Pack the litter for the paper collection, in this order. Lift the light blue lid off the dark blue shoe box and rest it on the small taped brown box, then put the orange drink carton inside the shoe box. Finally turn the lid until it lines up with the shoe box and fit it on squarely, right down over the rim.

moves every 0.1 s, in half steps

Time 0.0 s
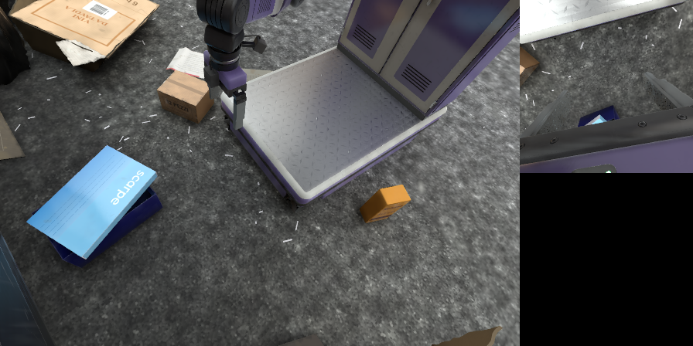C559 R492638377500600500557500418110e532588450

R500498500
R500504500
R500518500e500518500
R500534500e500536500
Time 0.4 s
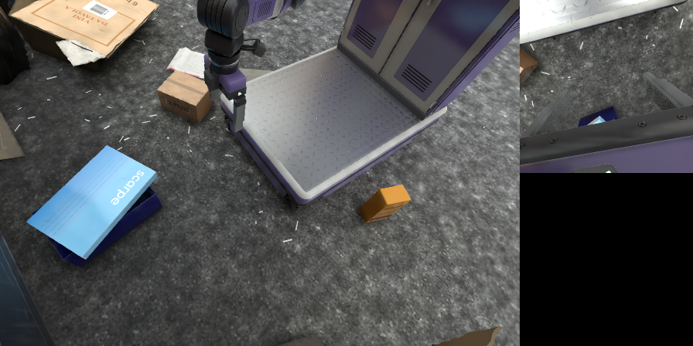C559 R492641377500600500557500418110e532589450

R500544500e500542500
R500546500e501540502
R500542500e501540502
R500532500e500540500
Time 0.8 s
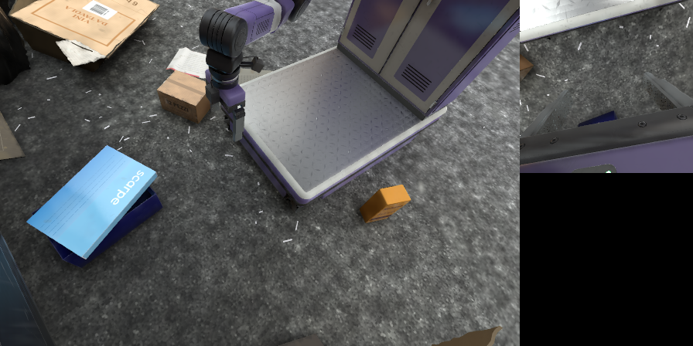C559 R492652377500600500557500417110e532599450

R500520500e498538496
hold
R500498500
hold
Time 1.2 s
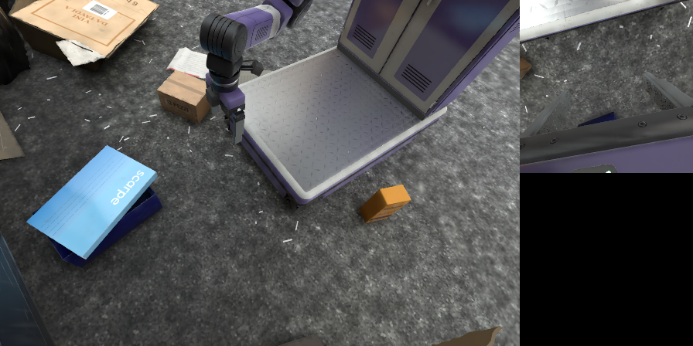C559 R492653377500600500557500418110e532604449

hold
hold
R481512502499492513494
R460526504500486524488
R454530505501484528500
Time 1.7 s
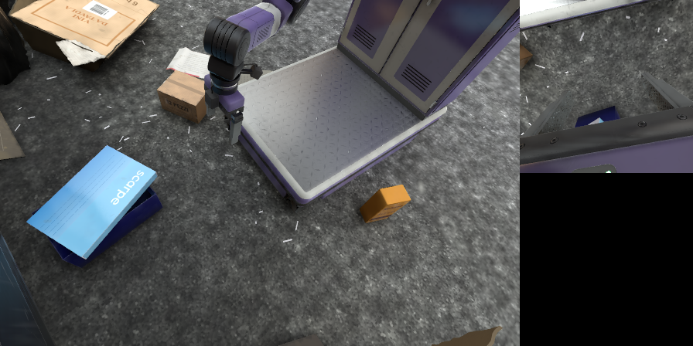C559 R488656377491600500561505421098e531601453

R453530503500482529494
R455530502500480529500
R456528504501480528495
R458526503503478527500
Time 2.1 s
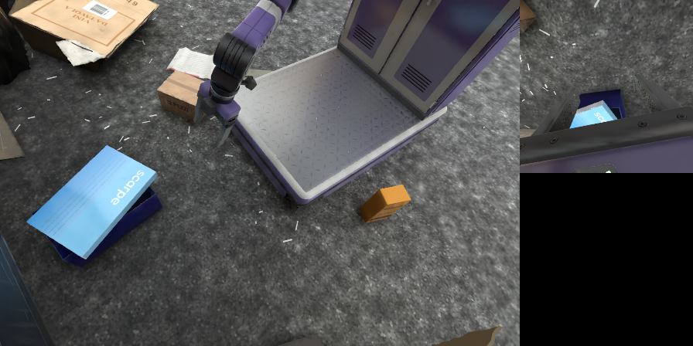C559 R479663378472596498568518429087e529597459

R458524503503478527494e480480524
R460524503502478525500
R460524504502478525495
R463524501502476523500
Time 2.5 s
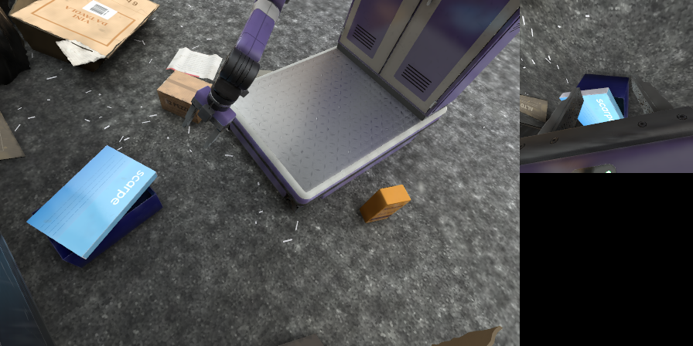C559 R468669379452588494574536444076e525593463

R463522501503476523496
R465520500503476523500
R466520502503474523495
R466520502503474523500e483488510
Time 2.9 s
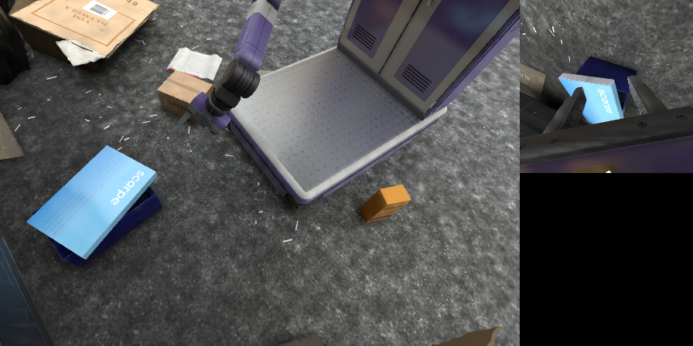C559 R460675379440579486576551460067e522591465

R470520500505474522496e484490507
R471518500504476520500e487492506
R474514501503478516500
R485506500
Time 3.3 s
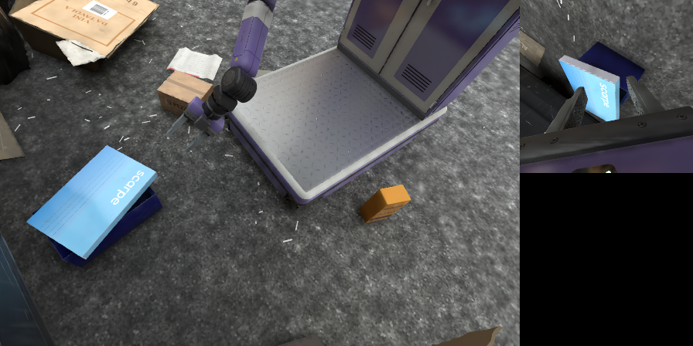C559 R453679379432570476574563476063e519589466

R496500500499496503500
hold
hold
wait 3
R502496499
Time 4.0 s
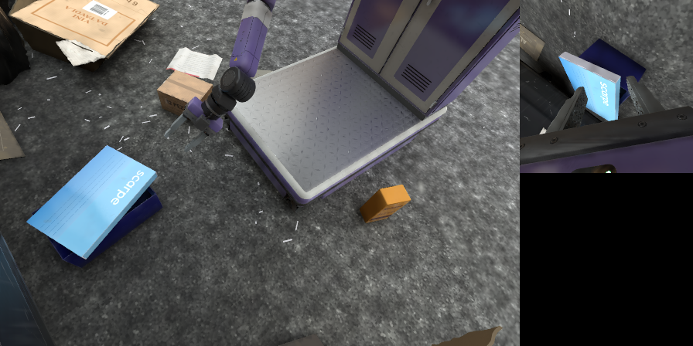C559 R453679379432569475573564477063e519589467

hold
hold
hold
R487506499501488508500
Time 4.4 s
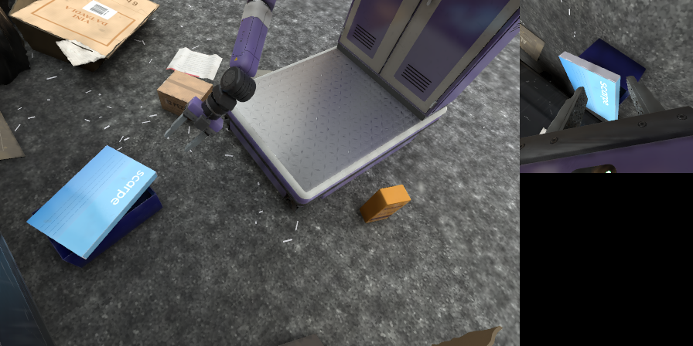C559 R453679379432569475573564477063e519589467

R475514498501474517497
R472518497501468522500
R472516497501468522500
R474516496500468520500e507506495
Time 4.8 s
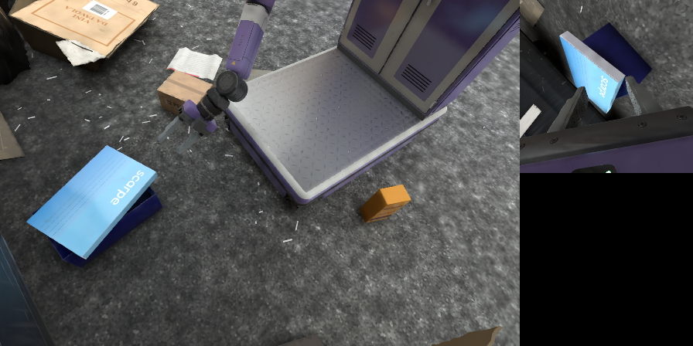C559 R446683378430557458565576495060e520589467

R475518498502468519497e505510491
R474518501503470521500e479504492
R476518500503470521500e440494492
R477518497502468519500
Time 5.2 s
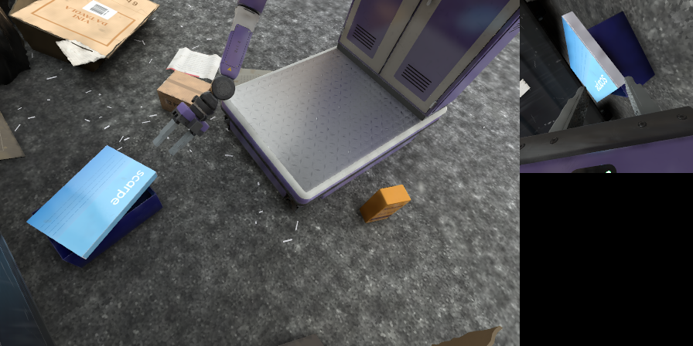C559 R441688378434548442552585511057e514589465

R477518497500468520500
R477516497500468520500
R476516495500468520500
R475516498503468521500
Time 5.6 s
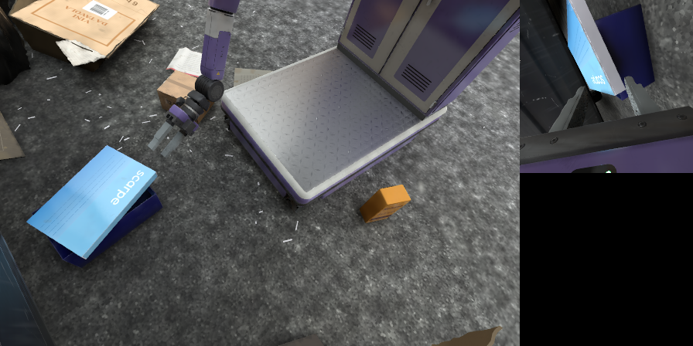C559 R435693377444539427534591522057e493588457

R478516499503470521497
R479516498502472519500
R481516497500474515500
R489508500500484509500
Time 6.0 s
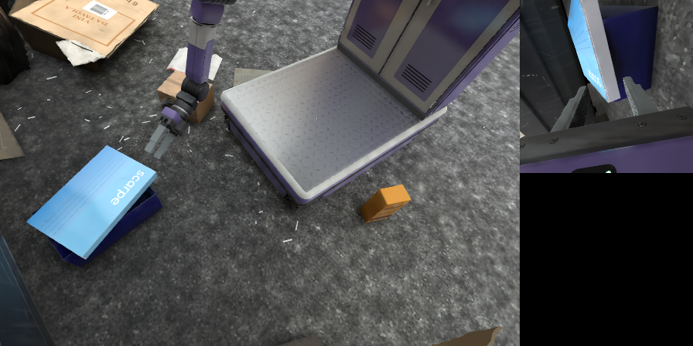C559 R431696377456533416516595528054e483591444

hold
R498498501
hold
hold
hold
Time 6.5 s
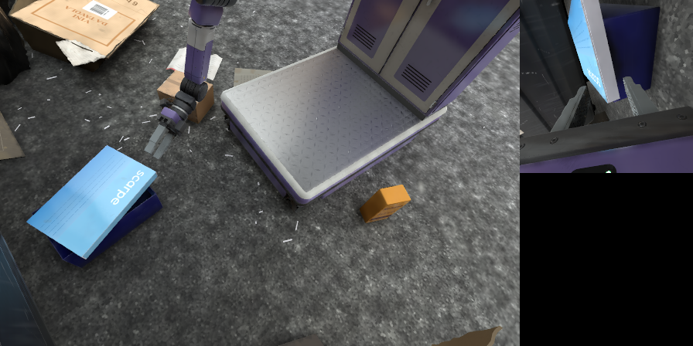C559 R431696377456532416515595528054e482592443

R488508479500500500496
R478516460
R479516457
R481512462
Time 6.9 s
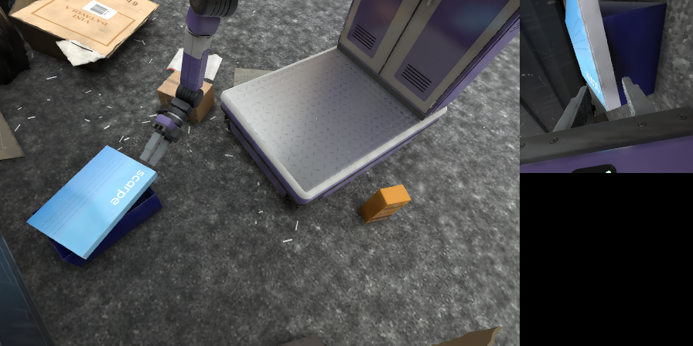C559 R427699370456532416515595528050e481596435

R482510464
R484510470
R490506483
hold
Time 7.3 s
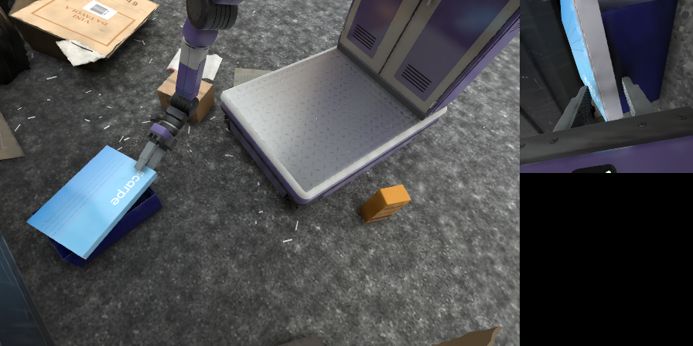C559 R424702364456532416515595528050e481599427

hold
R498496501501500502468
hold
R500498500
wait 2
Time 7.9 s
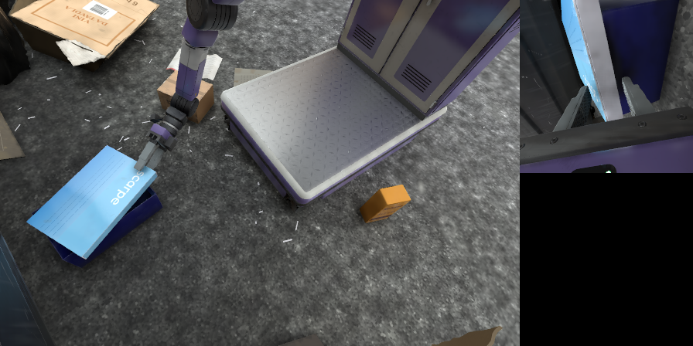C559 R424702364456532416515595529050e481599427

hold
hold
hold
hold
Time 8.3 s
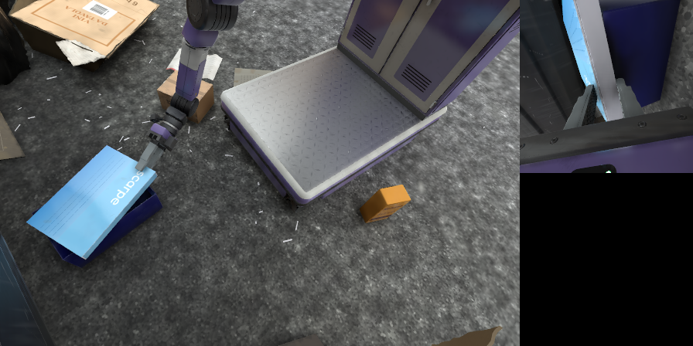C559 R424701364456532416515595528032e481599426

hold
hold
hold
R497474497498500501500
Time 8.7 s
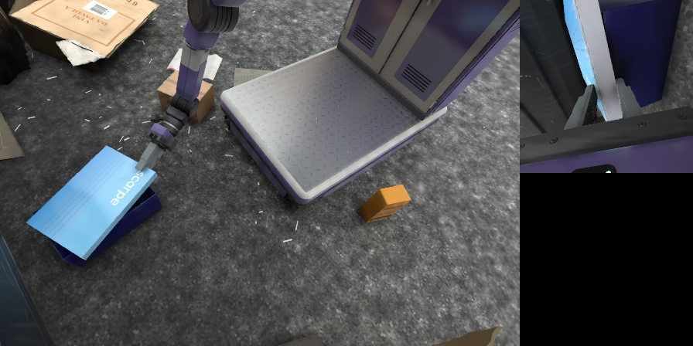C559 R424701364456530416514595527031e482600426

R494444492491500504500
R492424492485500506500e486466557
R497420497486502508500e494470560
R496436511489514505500e513474564
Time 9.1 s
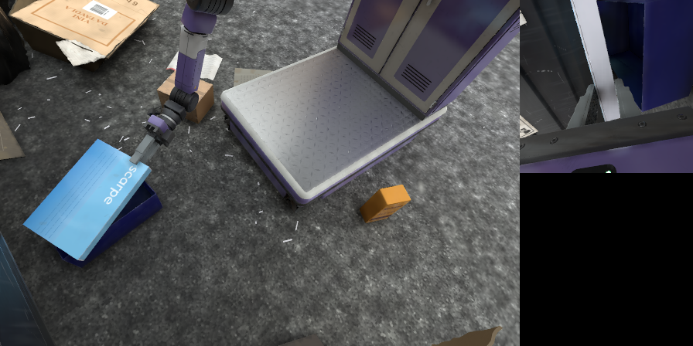C559 R423689363454522414511598519027e479592438

R497454523492526501500
R500470529496532502500
R499480533498536501500
R499486533499536498500
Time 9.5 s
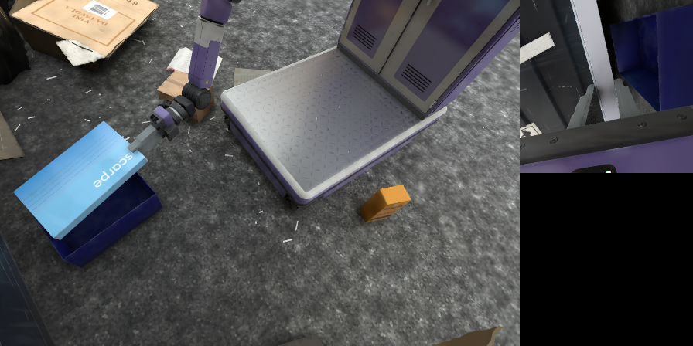C559 R422680369434518427513598513027e490592451

R498486536499536498500
R500488535498536501500
R500488535498536501500
R500490535499536498500
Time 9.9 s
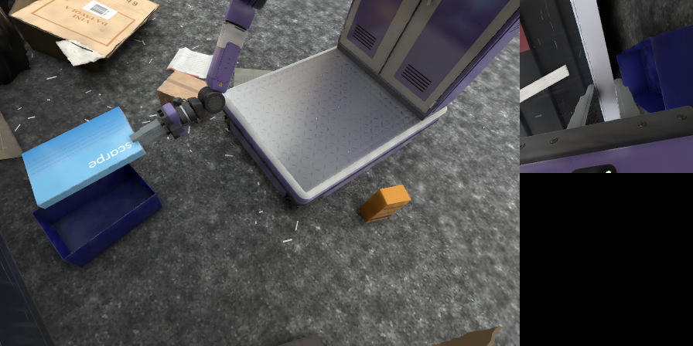C559 R422678377416519448517598508027e508596455

R501490537499536498500
R504490538500536500500
R503490536500536500500
R503492536499536498500
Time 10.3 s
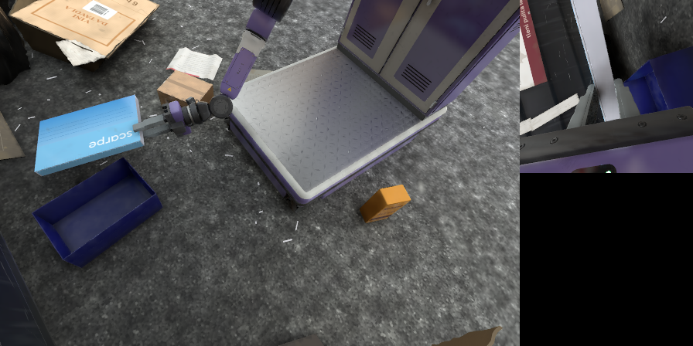C559 R423676385406520474520598502027e523602451

R504492538499536498500
R504492538500536500500
R505494537500536500500
R505494537499536498500
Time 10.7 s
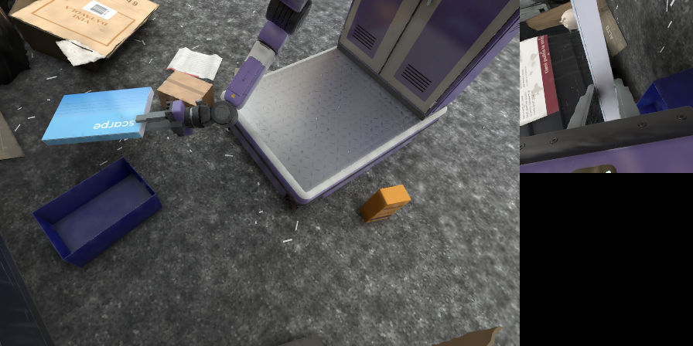C559 R424675394402522501522598496027e533607444

R507494536499536498500
R508494538500536500500
R508496538500536500500
R507498536499536498500
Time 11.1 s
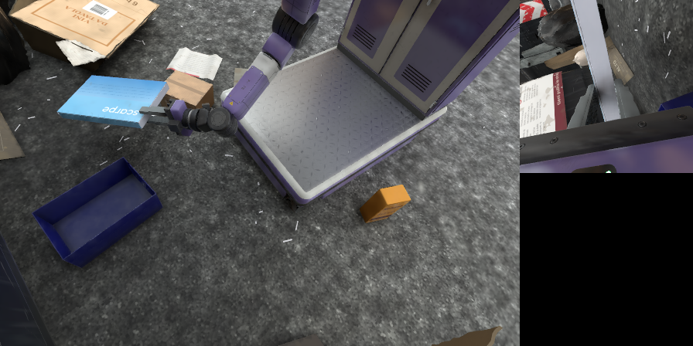C559 R425674402407523528521597489027e537611435

R507498536499536498500
R510498537502536499500
R510498537502536499500
R510498537499538498500
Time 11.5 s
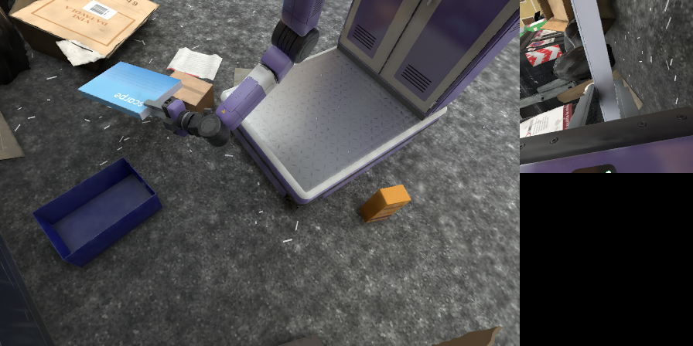C559 R427674409417524550519597484027e537614424

R511498535499538498500
R513500534499536498500
R513502534501536497500
R511502535501536497500
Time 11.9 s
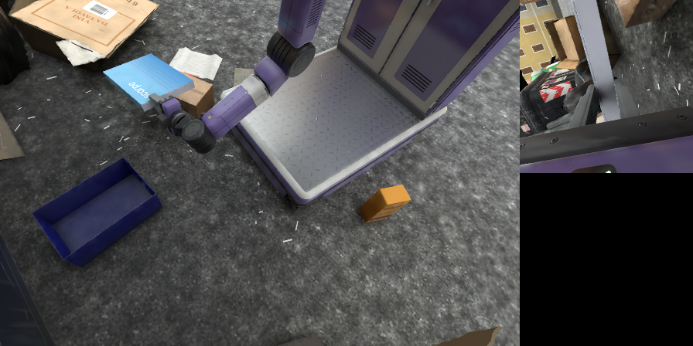C559 R430675418438526574515596478027e533617413

R513502534500536500500
R513502534500536500500
R514502531499536498500
R514504531499536498500
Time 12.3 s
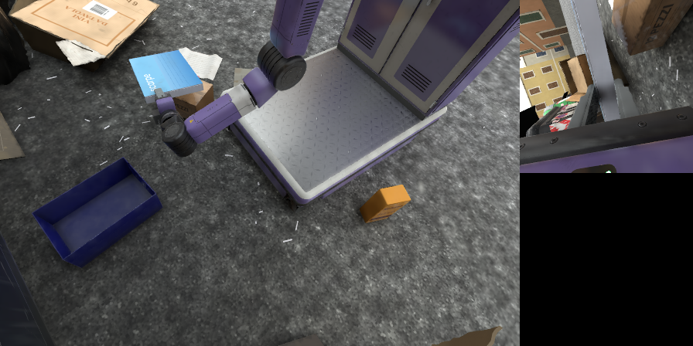C559 R433676425458527587510596475027e526618401

R514504531501536497500
R513504529501534497500
R511504526499530498500
R508502514500518500500
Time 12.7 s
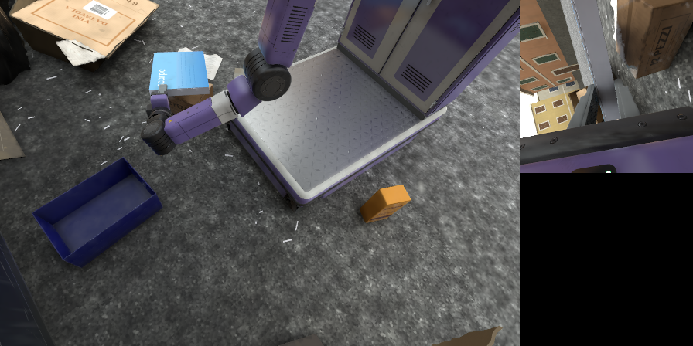C559 R436677433486528595504596472027e516616390

hold
hold
hold
R500518500501500497500
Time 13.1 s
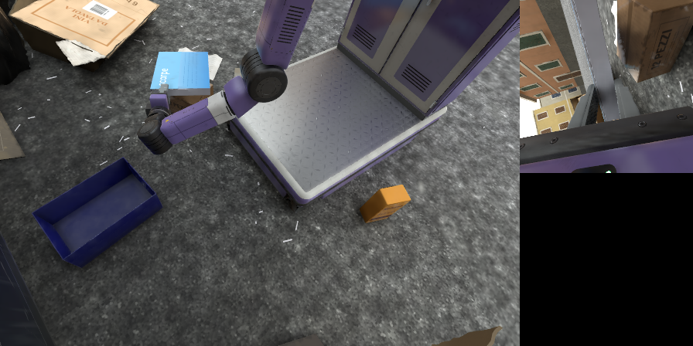C559 R436678433488528595503596473027e515616389

R498540501501502497500
R497544499499502498500
R499542498497502499500
R501538497497502499500
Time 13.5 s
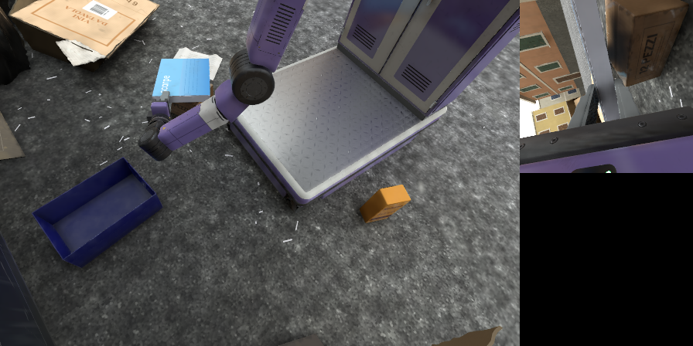C559 R436686433490528596504596473027e506613383

R500534496496500500500
R500530491493500499500
R501532487487500499500
R501536487479500498500
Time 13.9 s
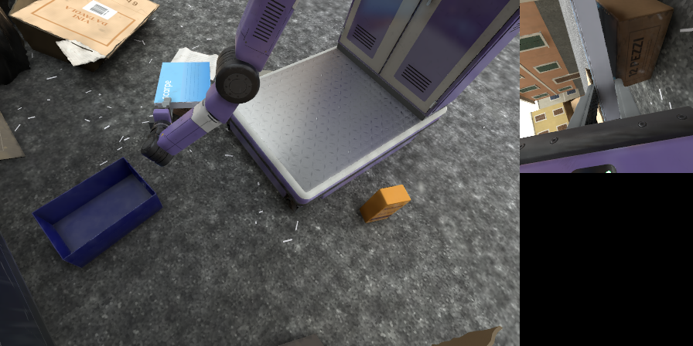C559 R436693432490528595504596472027e499611381

R501534487479502498516
R500526491
hold
R497504499493500499500
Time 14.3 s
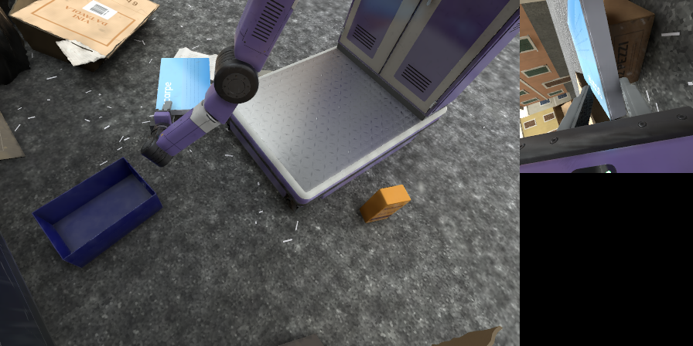C559 R437698430491535593504593465044e499611381

hold
hold
hold
R503482477
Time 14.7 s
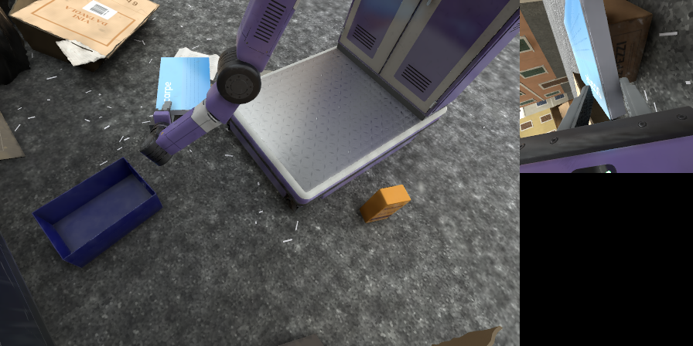C559 R436698430491538592505593463044e500611381

R507464456
R510446458497500499500
R514432468496500500500
R530440469487502501504
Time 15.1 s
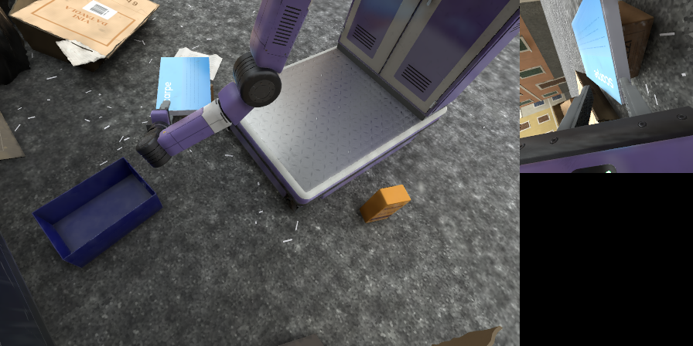C559 R438689422491539592505592461044e513615384

R557468466476504500500
R575490462467504499508
R581496460465504500500
R585494456464504498504
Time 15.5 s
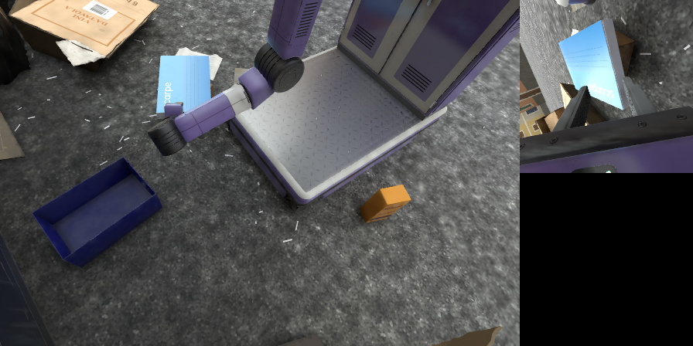C559 R451683413492557582504582443052e527618403

R590492451463502496500e539490588
R593490448463502496503e536486580
R592488446465502496500
R594484445466502493504
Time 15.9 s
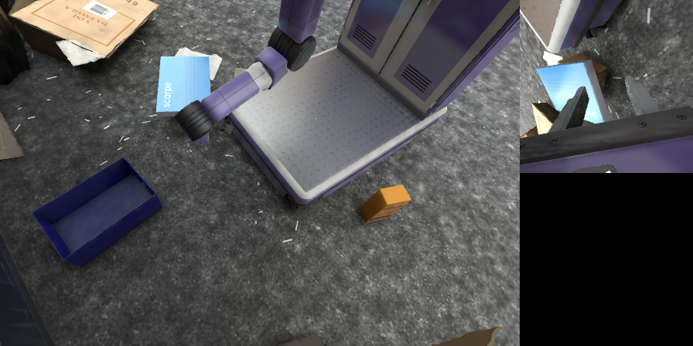C559 R470681402492578563505563423059e536615421

R593482444468500492500
R590482443471500493504
R590480443473500492500
R590478443474498492503
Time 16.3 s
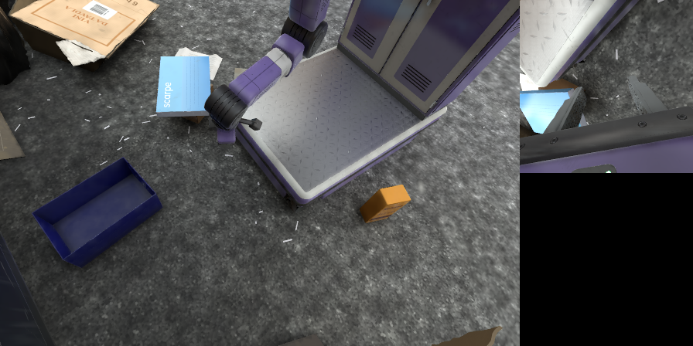C559 R493676387496592540510540409067e544611430

R590478443476498491500e520488526
R590478443478498490504
R591478444480498489500
R591478444482498488504
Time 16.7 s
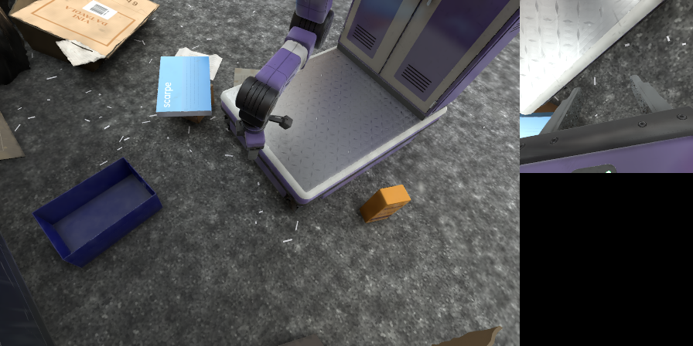C559 R513671374501597524515524404074e548609435

R591480444482496488500
R594482445484496488504
R596482449487496486500
R596484449486496484504e501502493
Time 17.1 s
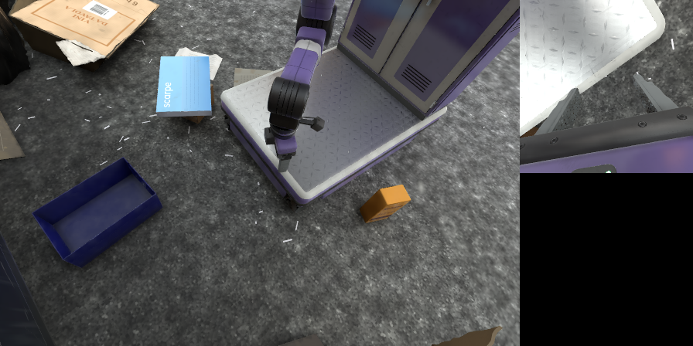C559 R534667362509599513520511403082e551608435

R597486453488496483500e498504490
R599490456491496484504
R600494458492496482500
R600498460496496480500
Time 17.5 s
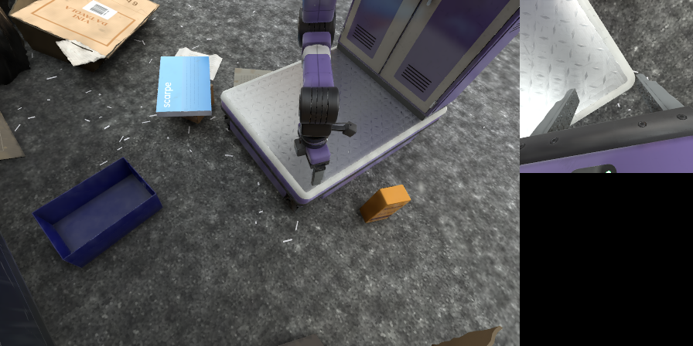C559 R556665352521598506524501403090e551610432

R603502466497496479500
R605508471499496478500
R605514475500498476500
R605520480502500475500
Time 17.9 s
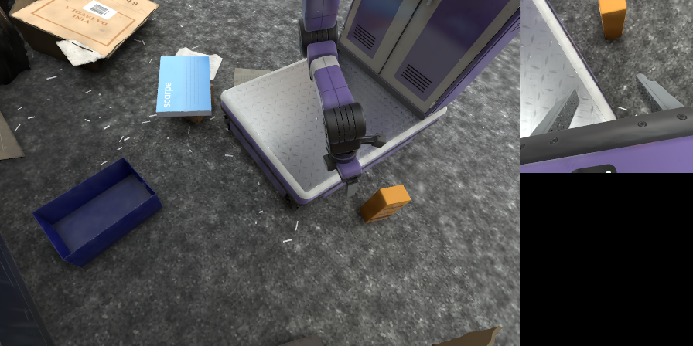C559 R580667345536593506526496404090e552611426

R604524487505500476500
R602530492505500476500
R600538498507502475500e497506477
R598544505508502474500
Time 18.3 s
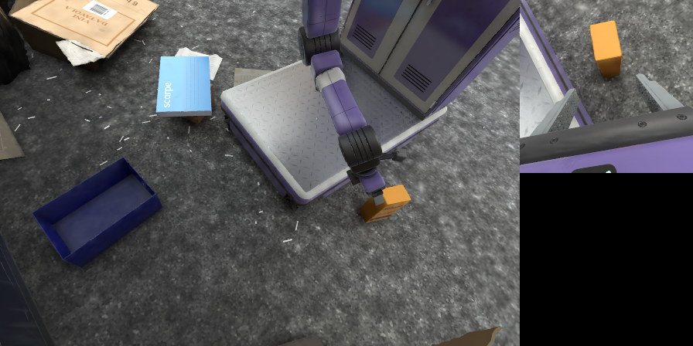C559 R603674343552585511526496403090e552613420

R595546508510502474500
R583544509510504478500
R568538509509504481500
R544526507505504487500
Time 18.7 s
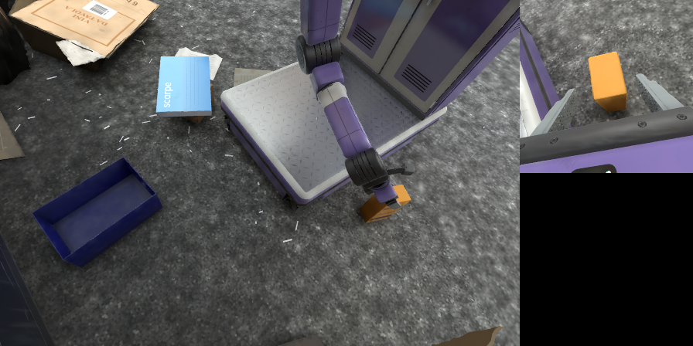C559 R622684346566574516524500403090e551614413

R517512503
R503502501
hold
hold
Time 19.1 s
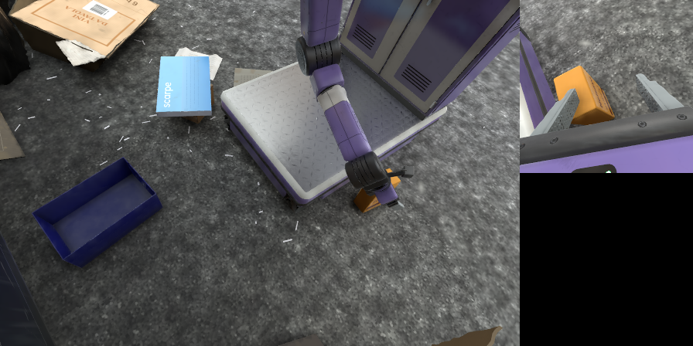C559 R624685346567572516523500403090e552614413

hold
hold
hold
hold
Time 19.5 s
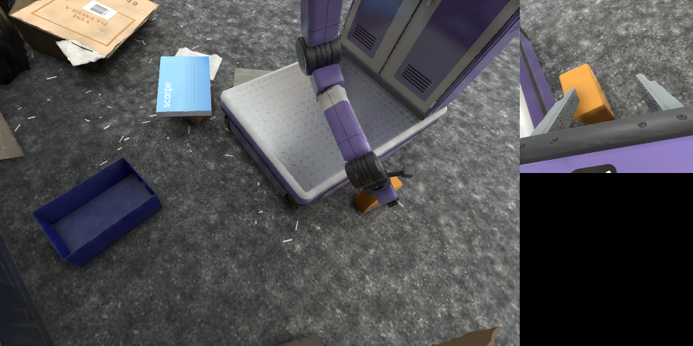C559 R624685346567572516523500403090e552614413

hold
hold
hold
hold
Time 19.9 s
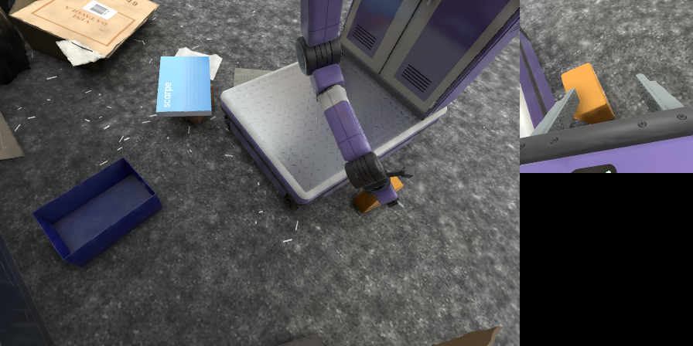C559 R624685346567572516523500403090e552614413

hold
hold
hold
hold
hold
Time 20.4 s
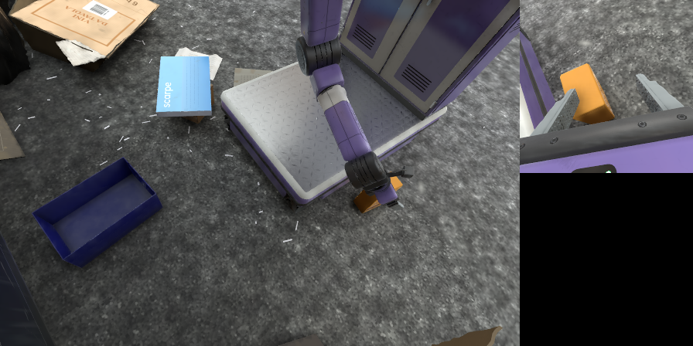C559 R624685346567572516523500403090e552614413

R512470512493496503500
R525444526484492507500
R528448534479492516500
R524462531478494525500
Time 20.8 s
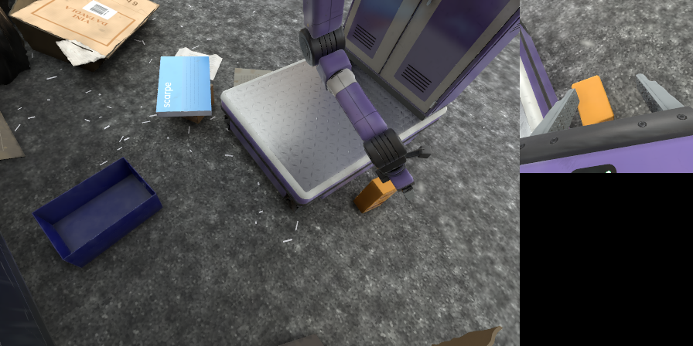C559 R629676351560580510528490405090e554612421

R520474526481496530500
R516486521483498531500
R513496519484498533500
R510502517487498534500
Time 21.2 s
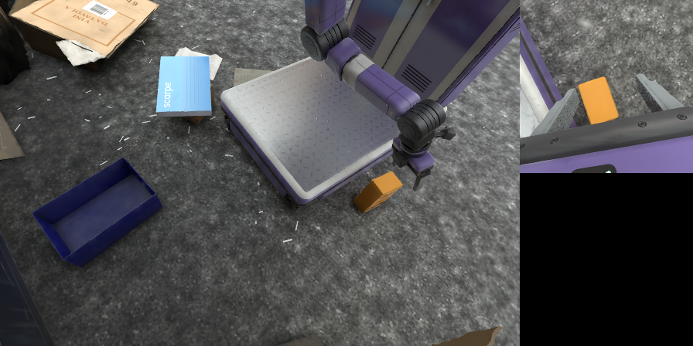C559 R632674356537593499533486407090e556610425

R508506514487498534500
R506510515487498534500
R505512515489498535500
R504512514491498535500
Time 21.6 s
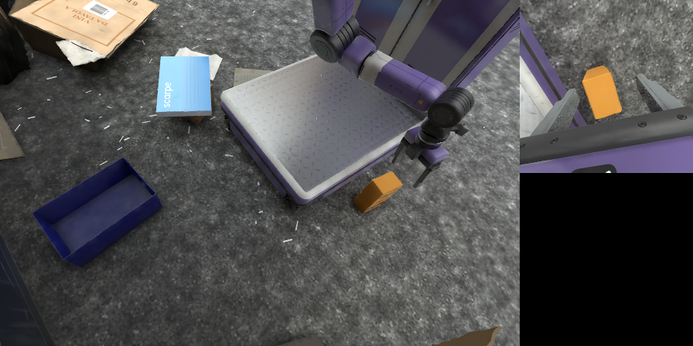C559 R634676359514599492538487408090e563609423

R504512509489498535500
R503514512489496535500
R503516512491496535500
R502516510491498535500
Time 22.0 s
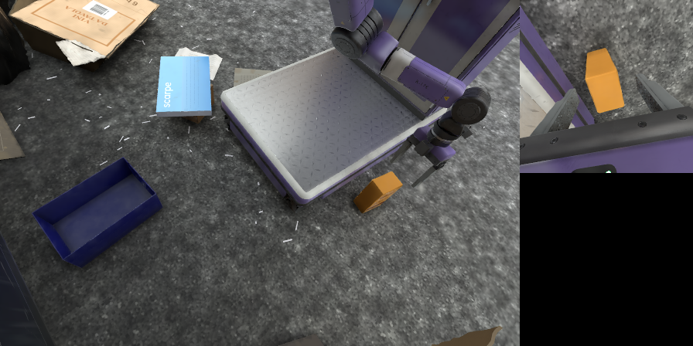C559 R635680362484598485543493410090e575603422

R502516510491498535500
R502516510491498535500
R502516510490498533500
R501512508493496529500
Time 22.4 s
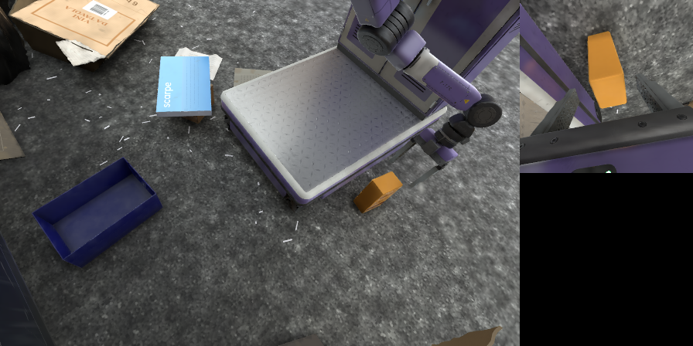C559 R635684363460589478546499411090e590595416

R500506504497498517500
hold
hold
hold
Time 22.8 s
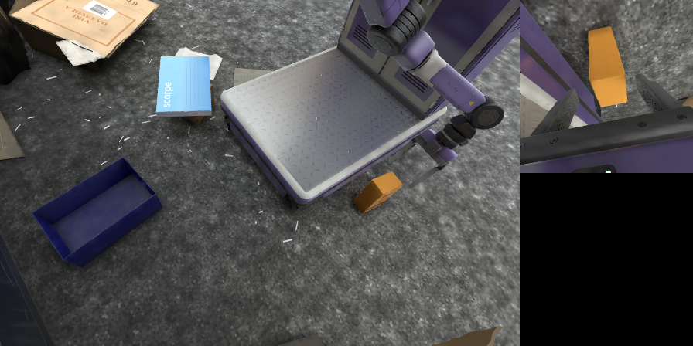C559 R635685364456586477546500411090e594592412

hold
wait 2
R499498503
hold
hold
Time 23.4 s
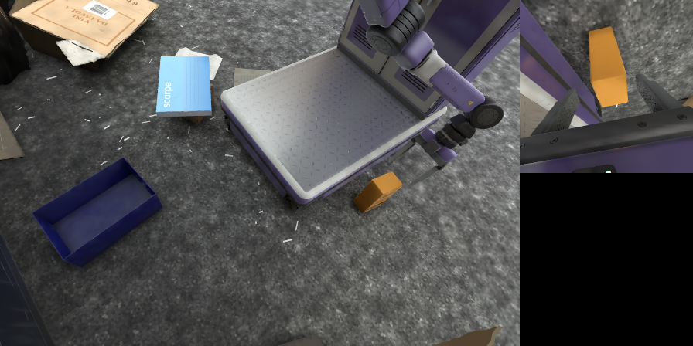C559 R635685364456587477546500411090e594593413

hold
R508508499500504500500
R514514498500508500500
R510508498
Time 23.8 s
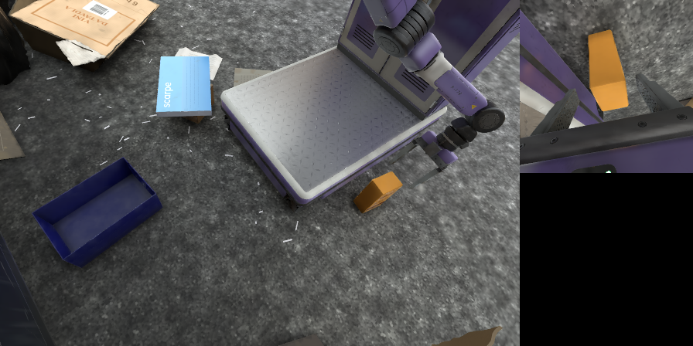C559 R637687364455587479543500410090e597591409

hold
hold
hold
R484522494
R470546487500500500494
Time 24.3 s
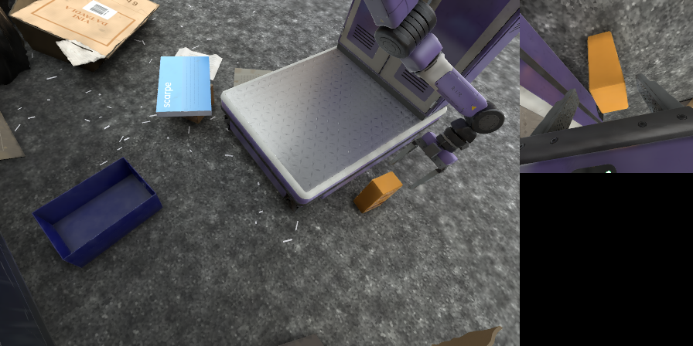C559 R636689363455587478543500410090e597591407

R469552485
R477546488500498500485
R481542491
R484536494
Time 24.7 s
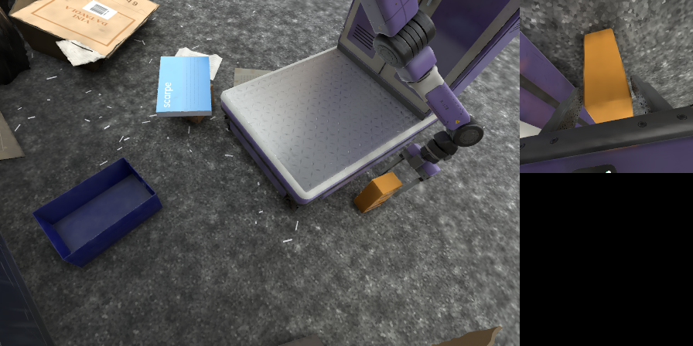C559 R630699361454586478544500410075e596592400

R491520495
hold
hold
R501498502499500498482
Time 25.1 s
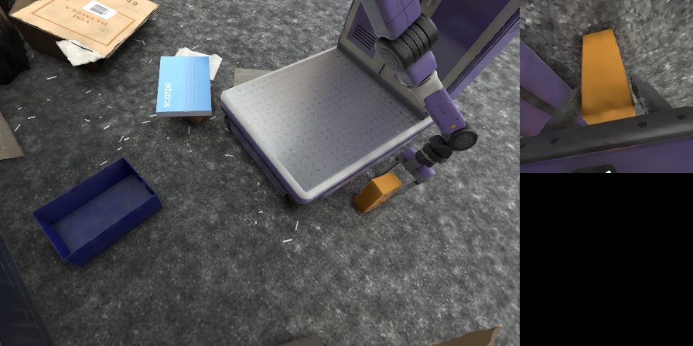C559 R629703360455586478544500410075e596592397

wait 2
R500498500
hold
R500498500500500500497
hold
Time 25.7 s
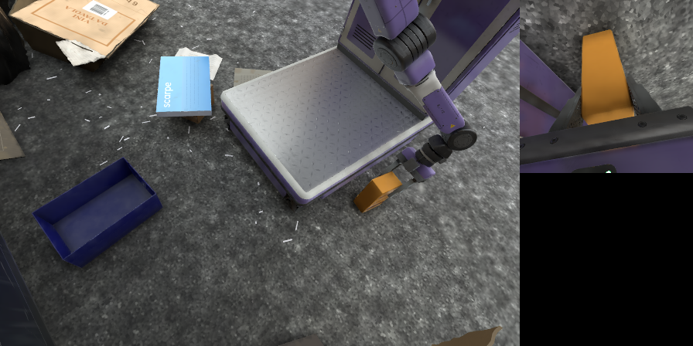C559 R629703360455587478544500410058e595593398

hold
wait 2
R502498499
hold
hold
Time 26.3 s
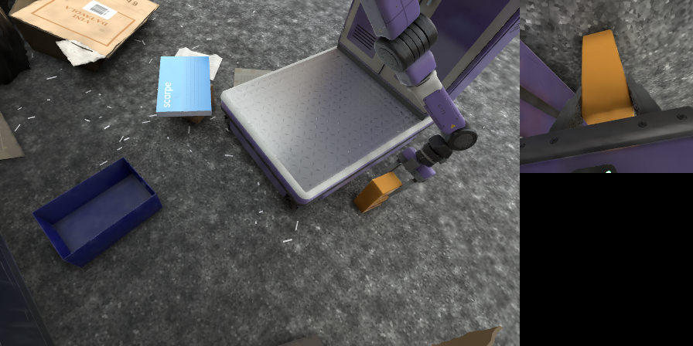C559 R629703360455587478544500410058e596592398

R499498498
hold
R500494500
R497472499
R494448496500502500500e471522559
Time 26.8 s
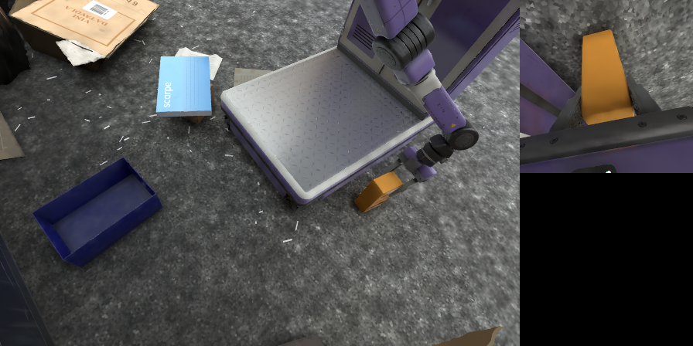C559 R629701359455587478544500410058e594593402

R475440483494506501500e457532556
R450442465488510499500
R432450451484514498500
R423456444482516499500
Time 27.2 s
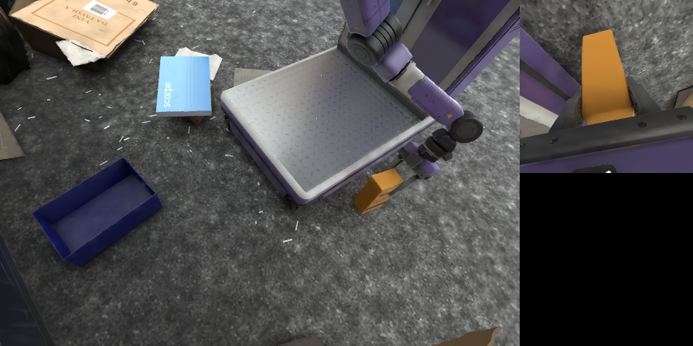C559 R621690354455586476539494408058e582602413

R418460442482518499500
R416460443482518499500e436534498
R415462446479518498500e431532491
R414464448479518498500e429530488
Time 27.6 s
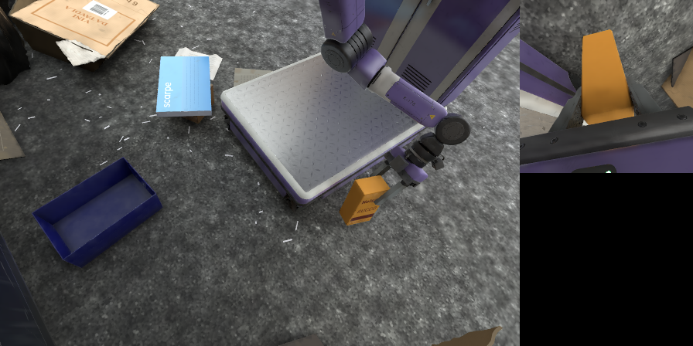C559 R601680340453583469524478405058e567609414

R413466451479520496500e425530483
R412468454479520496500e427526484
R415470457481518495500e444514503
R417472460480518494500e463504521
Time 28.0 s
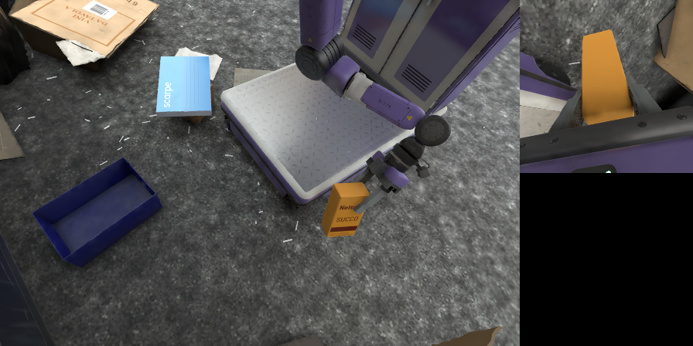C559 R582673329452580463509463408058e551615412

R412472464478520494500e478498538
R407474467477520493500
R403478469477522493500
R400480472474522492500
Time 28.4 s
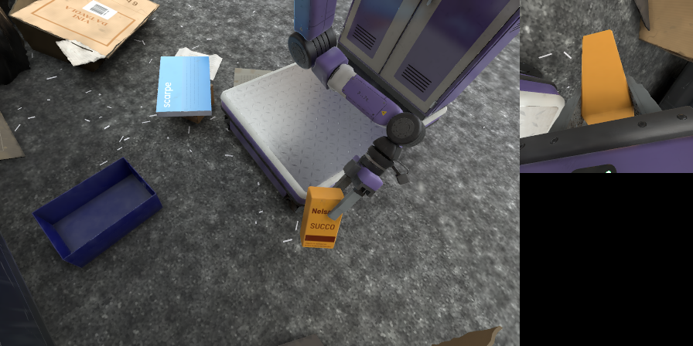C559 R561668321451576457492447415058e548613422

R398482477474522490500
R398484482474522490500
R400488487475522489500
R400492492475522487500
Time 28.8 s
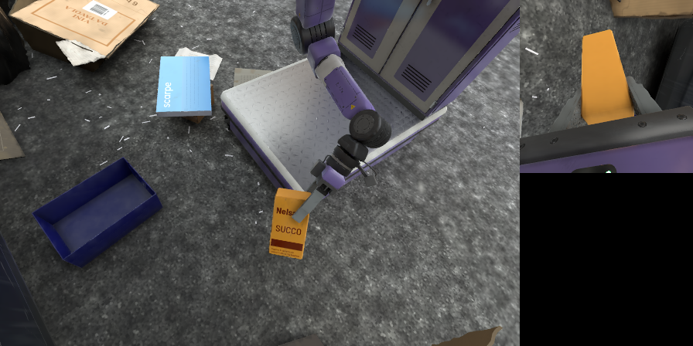C559 R538664317450571451473434430058e549610431

R401494493474522485500e499488531
R403496497474520485500e499490527
R403500503476520485500e502490523
R403502508476522485500e503490516
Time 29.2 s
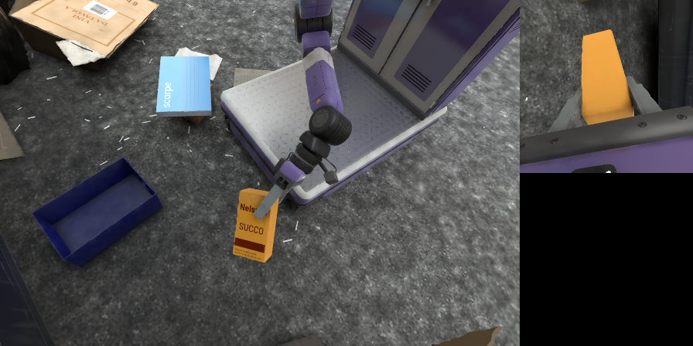C559 R516664316450567446455426450058e549608438

R406502509476522485500e501492513
R405504512477522484500
R405508513479522481500
R406510515479522481500
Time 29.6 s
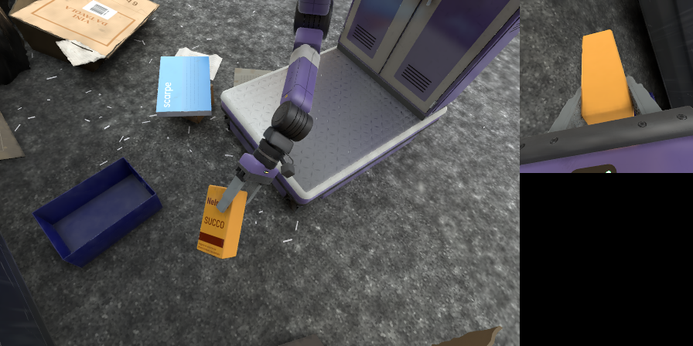C559 R495666319449565443438427473058e549607439

R405508518479522481500e487504499
R407510522479522481500e478506499
R409512521479522481500
R407512522480522480500
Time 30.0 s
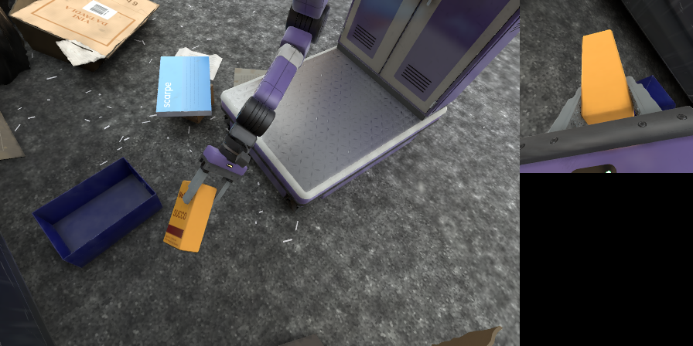C559 R473668323449562441424435496058e545608438

R407512522482522479500
R407512522482522479500
R407512522482522479500e461510480
R407512522484524479500e459512477
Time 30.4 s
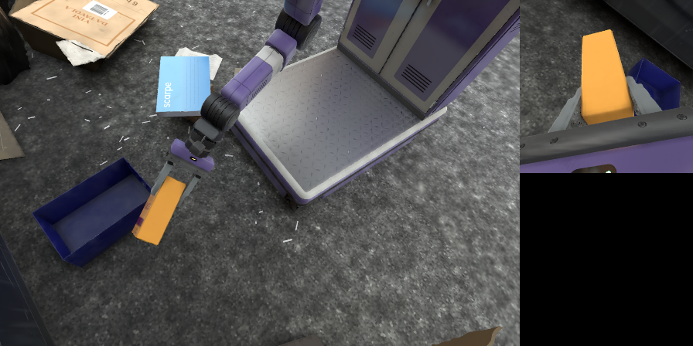C559 R452672328449562441416449518058e537611435

R408510519485524476500
R408510519486524478500
R407508517486524478500
R404508516488526477500
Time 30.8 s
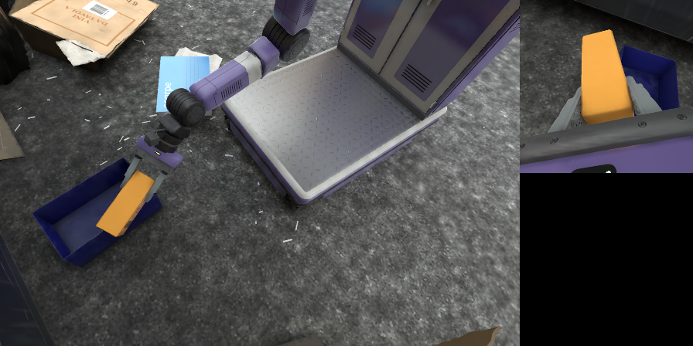C559 R431674332450565443414468539058e529614425

R405506512490526478500
R404504510490526478500
R403502508490528478500
R404502505493528479500
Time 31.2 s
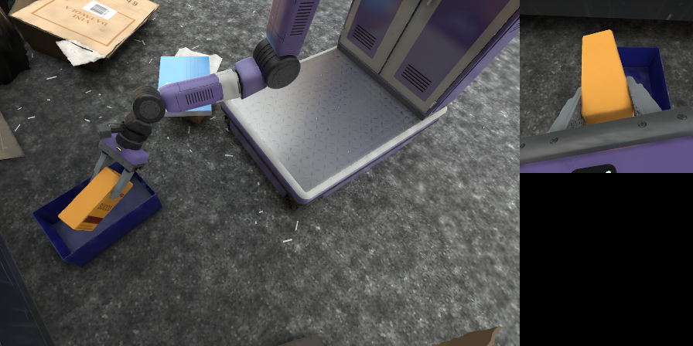C559 R412676334451568446418485556058e523617399

R414500503496526480500
R426498502496522482500
R451496502498514490500
R479496503
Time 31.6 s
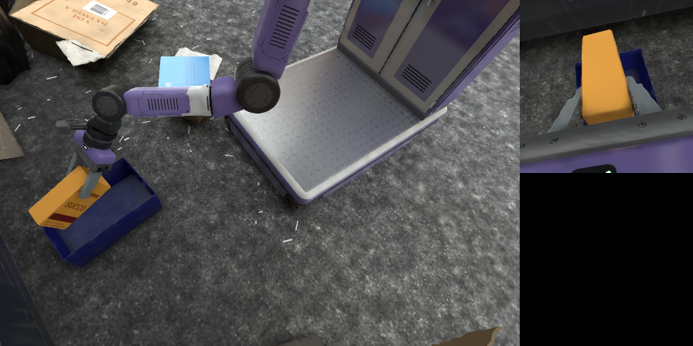C559 R394676334452573451429500570058e510613376

hold
hold
R500502500500502500500
R500526500
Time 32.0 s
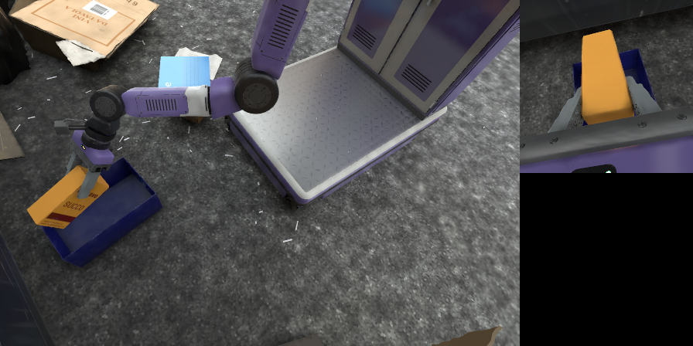C559 R393677334452573452429500571058e510612375

R500550500
R500564500
R500570500
R500572500
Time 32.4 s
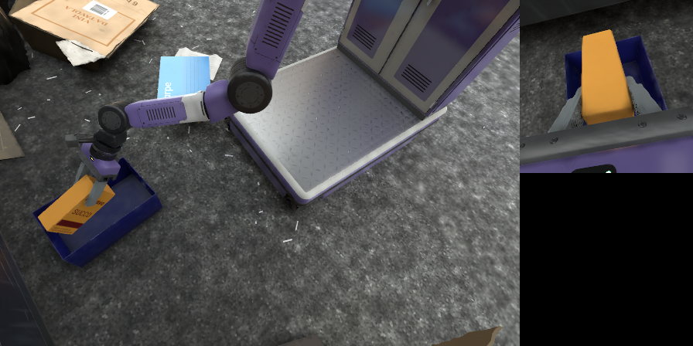C559 R393691334452573452429500571058e506611374

R501570502
R500558500
R500548500
R503538503
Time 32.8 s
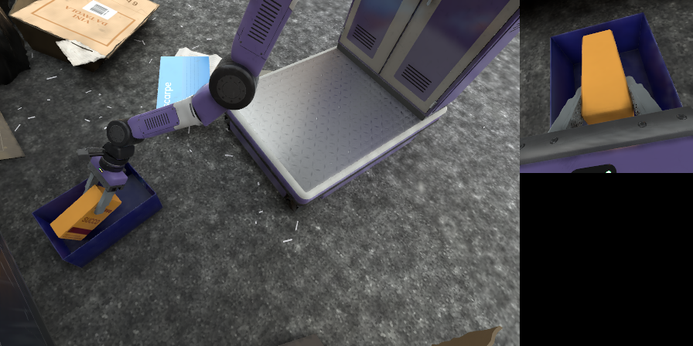C559 R393705334452573452430500571058e497608373

R505530507
R509526509
R512524512
R515526513
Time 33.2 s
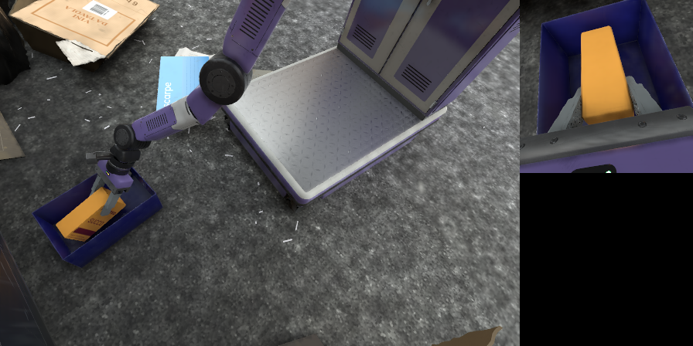C559 R395711336451572451430500571058e493607375

R515526513
R514526511
R512524512502500499513
R508514508
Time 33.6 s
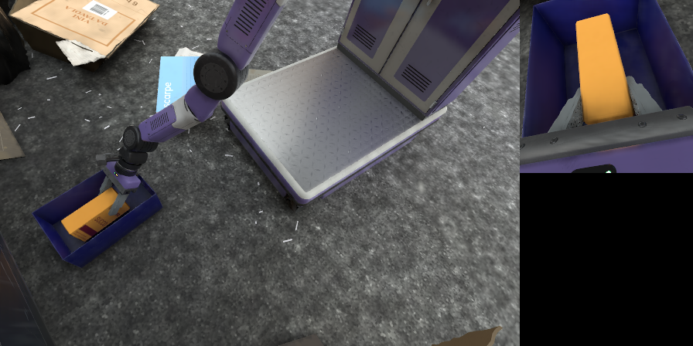C559 R398717339451572451430500571058e490606378

hold
hold
hold
hold
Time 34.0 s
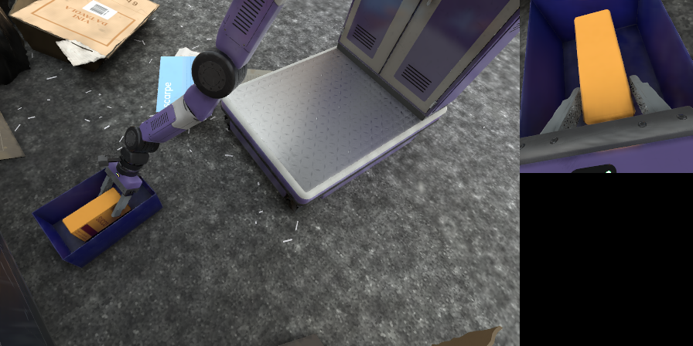C559 R398718339451573452430500571071e490606378

hold
hold
R498498501
hold
hold
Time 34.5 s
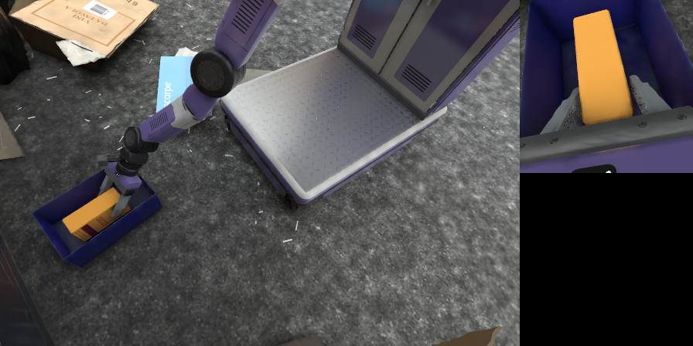C559 R398718339451573452430500571071e489606378

hold
R503474501
R504448505
R504434505
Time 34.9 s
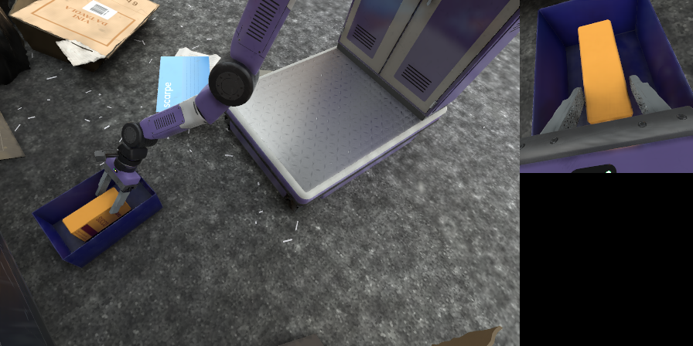C559 R398713340451573452430500571071e498609377

R505422507499498498500
R511422510503494497500
R521444517510484493500
R527470525515474489500
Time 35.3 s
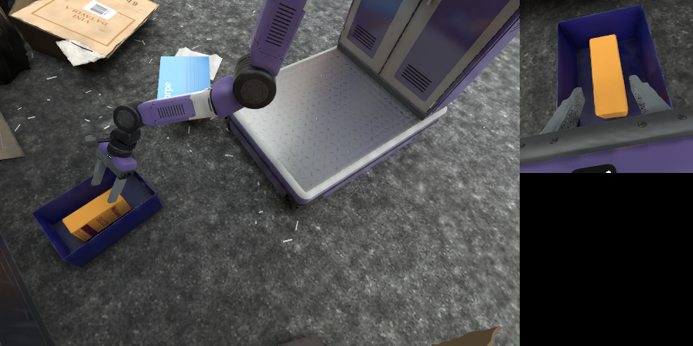C559 R401698342457576452425499567071e509613380

R528486534519470487500
R529492531519470487497
R529494531518470486500
R528496534520472485500
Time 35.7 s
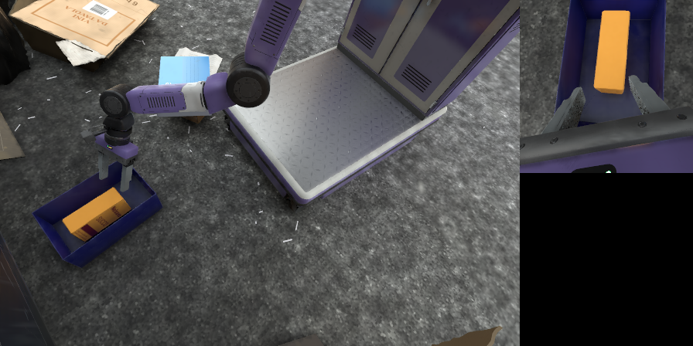C559 R408696350478587457411500545068e506613380

R527494532520472487500
R530494533520470487500
R530496533520470485500
R527496532520470485496
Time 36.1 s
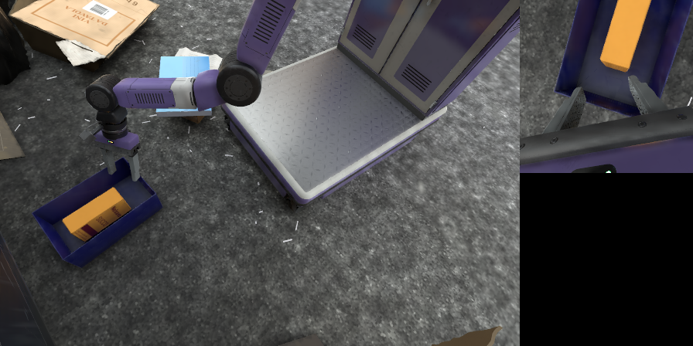C559 R415695358496595468403504524064e501611379

R528496534520470485500
R528494534519470487500
R527496536519472487500
R527496536520472487500
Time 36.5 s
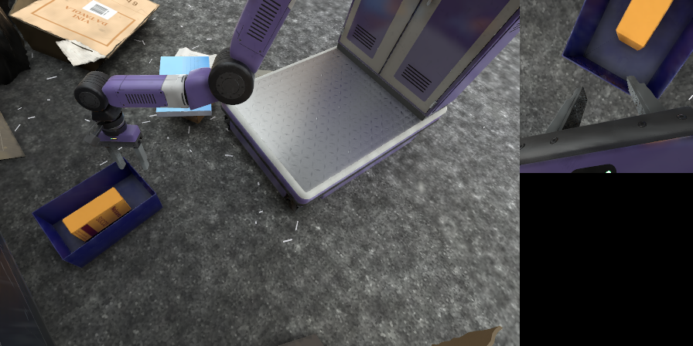C559 R420695364510598481401511505064e497609378

R526496534520470485500
R526496534520470485497
R526496534519472487500
R526496534519470487500
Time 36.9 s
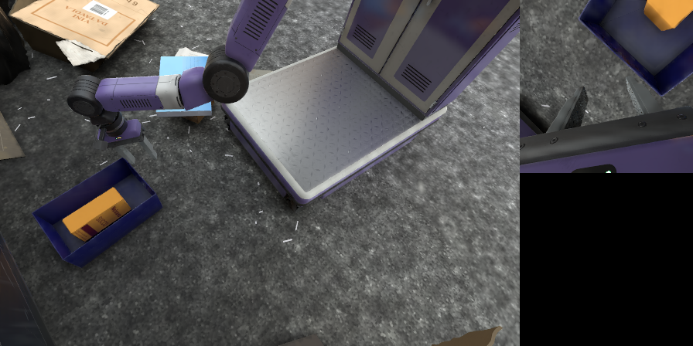C559 R426695372523597499404522485061e493607377

R525496537520470487500
R524496535520472487500
R524496535519472487500
R525496537519470487497
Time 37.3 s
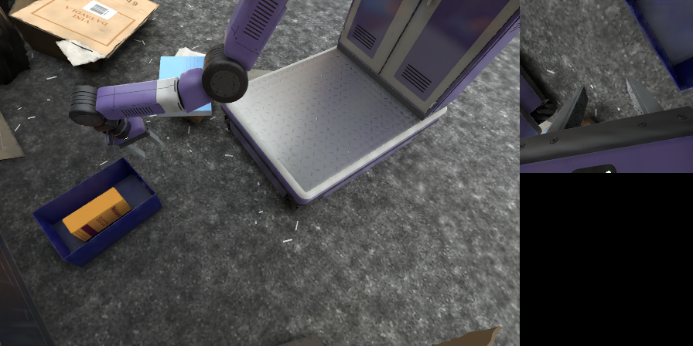C559 R432694380530593519412535468061e492607377

R523498538520470487500
R522498536520470485500
R522496536520472485500
R522498536519472487500
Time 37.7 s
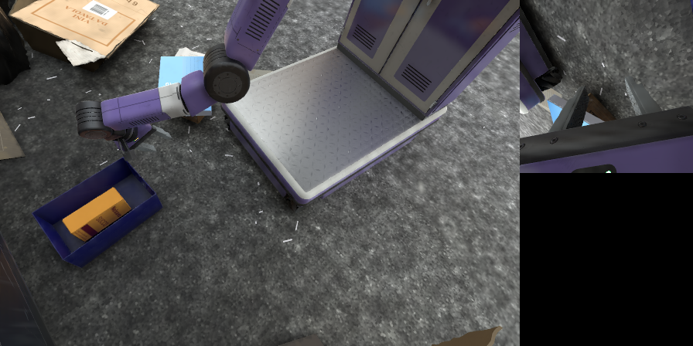C559 R438694390533584543427552455058e493607377

R522498534519470487500
R522498534520470487500
R522498534519470487500
R522498534519472487500
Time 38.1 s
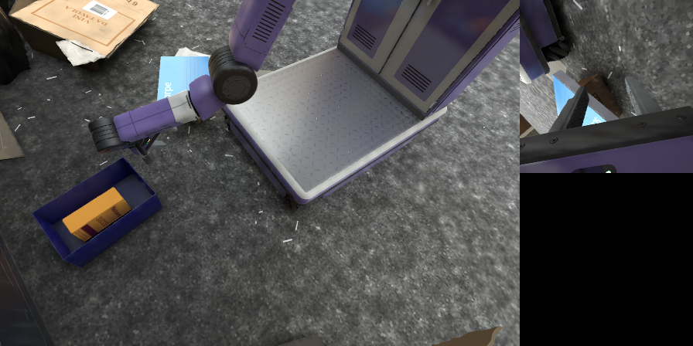C559 R442694397529573561445565448058e496609378

R520500535520472487500
R520500535519470487500
R520500535519470487500
R519500533519472487500
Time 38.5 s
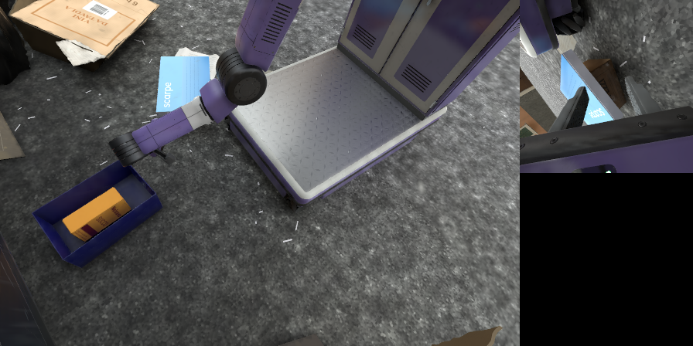C559 R447695405520560577464578448058e501611380

R519500533518472486500
R517500534520470487500
R518502531520470487500
R518502531519470487500
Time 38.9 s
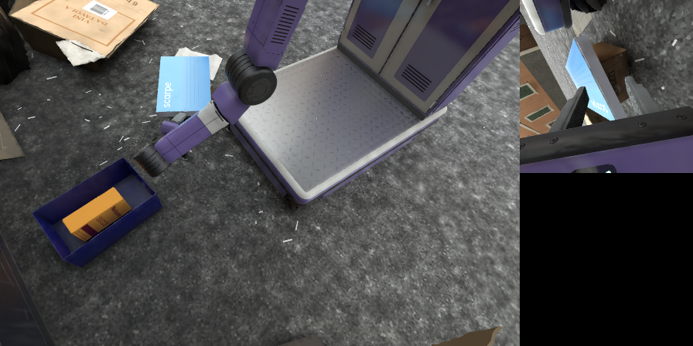C559 R451695412507546588484588455058e507613383

R516502532519472487500
R516502530519472487497
R515502528517472488500
R514502522513478490500
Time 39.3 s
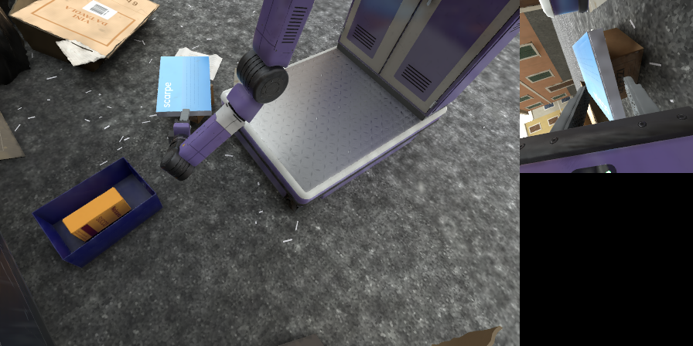C559 R455696419491534594502594466055e514616387

R507500510507490495500
hold
R500498500500500500500
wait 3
R500508524500500500496
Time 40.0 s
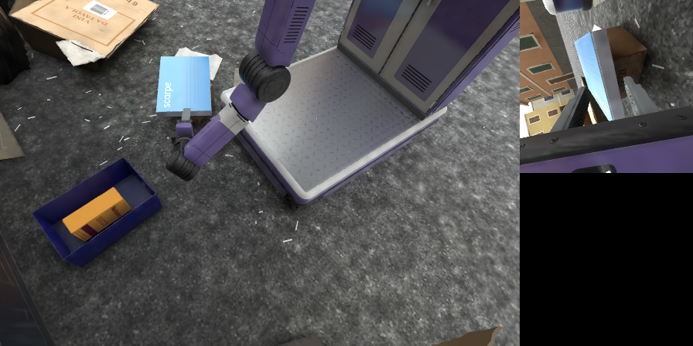C559 R455696420489533594504595468055e516616388

R497516547
R496516550
R496512541
R497512538
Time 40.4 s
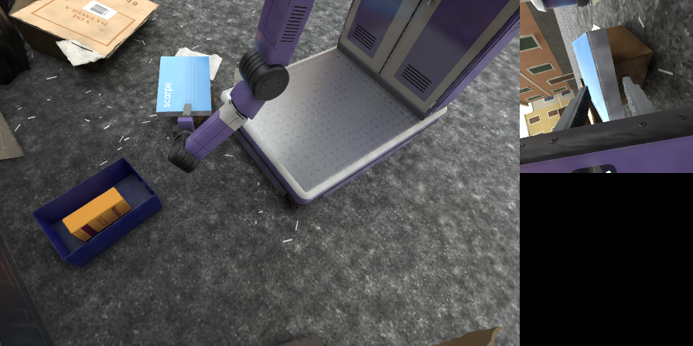C559 R454699429489532594504595468051e515616390

R496510535
R495504519
R498500505
hold
R500498500500500500467
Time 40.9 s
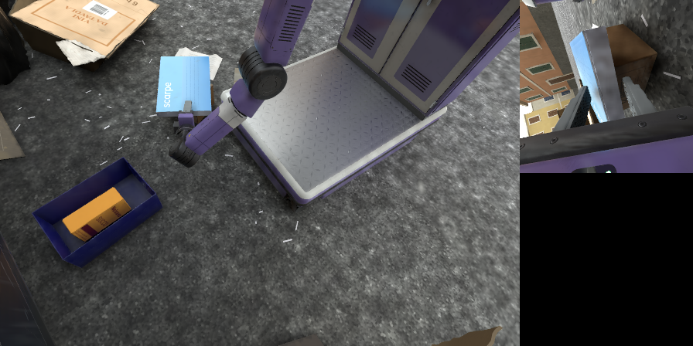C559 R453701434489533594504595468051e514616391

hold
hold
hold
hold
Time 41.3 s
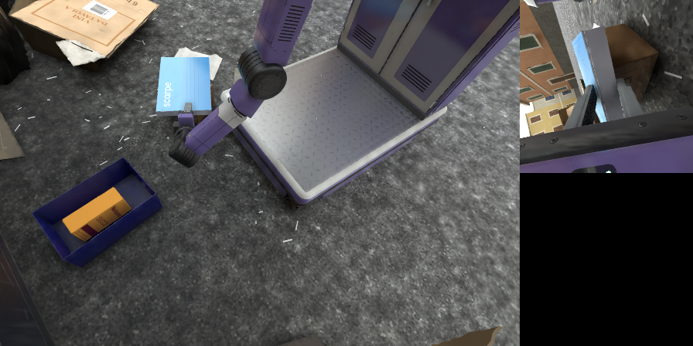C559 R453701434489531594504595469033e514616391

hold
R501474506504500500500
R500444511512500501500
R500428509514500502500
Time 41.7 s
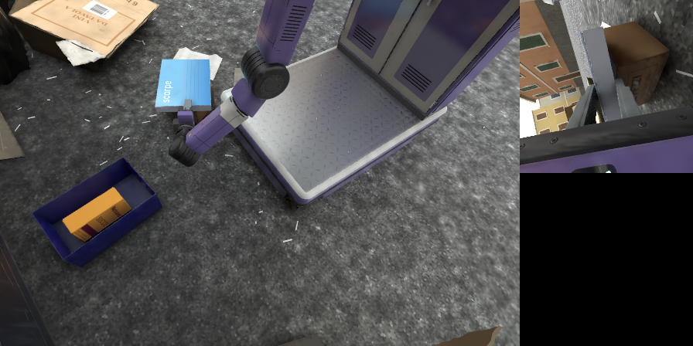C559 R453695436489526596503596474028e517617392

R497424503516496502500
R488438488514486502500
R479460472509474500500
R474478466504466500500
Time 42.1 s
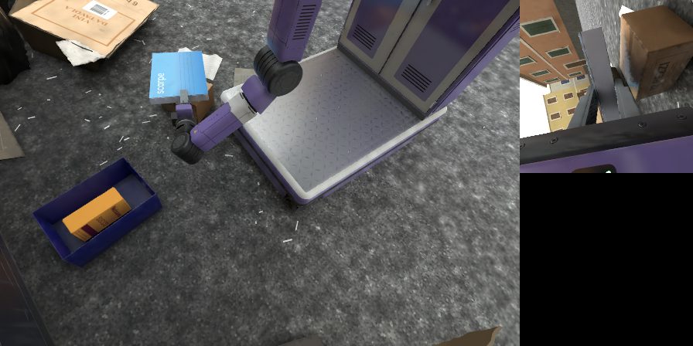C559 R451683434481518597504598482027e526618397

R474490461504464500500
R473494459504464500500
R473494459502464499500
R473494459502464499500
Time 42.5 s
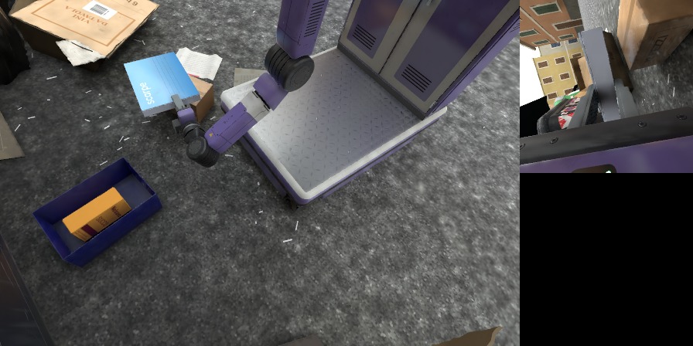C559 R445681424452516586509599487027e533618403

R474494457502464499500
R474494457502464499500
R474494457504464498500e517494534
R475494459504464500500
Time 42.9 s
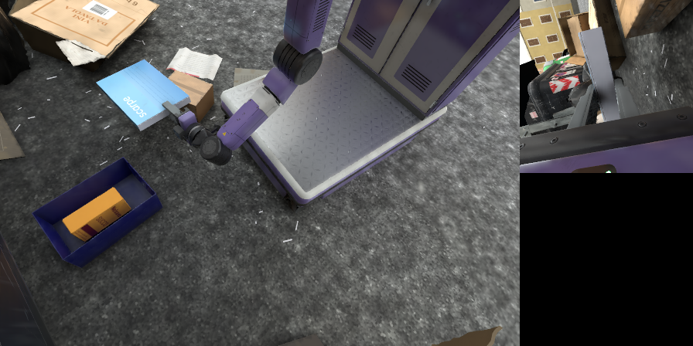C559 R439680414430516570514599492026e538617409

R476494456503464501500
R476494456502464499500
R476494456502462499500
R478494455502462499500
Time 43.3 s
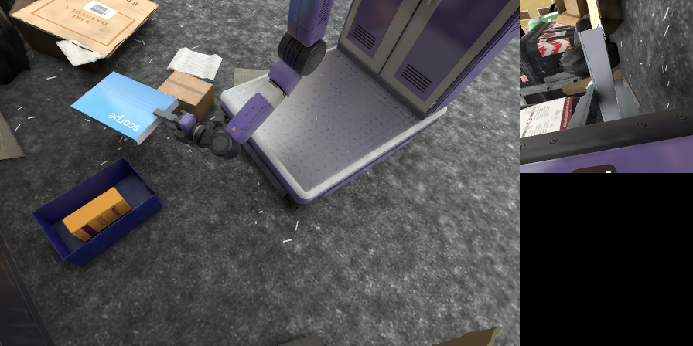C559 R433679404413515548516599498026e542615416

R478494455502464499500
R478494455502464499500
R480494454502464499500
R480494454503464501500
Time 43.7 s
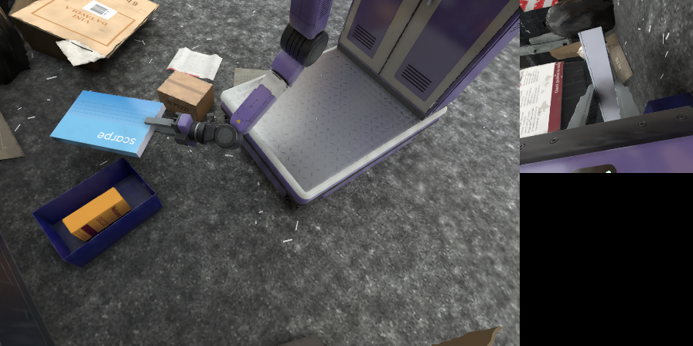C559 R428678394404516522517598504026e543614424

R482494455503464501500
R482494453502464499500
R482494455502464499500
R482494453502464499500
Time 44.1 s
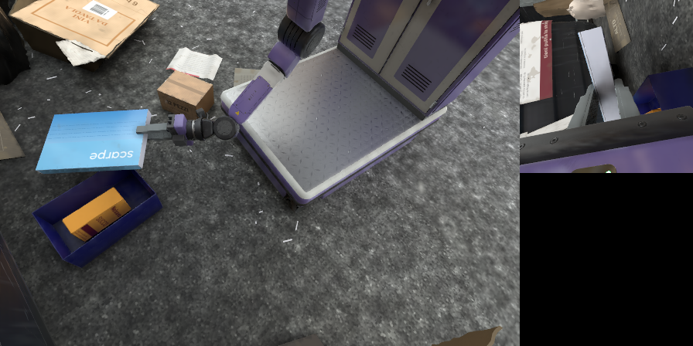C559 R424678384401516494516598510026e540612431

R484494454502464499500
R484494454500464500500
R484494454500464500500
R484494454502464499500
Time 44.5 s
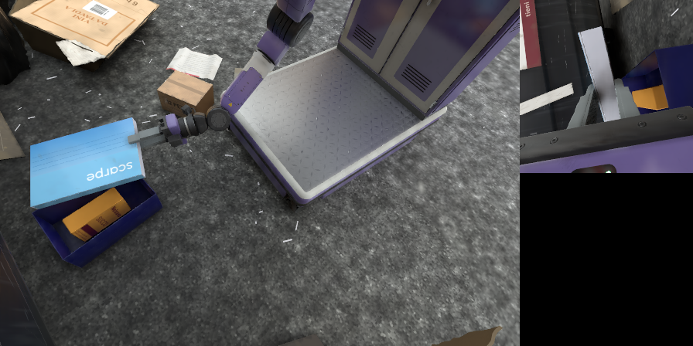C559 R420677373407517467513598515026e531609438

R487494455502464499500
R487496455502464499500
R488496457502466499500
R489494459502466499500
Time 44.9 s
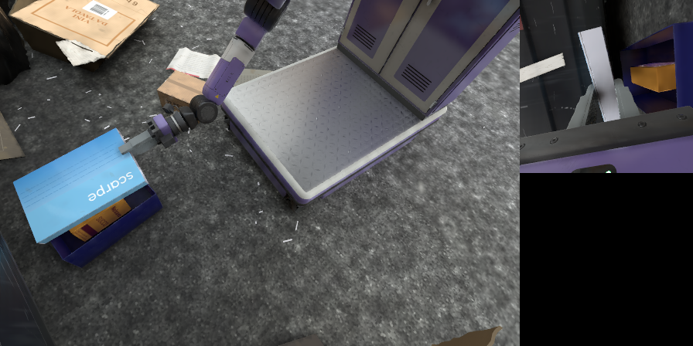C559 R417677363420519443509598520026e514604446

R491494465502470499500
R495494478500482500500
R499496492
hold
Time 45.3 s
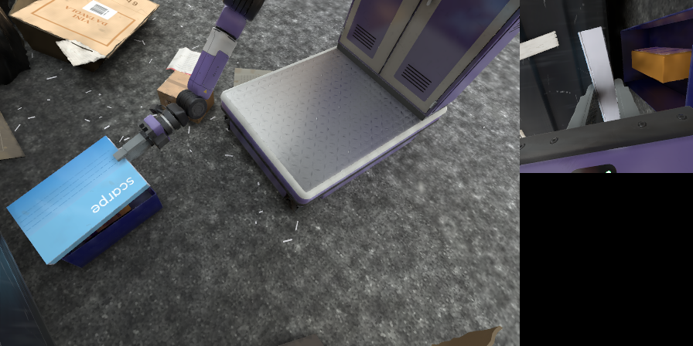C559 R416676358430520432506597522026e502599447

hold
R499518503500502500500
R499538503
R501540502502500499500
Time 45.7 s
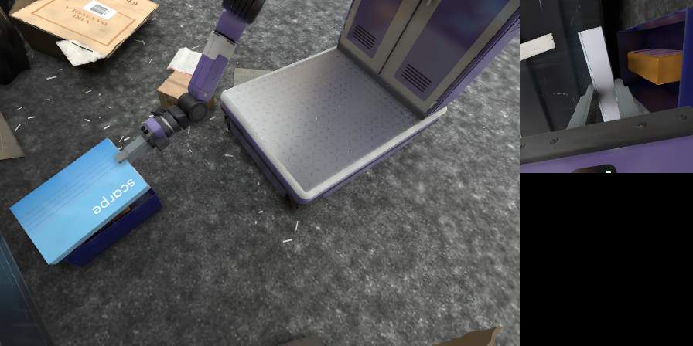C559 R415679358429520432507597522026e500601444

R501532502
R499524503
R500518504
R501510506
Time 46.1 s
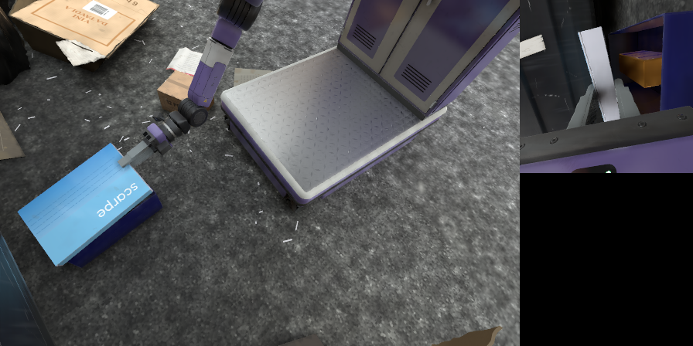C559 R415687359429521432507597523026e498602439

R498502510499502498500
R496502511497500497500
R497506512497500497500
R498510510495502493500
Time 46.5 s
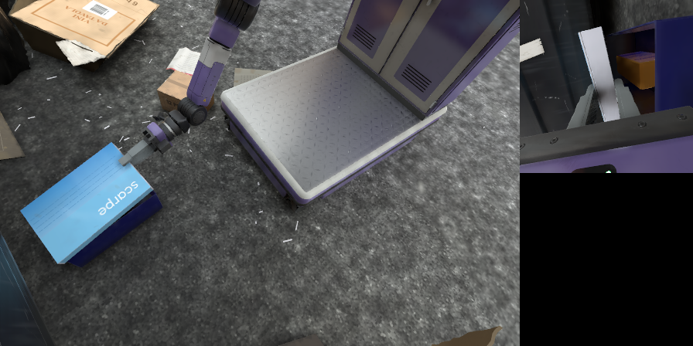C559 R415688361430521432509597521026e496602439

R498510510491502491500
R498512510492502492500
R499514507495502493500
R502518504501502493500
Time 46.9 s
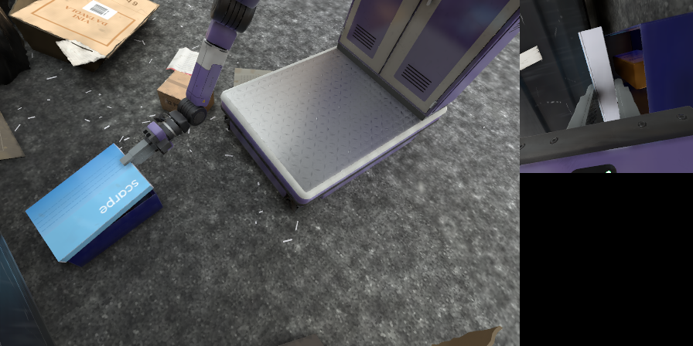C559 R414691363431521431515598515026e494602436

R502520504510502489500e504498509
R502518505518502481500e507486536
R505522507527500473500e512478556
R508524508533500466500e519480557
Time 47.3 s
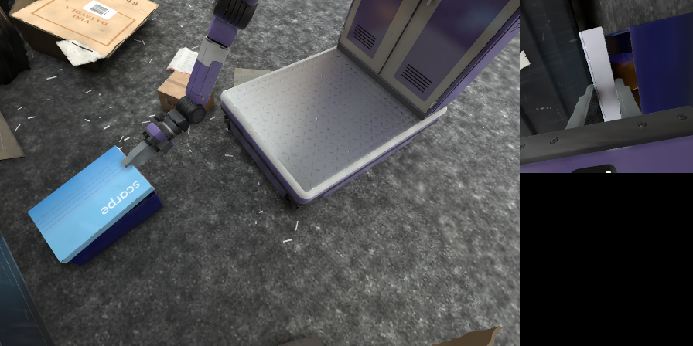C559 R415695363432532434523595523029e495601440

R508522508535500465500e532490543
R508520508532500468500e550510519
R505516507528498470500e567528494
R502512505519498479500e559530485
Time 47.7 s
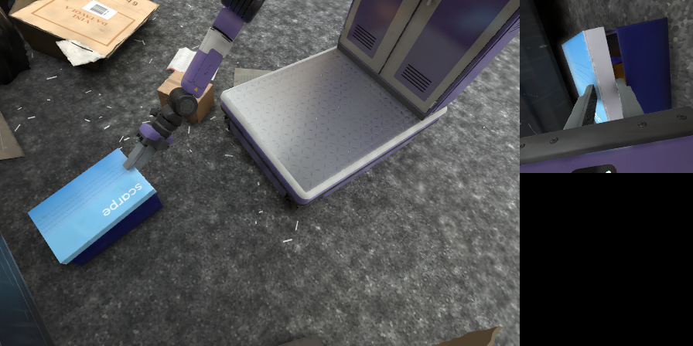C559 R417697364442556441540583540032e503601445

Re531518486
hold
R499502503
hold
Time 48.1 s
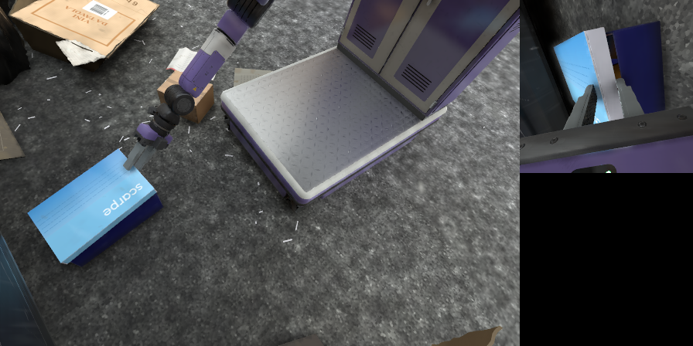C559 R417698365443560443542580542032e506602445

R503504503501502497500
R504506505498502501500
R504508505497500503500
R502510505498500501500e466484506
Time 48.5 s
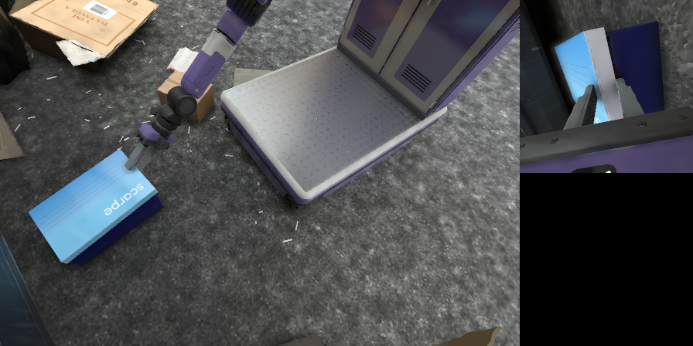C559 R417700365442557443541582540032e504602445

R503510503498500501500e468488501
R502510504e477492497
R501510502500500500500e484498494
R501512502e486498493
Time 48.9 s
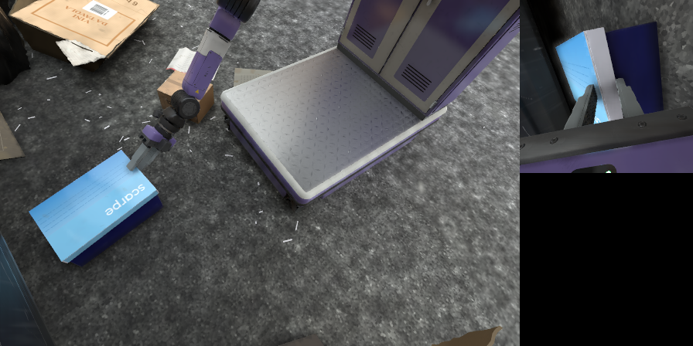C559 R418701366440555441539584538032e497599445

R501512502499500498500e488500492
R501510502499498498517e490500491
hold
hold
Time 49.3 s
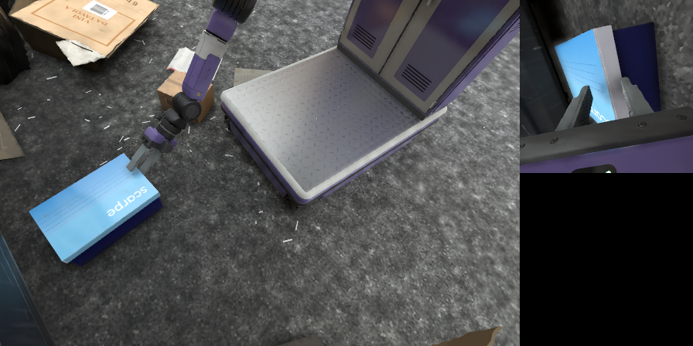C559 R418704366440553440538585537049e495599443

R498498501
R498500501
R501504502
R503508501
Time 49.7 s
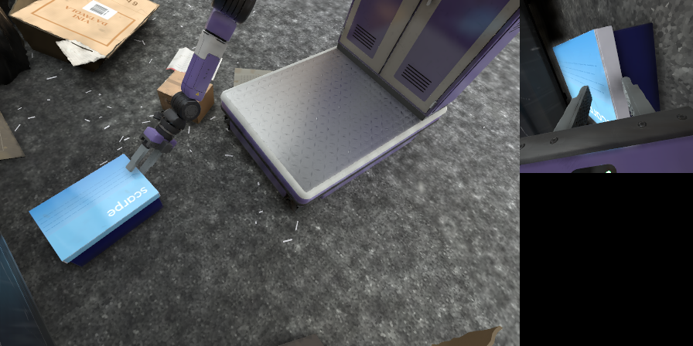C559 R418704366440554440539584538049e494599443

R503508501
R503508501
R501508502
R501508502
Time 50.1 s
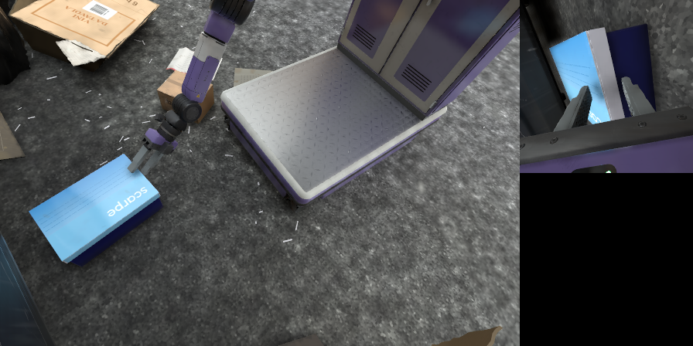C559 R418707366441554440539584538049e493600441

R503508501
R503510503
R503510501
R501508502
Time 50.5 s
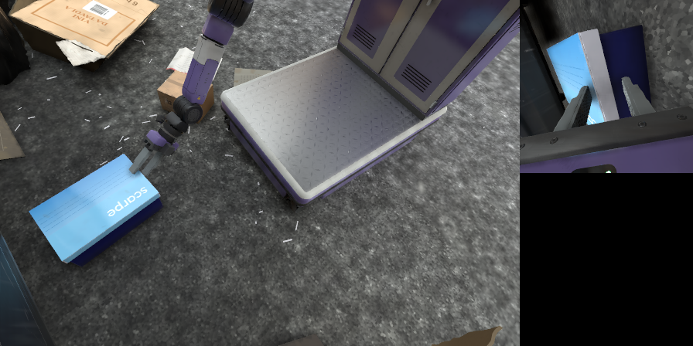C559 R418709367440554440538584537049e492600439

R501510502
hold
R500498500502500499500
hold
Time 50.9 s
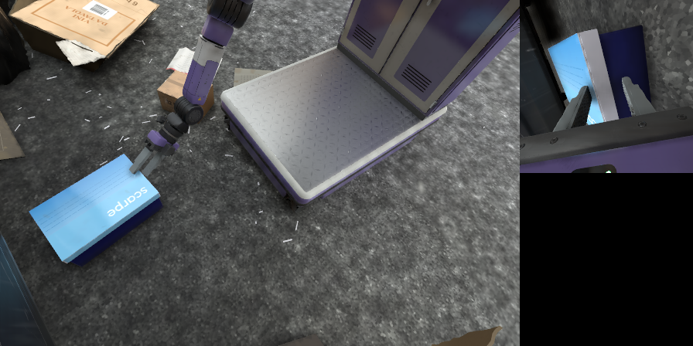C559 R418709367440552440537585537050e492600438

hold
hold
hold
hold
R515482513
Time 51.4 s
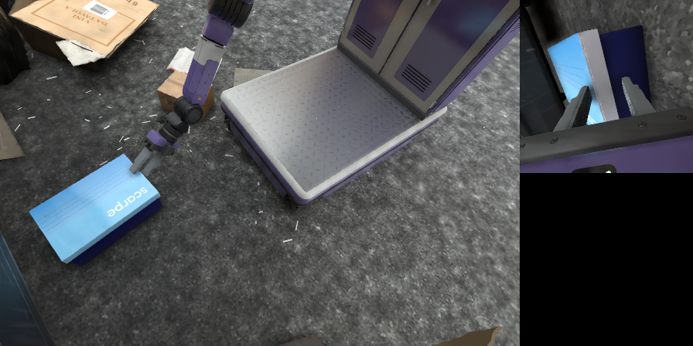C559 R419709367440553440538585537049e492600438

R527460525502500499520
R521434523
R514414511499500498540
R509404509
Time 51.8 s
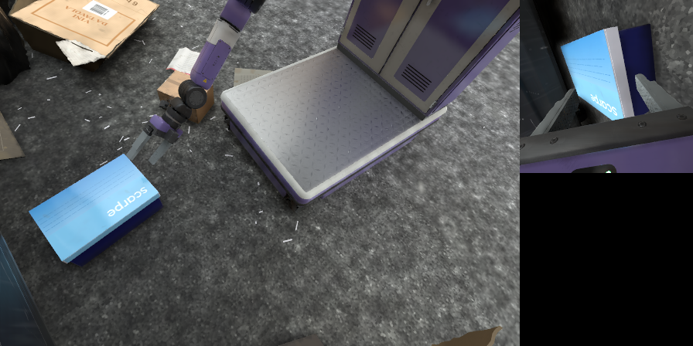C559 R423693372440554441539584538089e505597453

R508404508500498500511
R505416507e586506512
R504436505498500501500
R503466503
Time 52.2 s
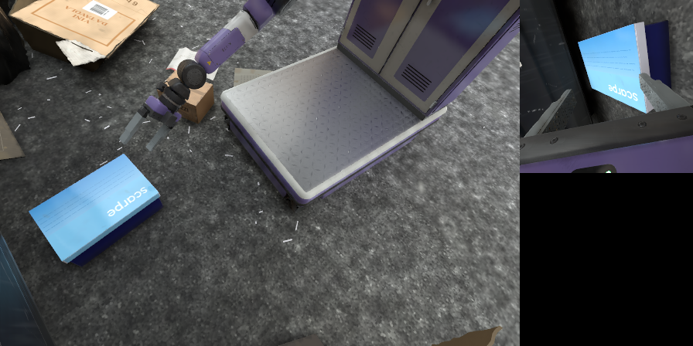C559 R424677373440554441539584538099e525598456

hold
hold
hold
R500498500
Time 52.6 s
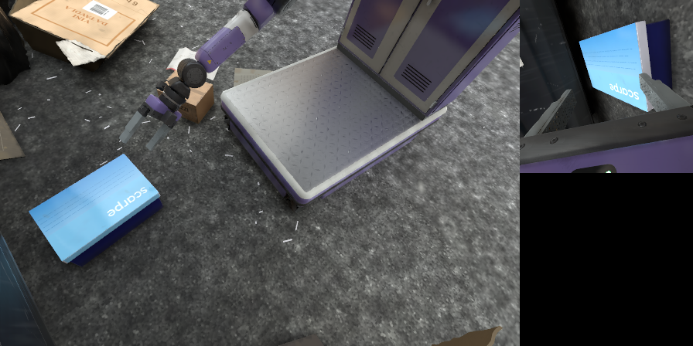C559 R425677373440554440539584537099e526598457

hold
hold
hold
hold
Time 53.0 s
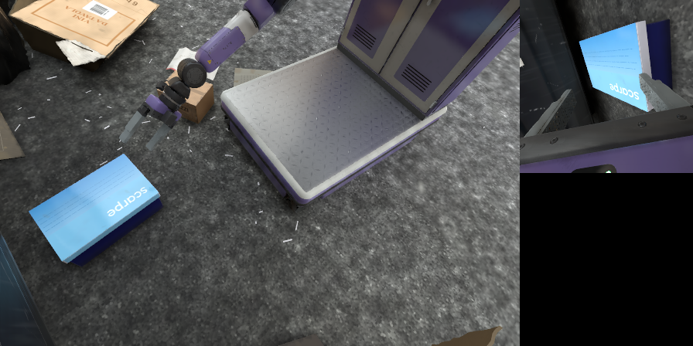C559 R425677373440554440538584537099e526598457

hold
hold
hold
hold
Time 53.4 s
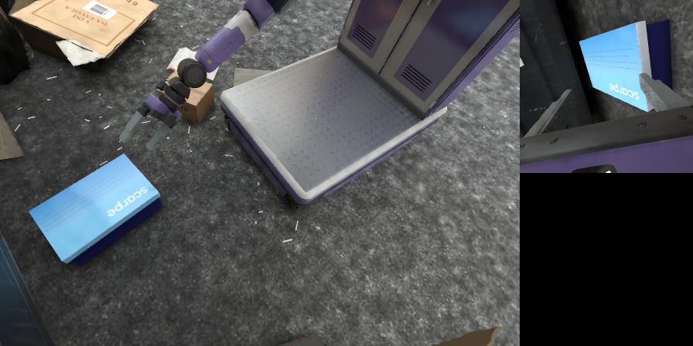C559 R425677373440554440538584537099e526598457

done
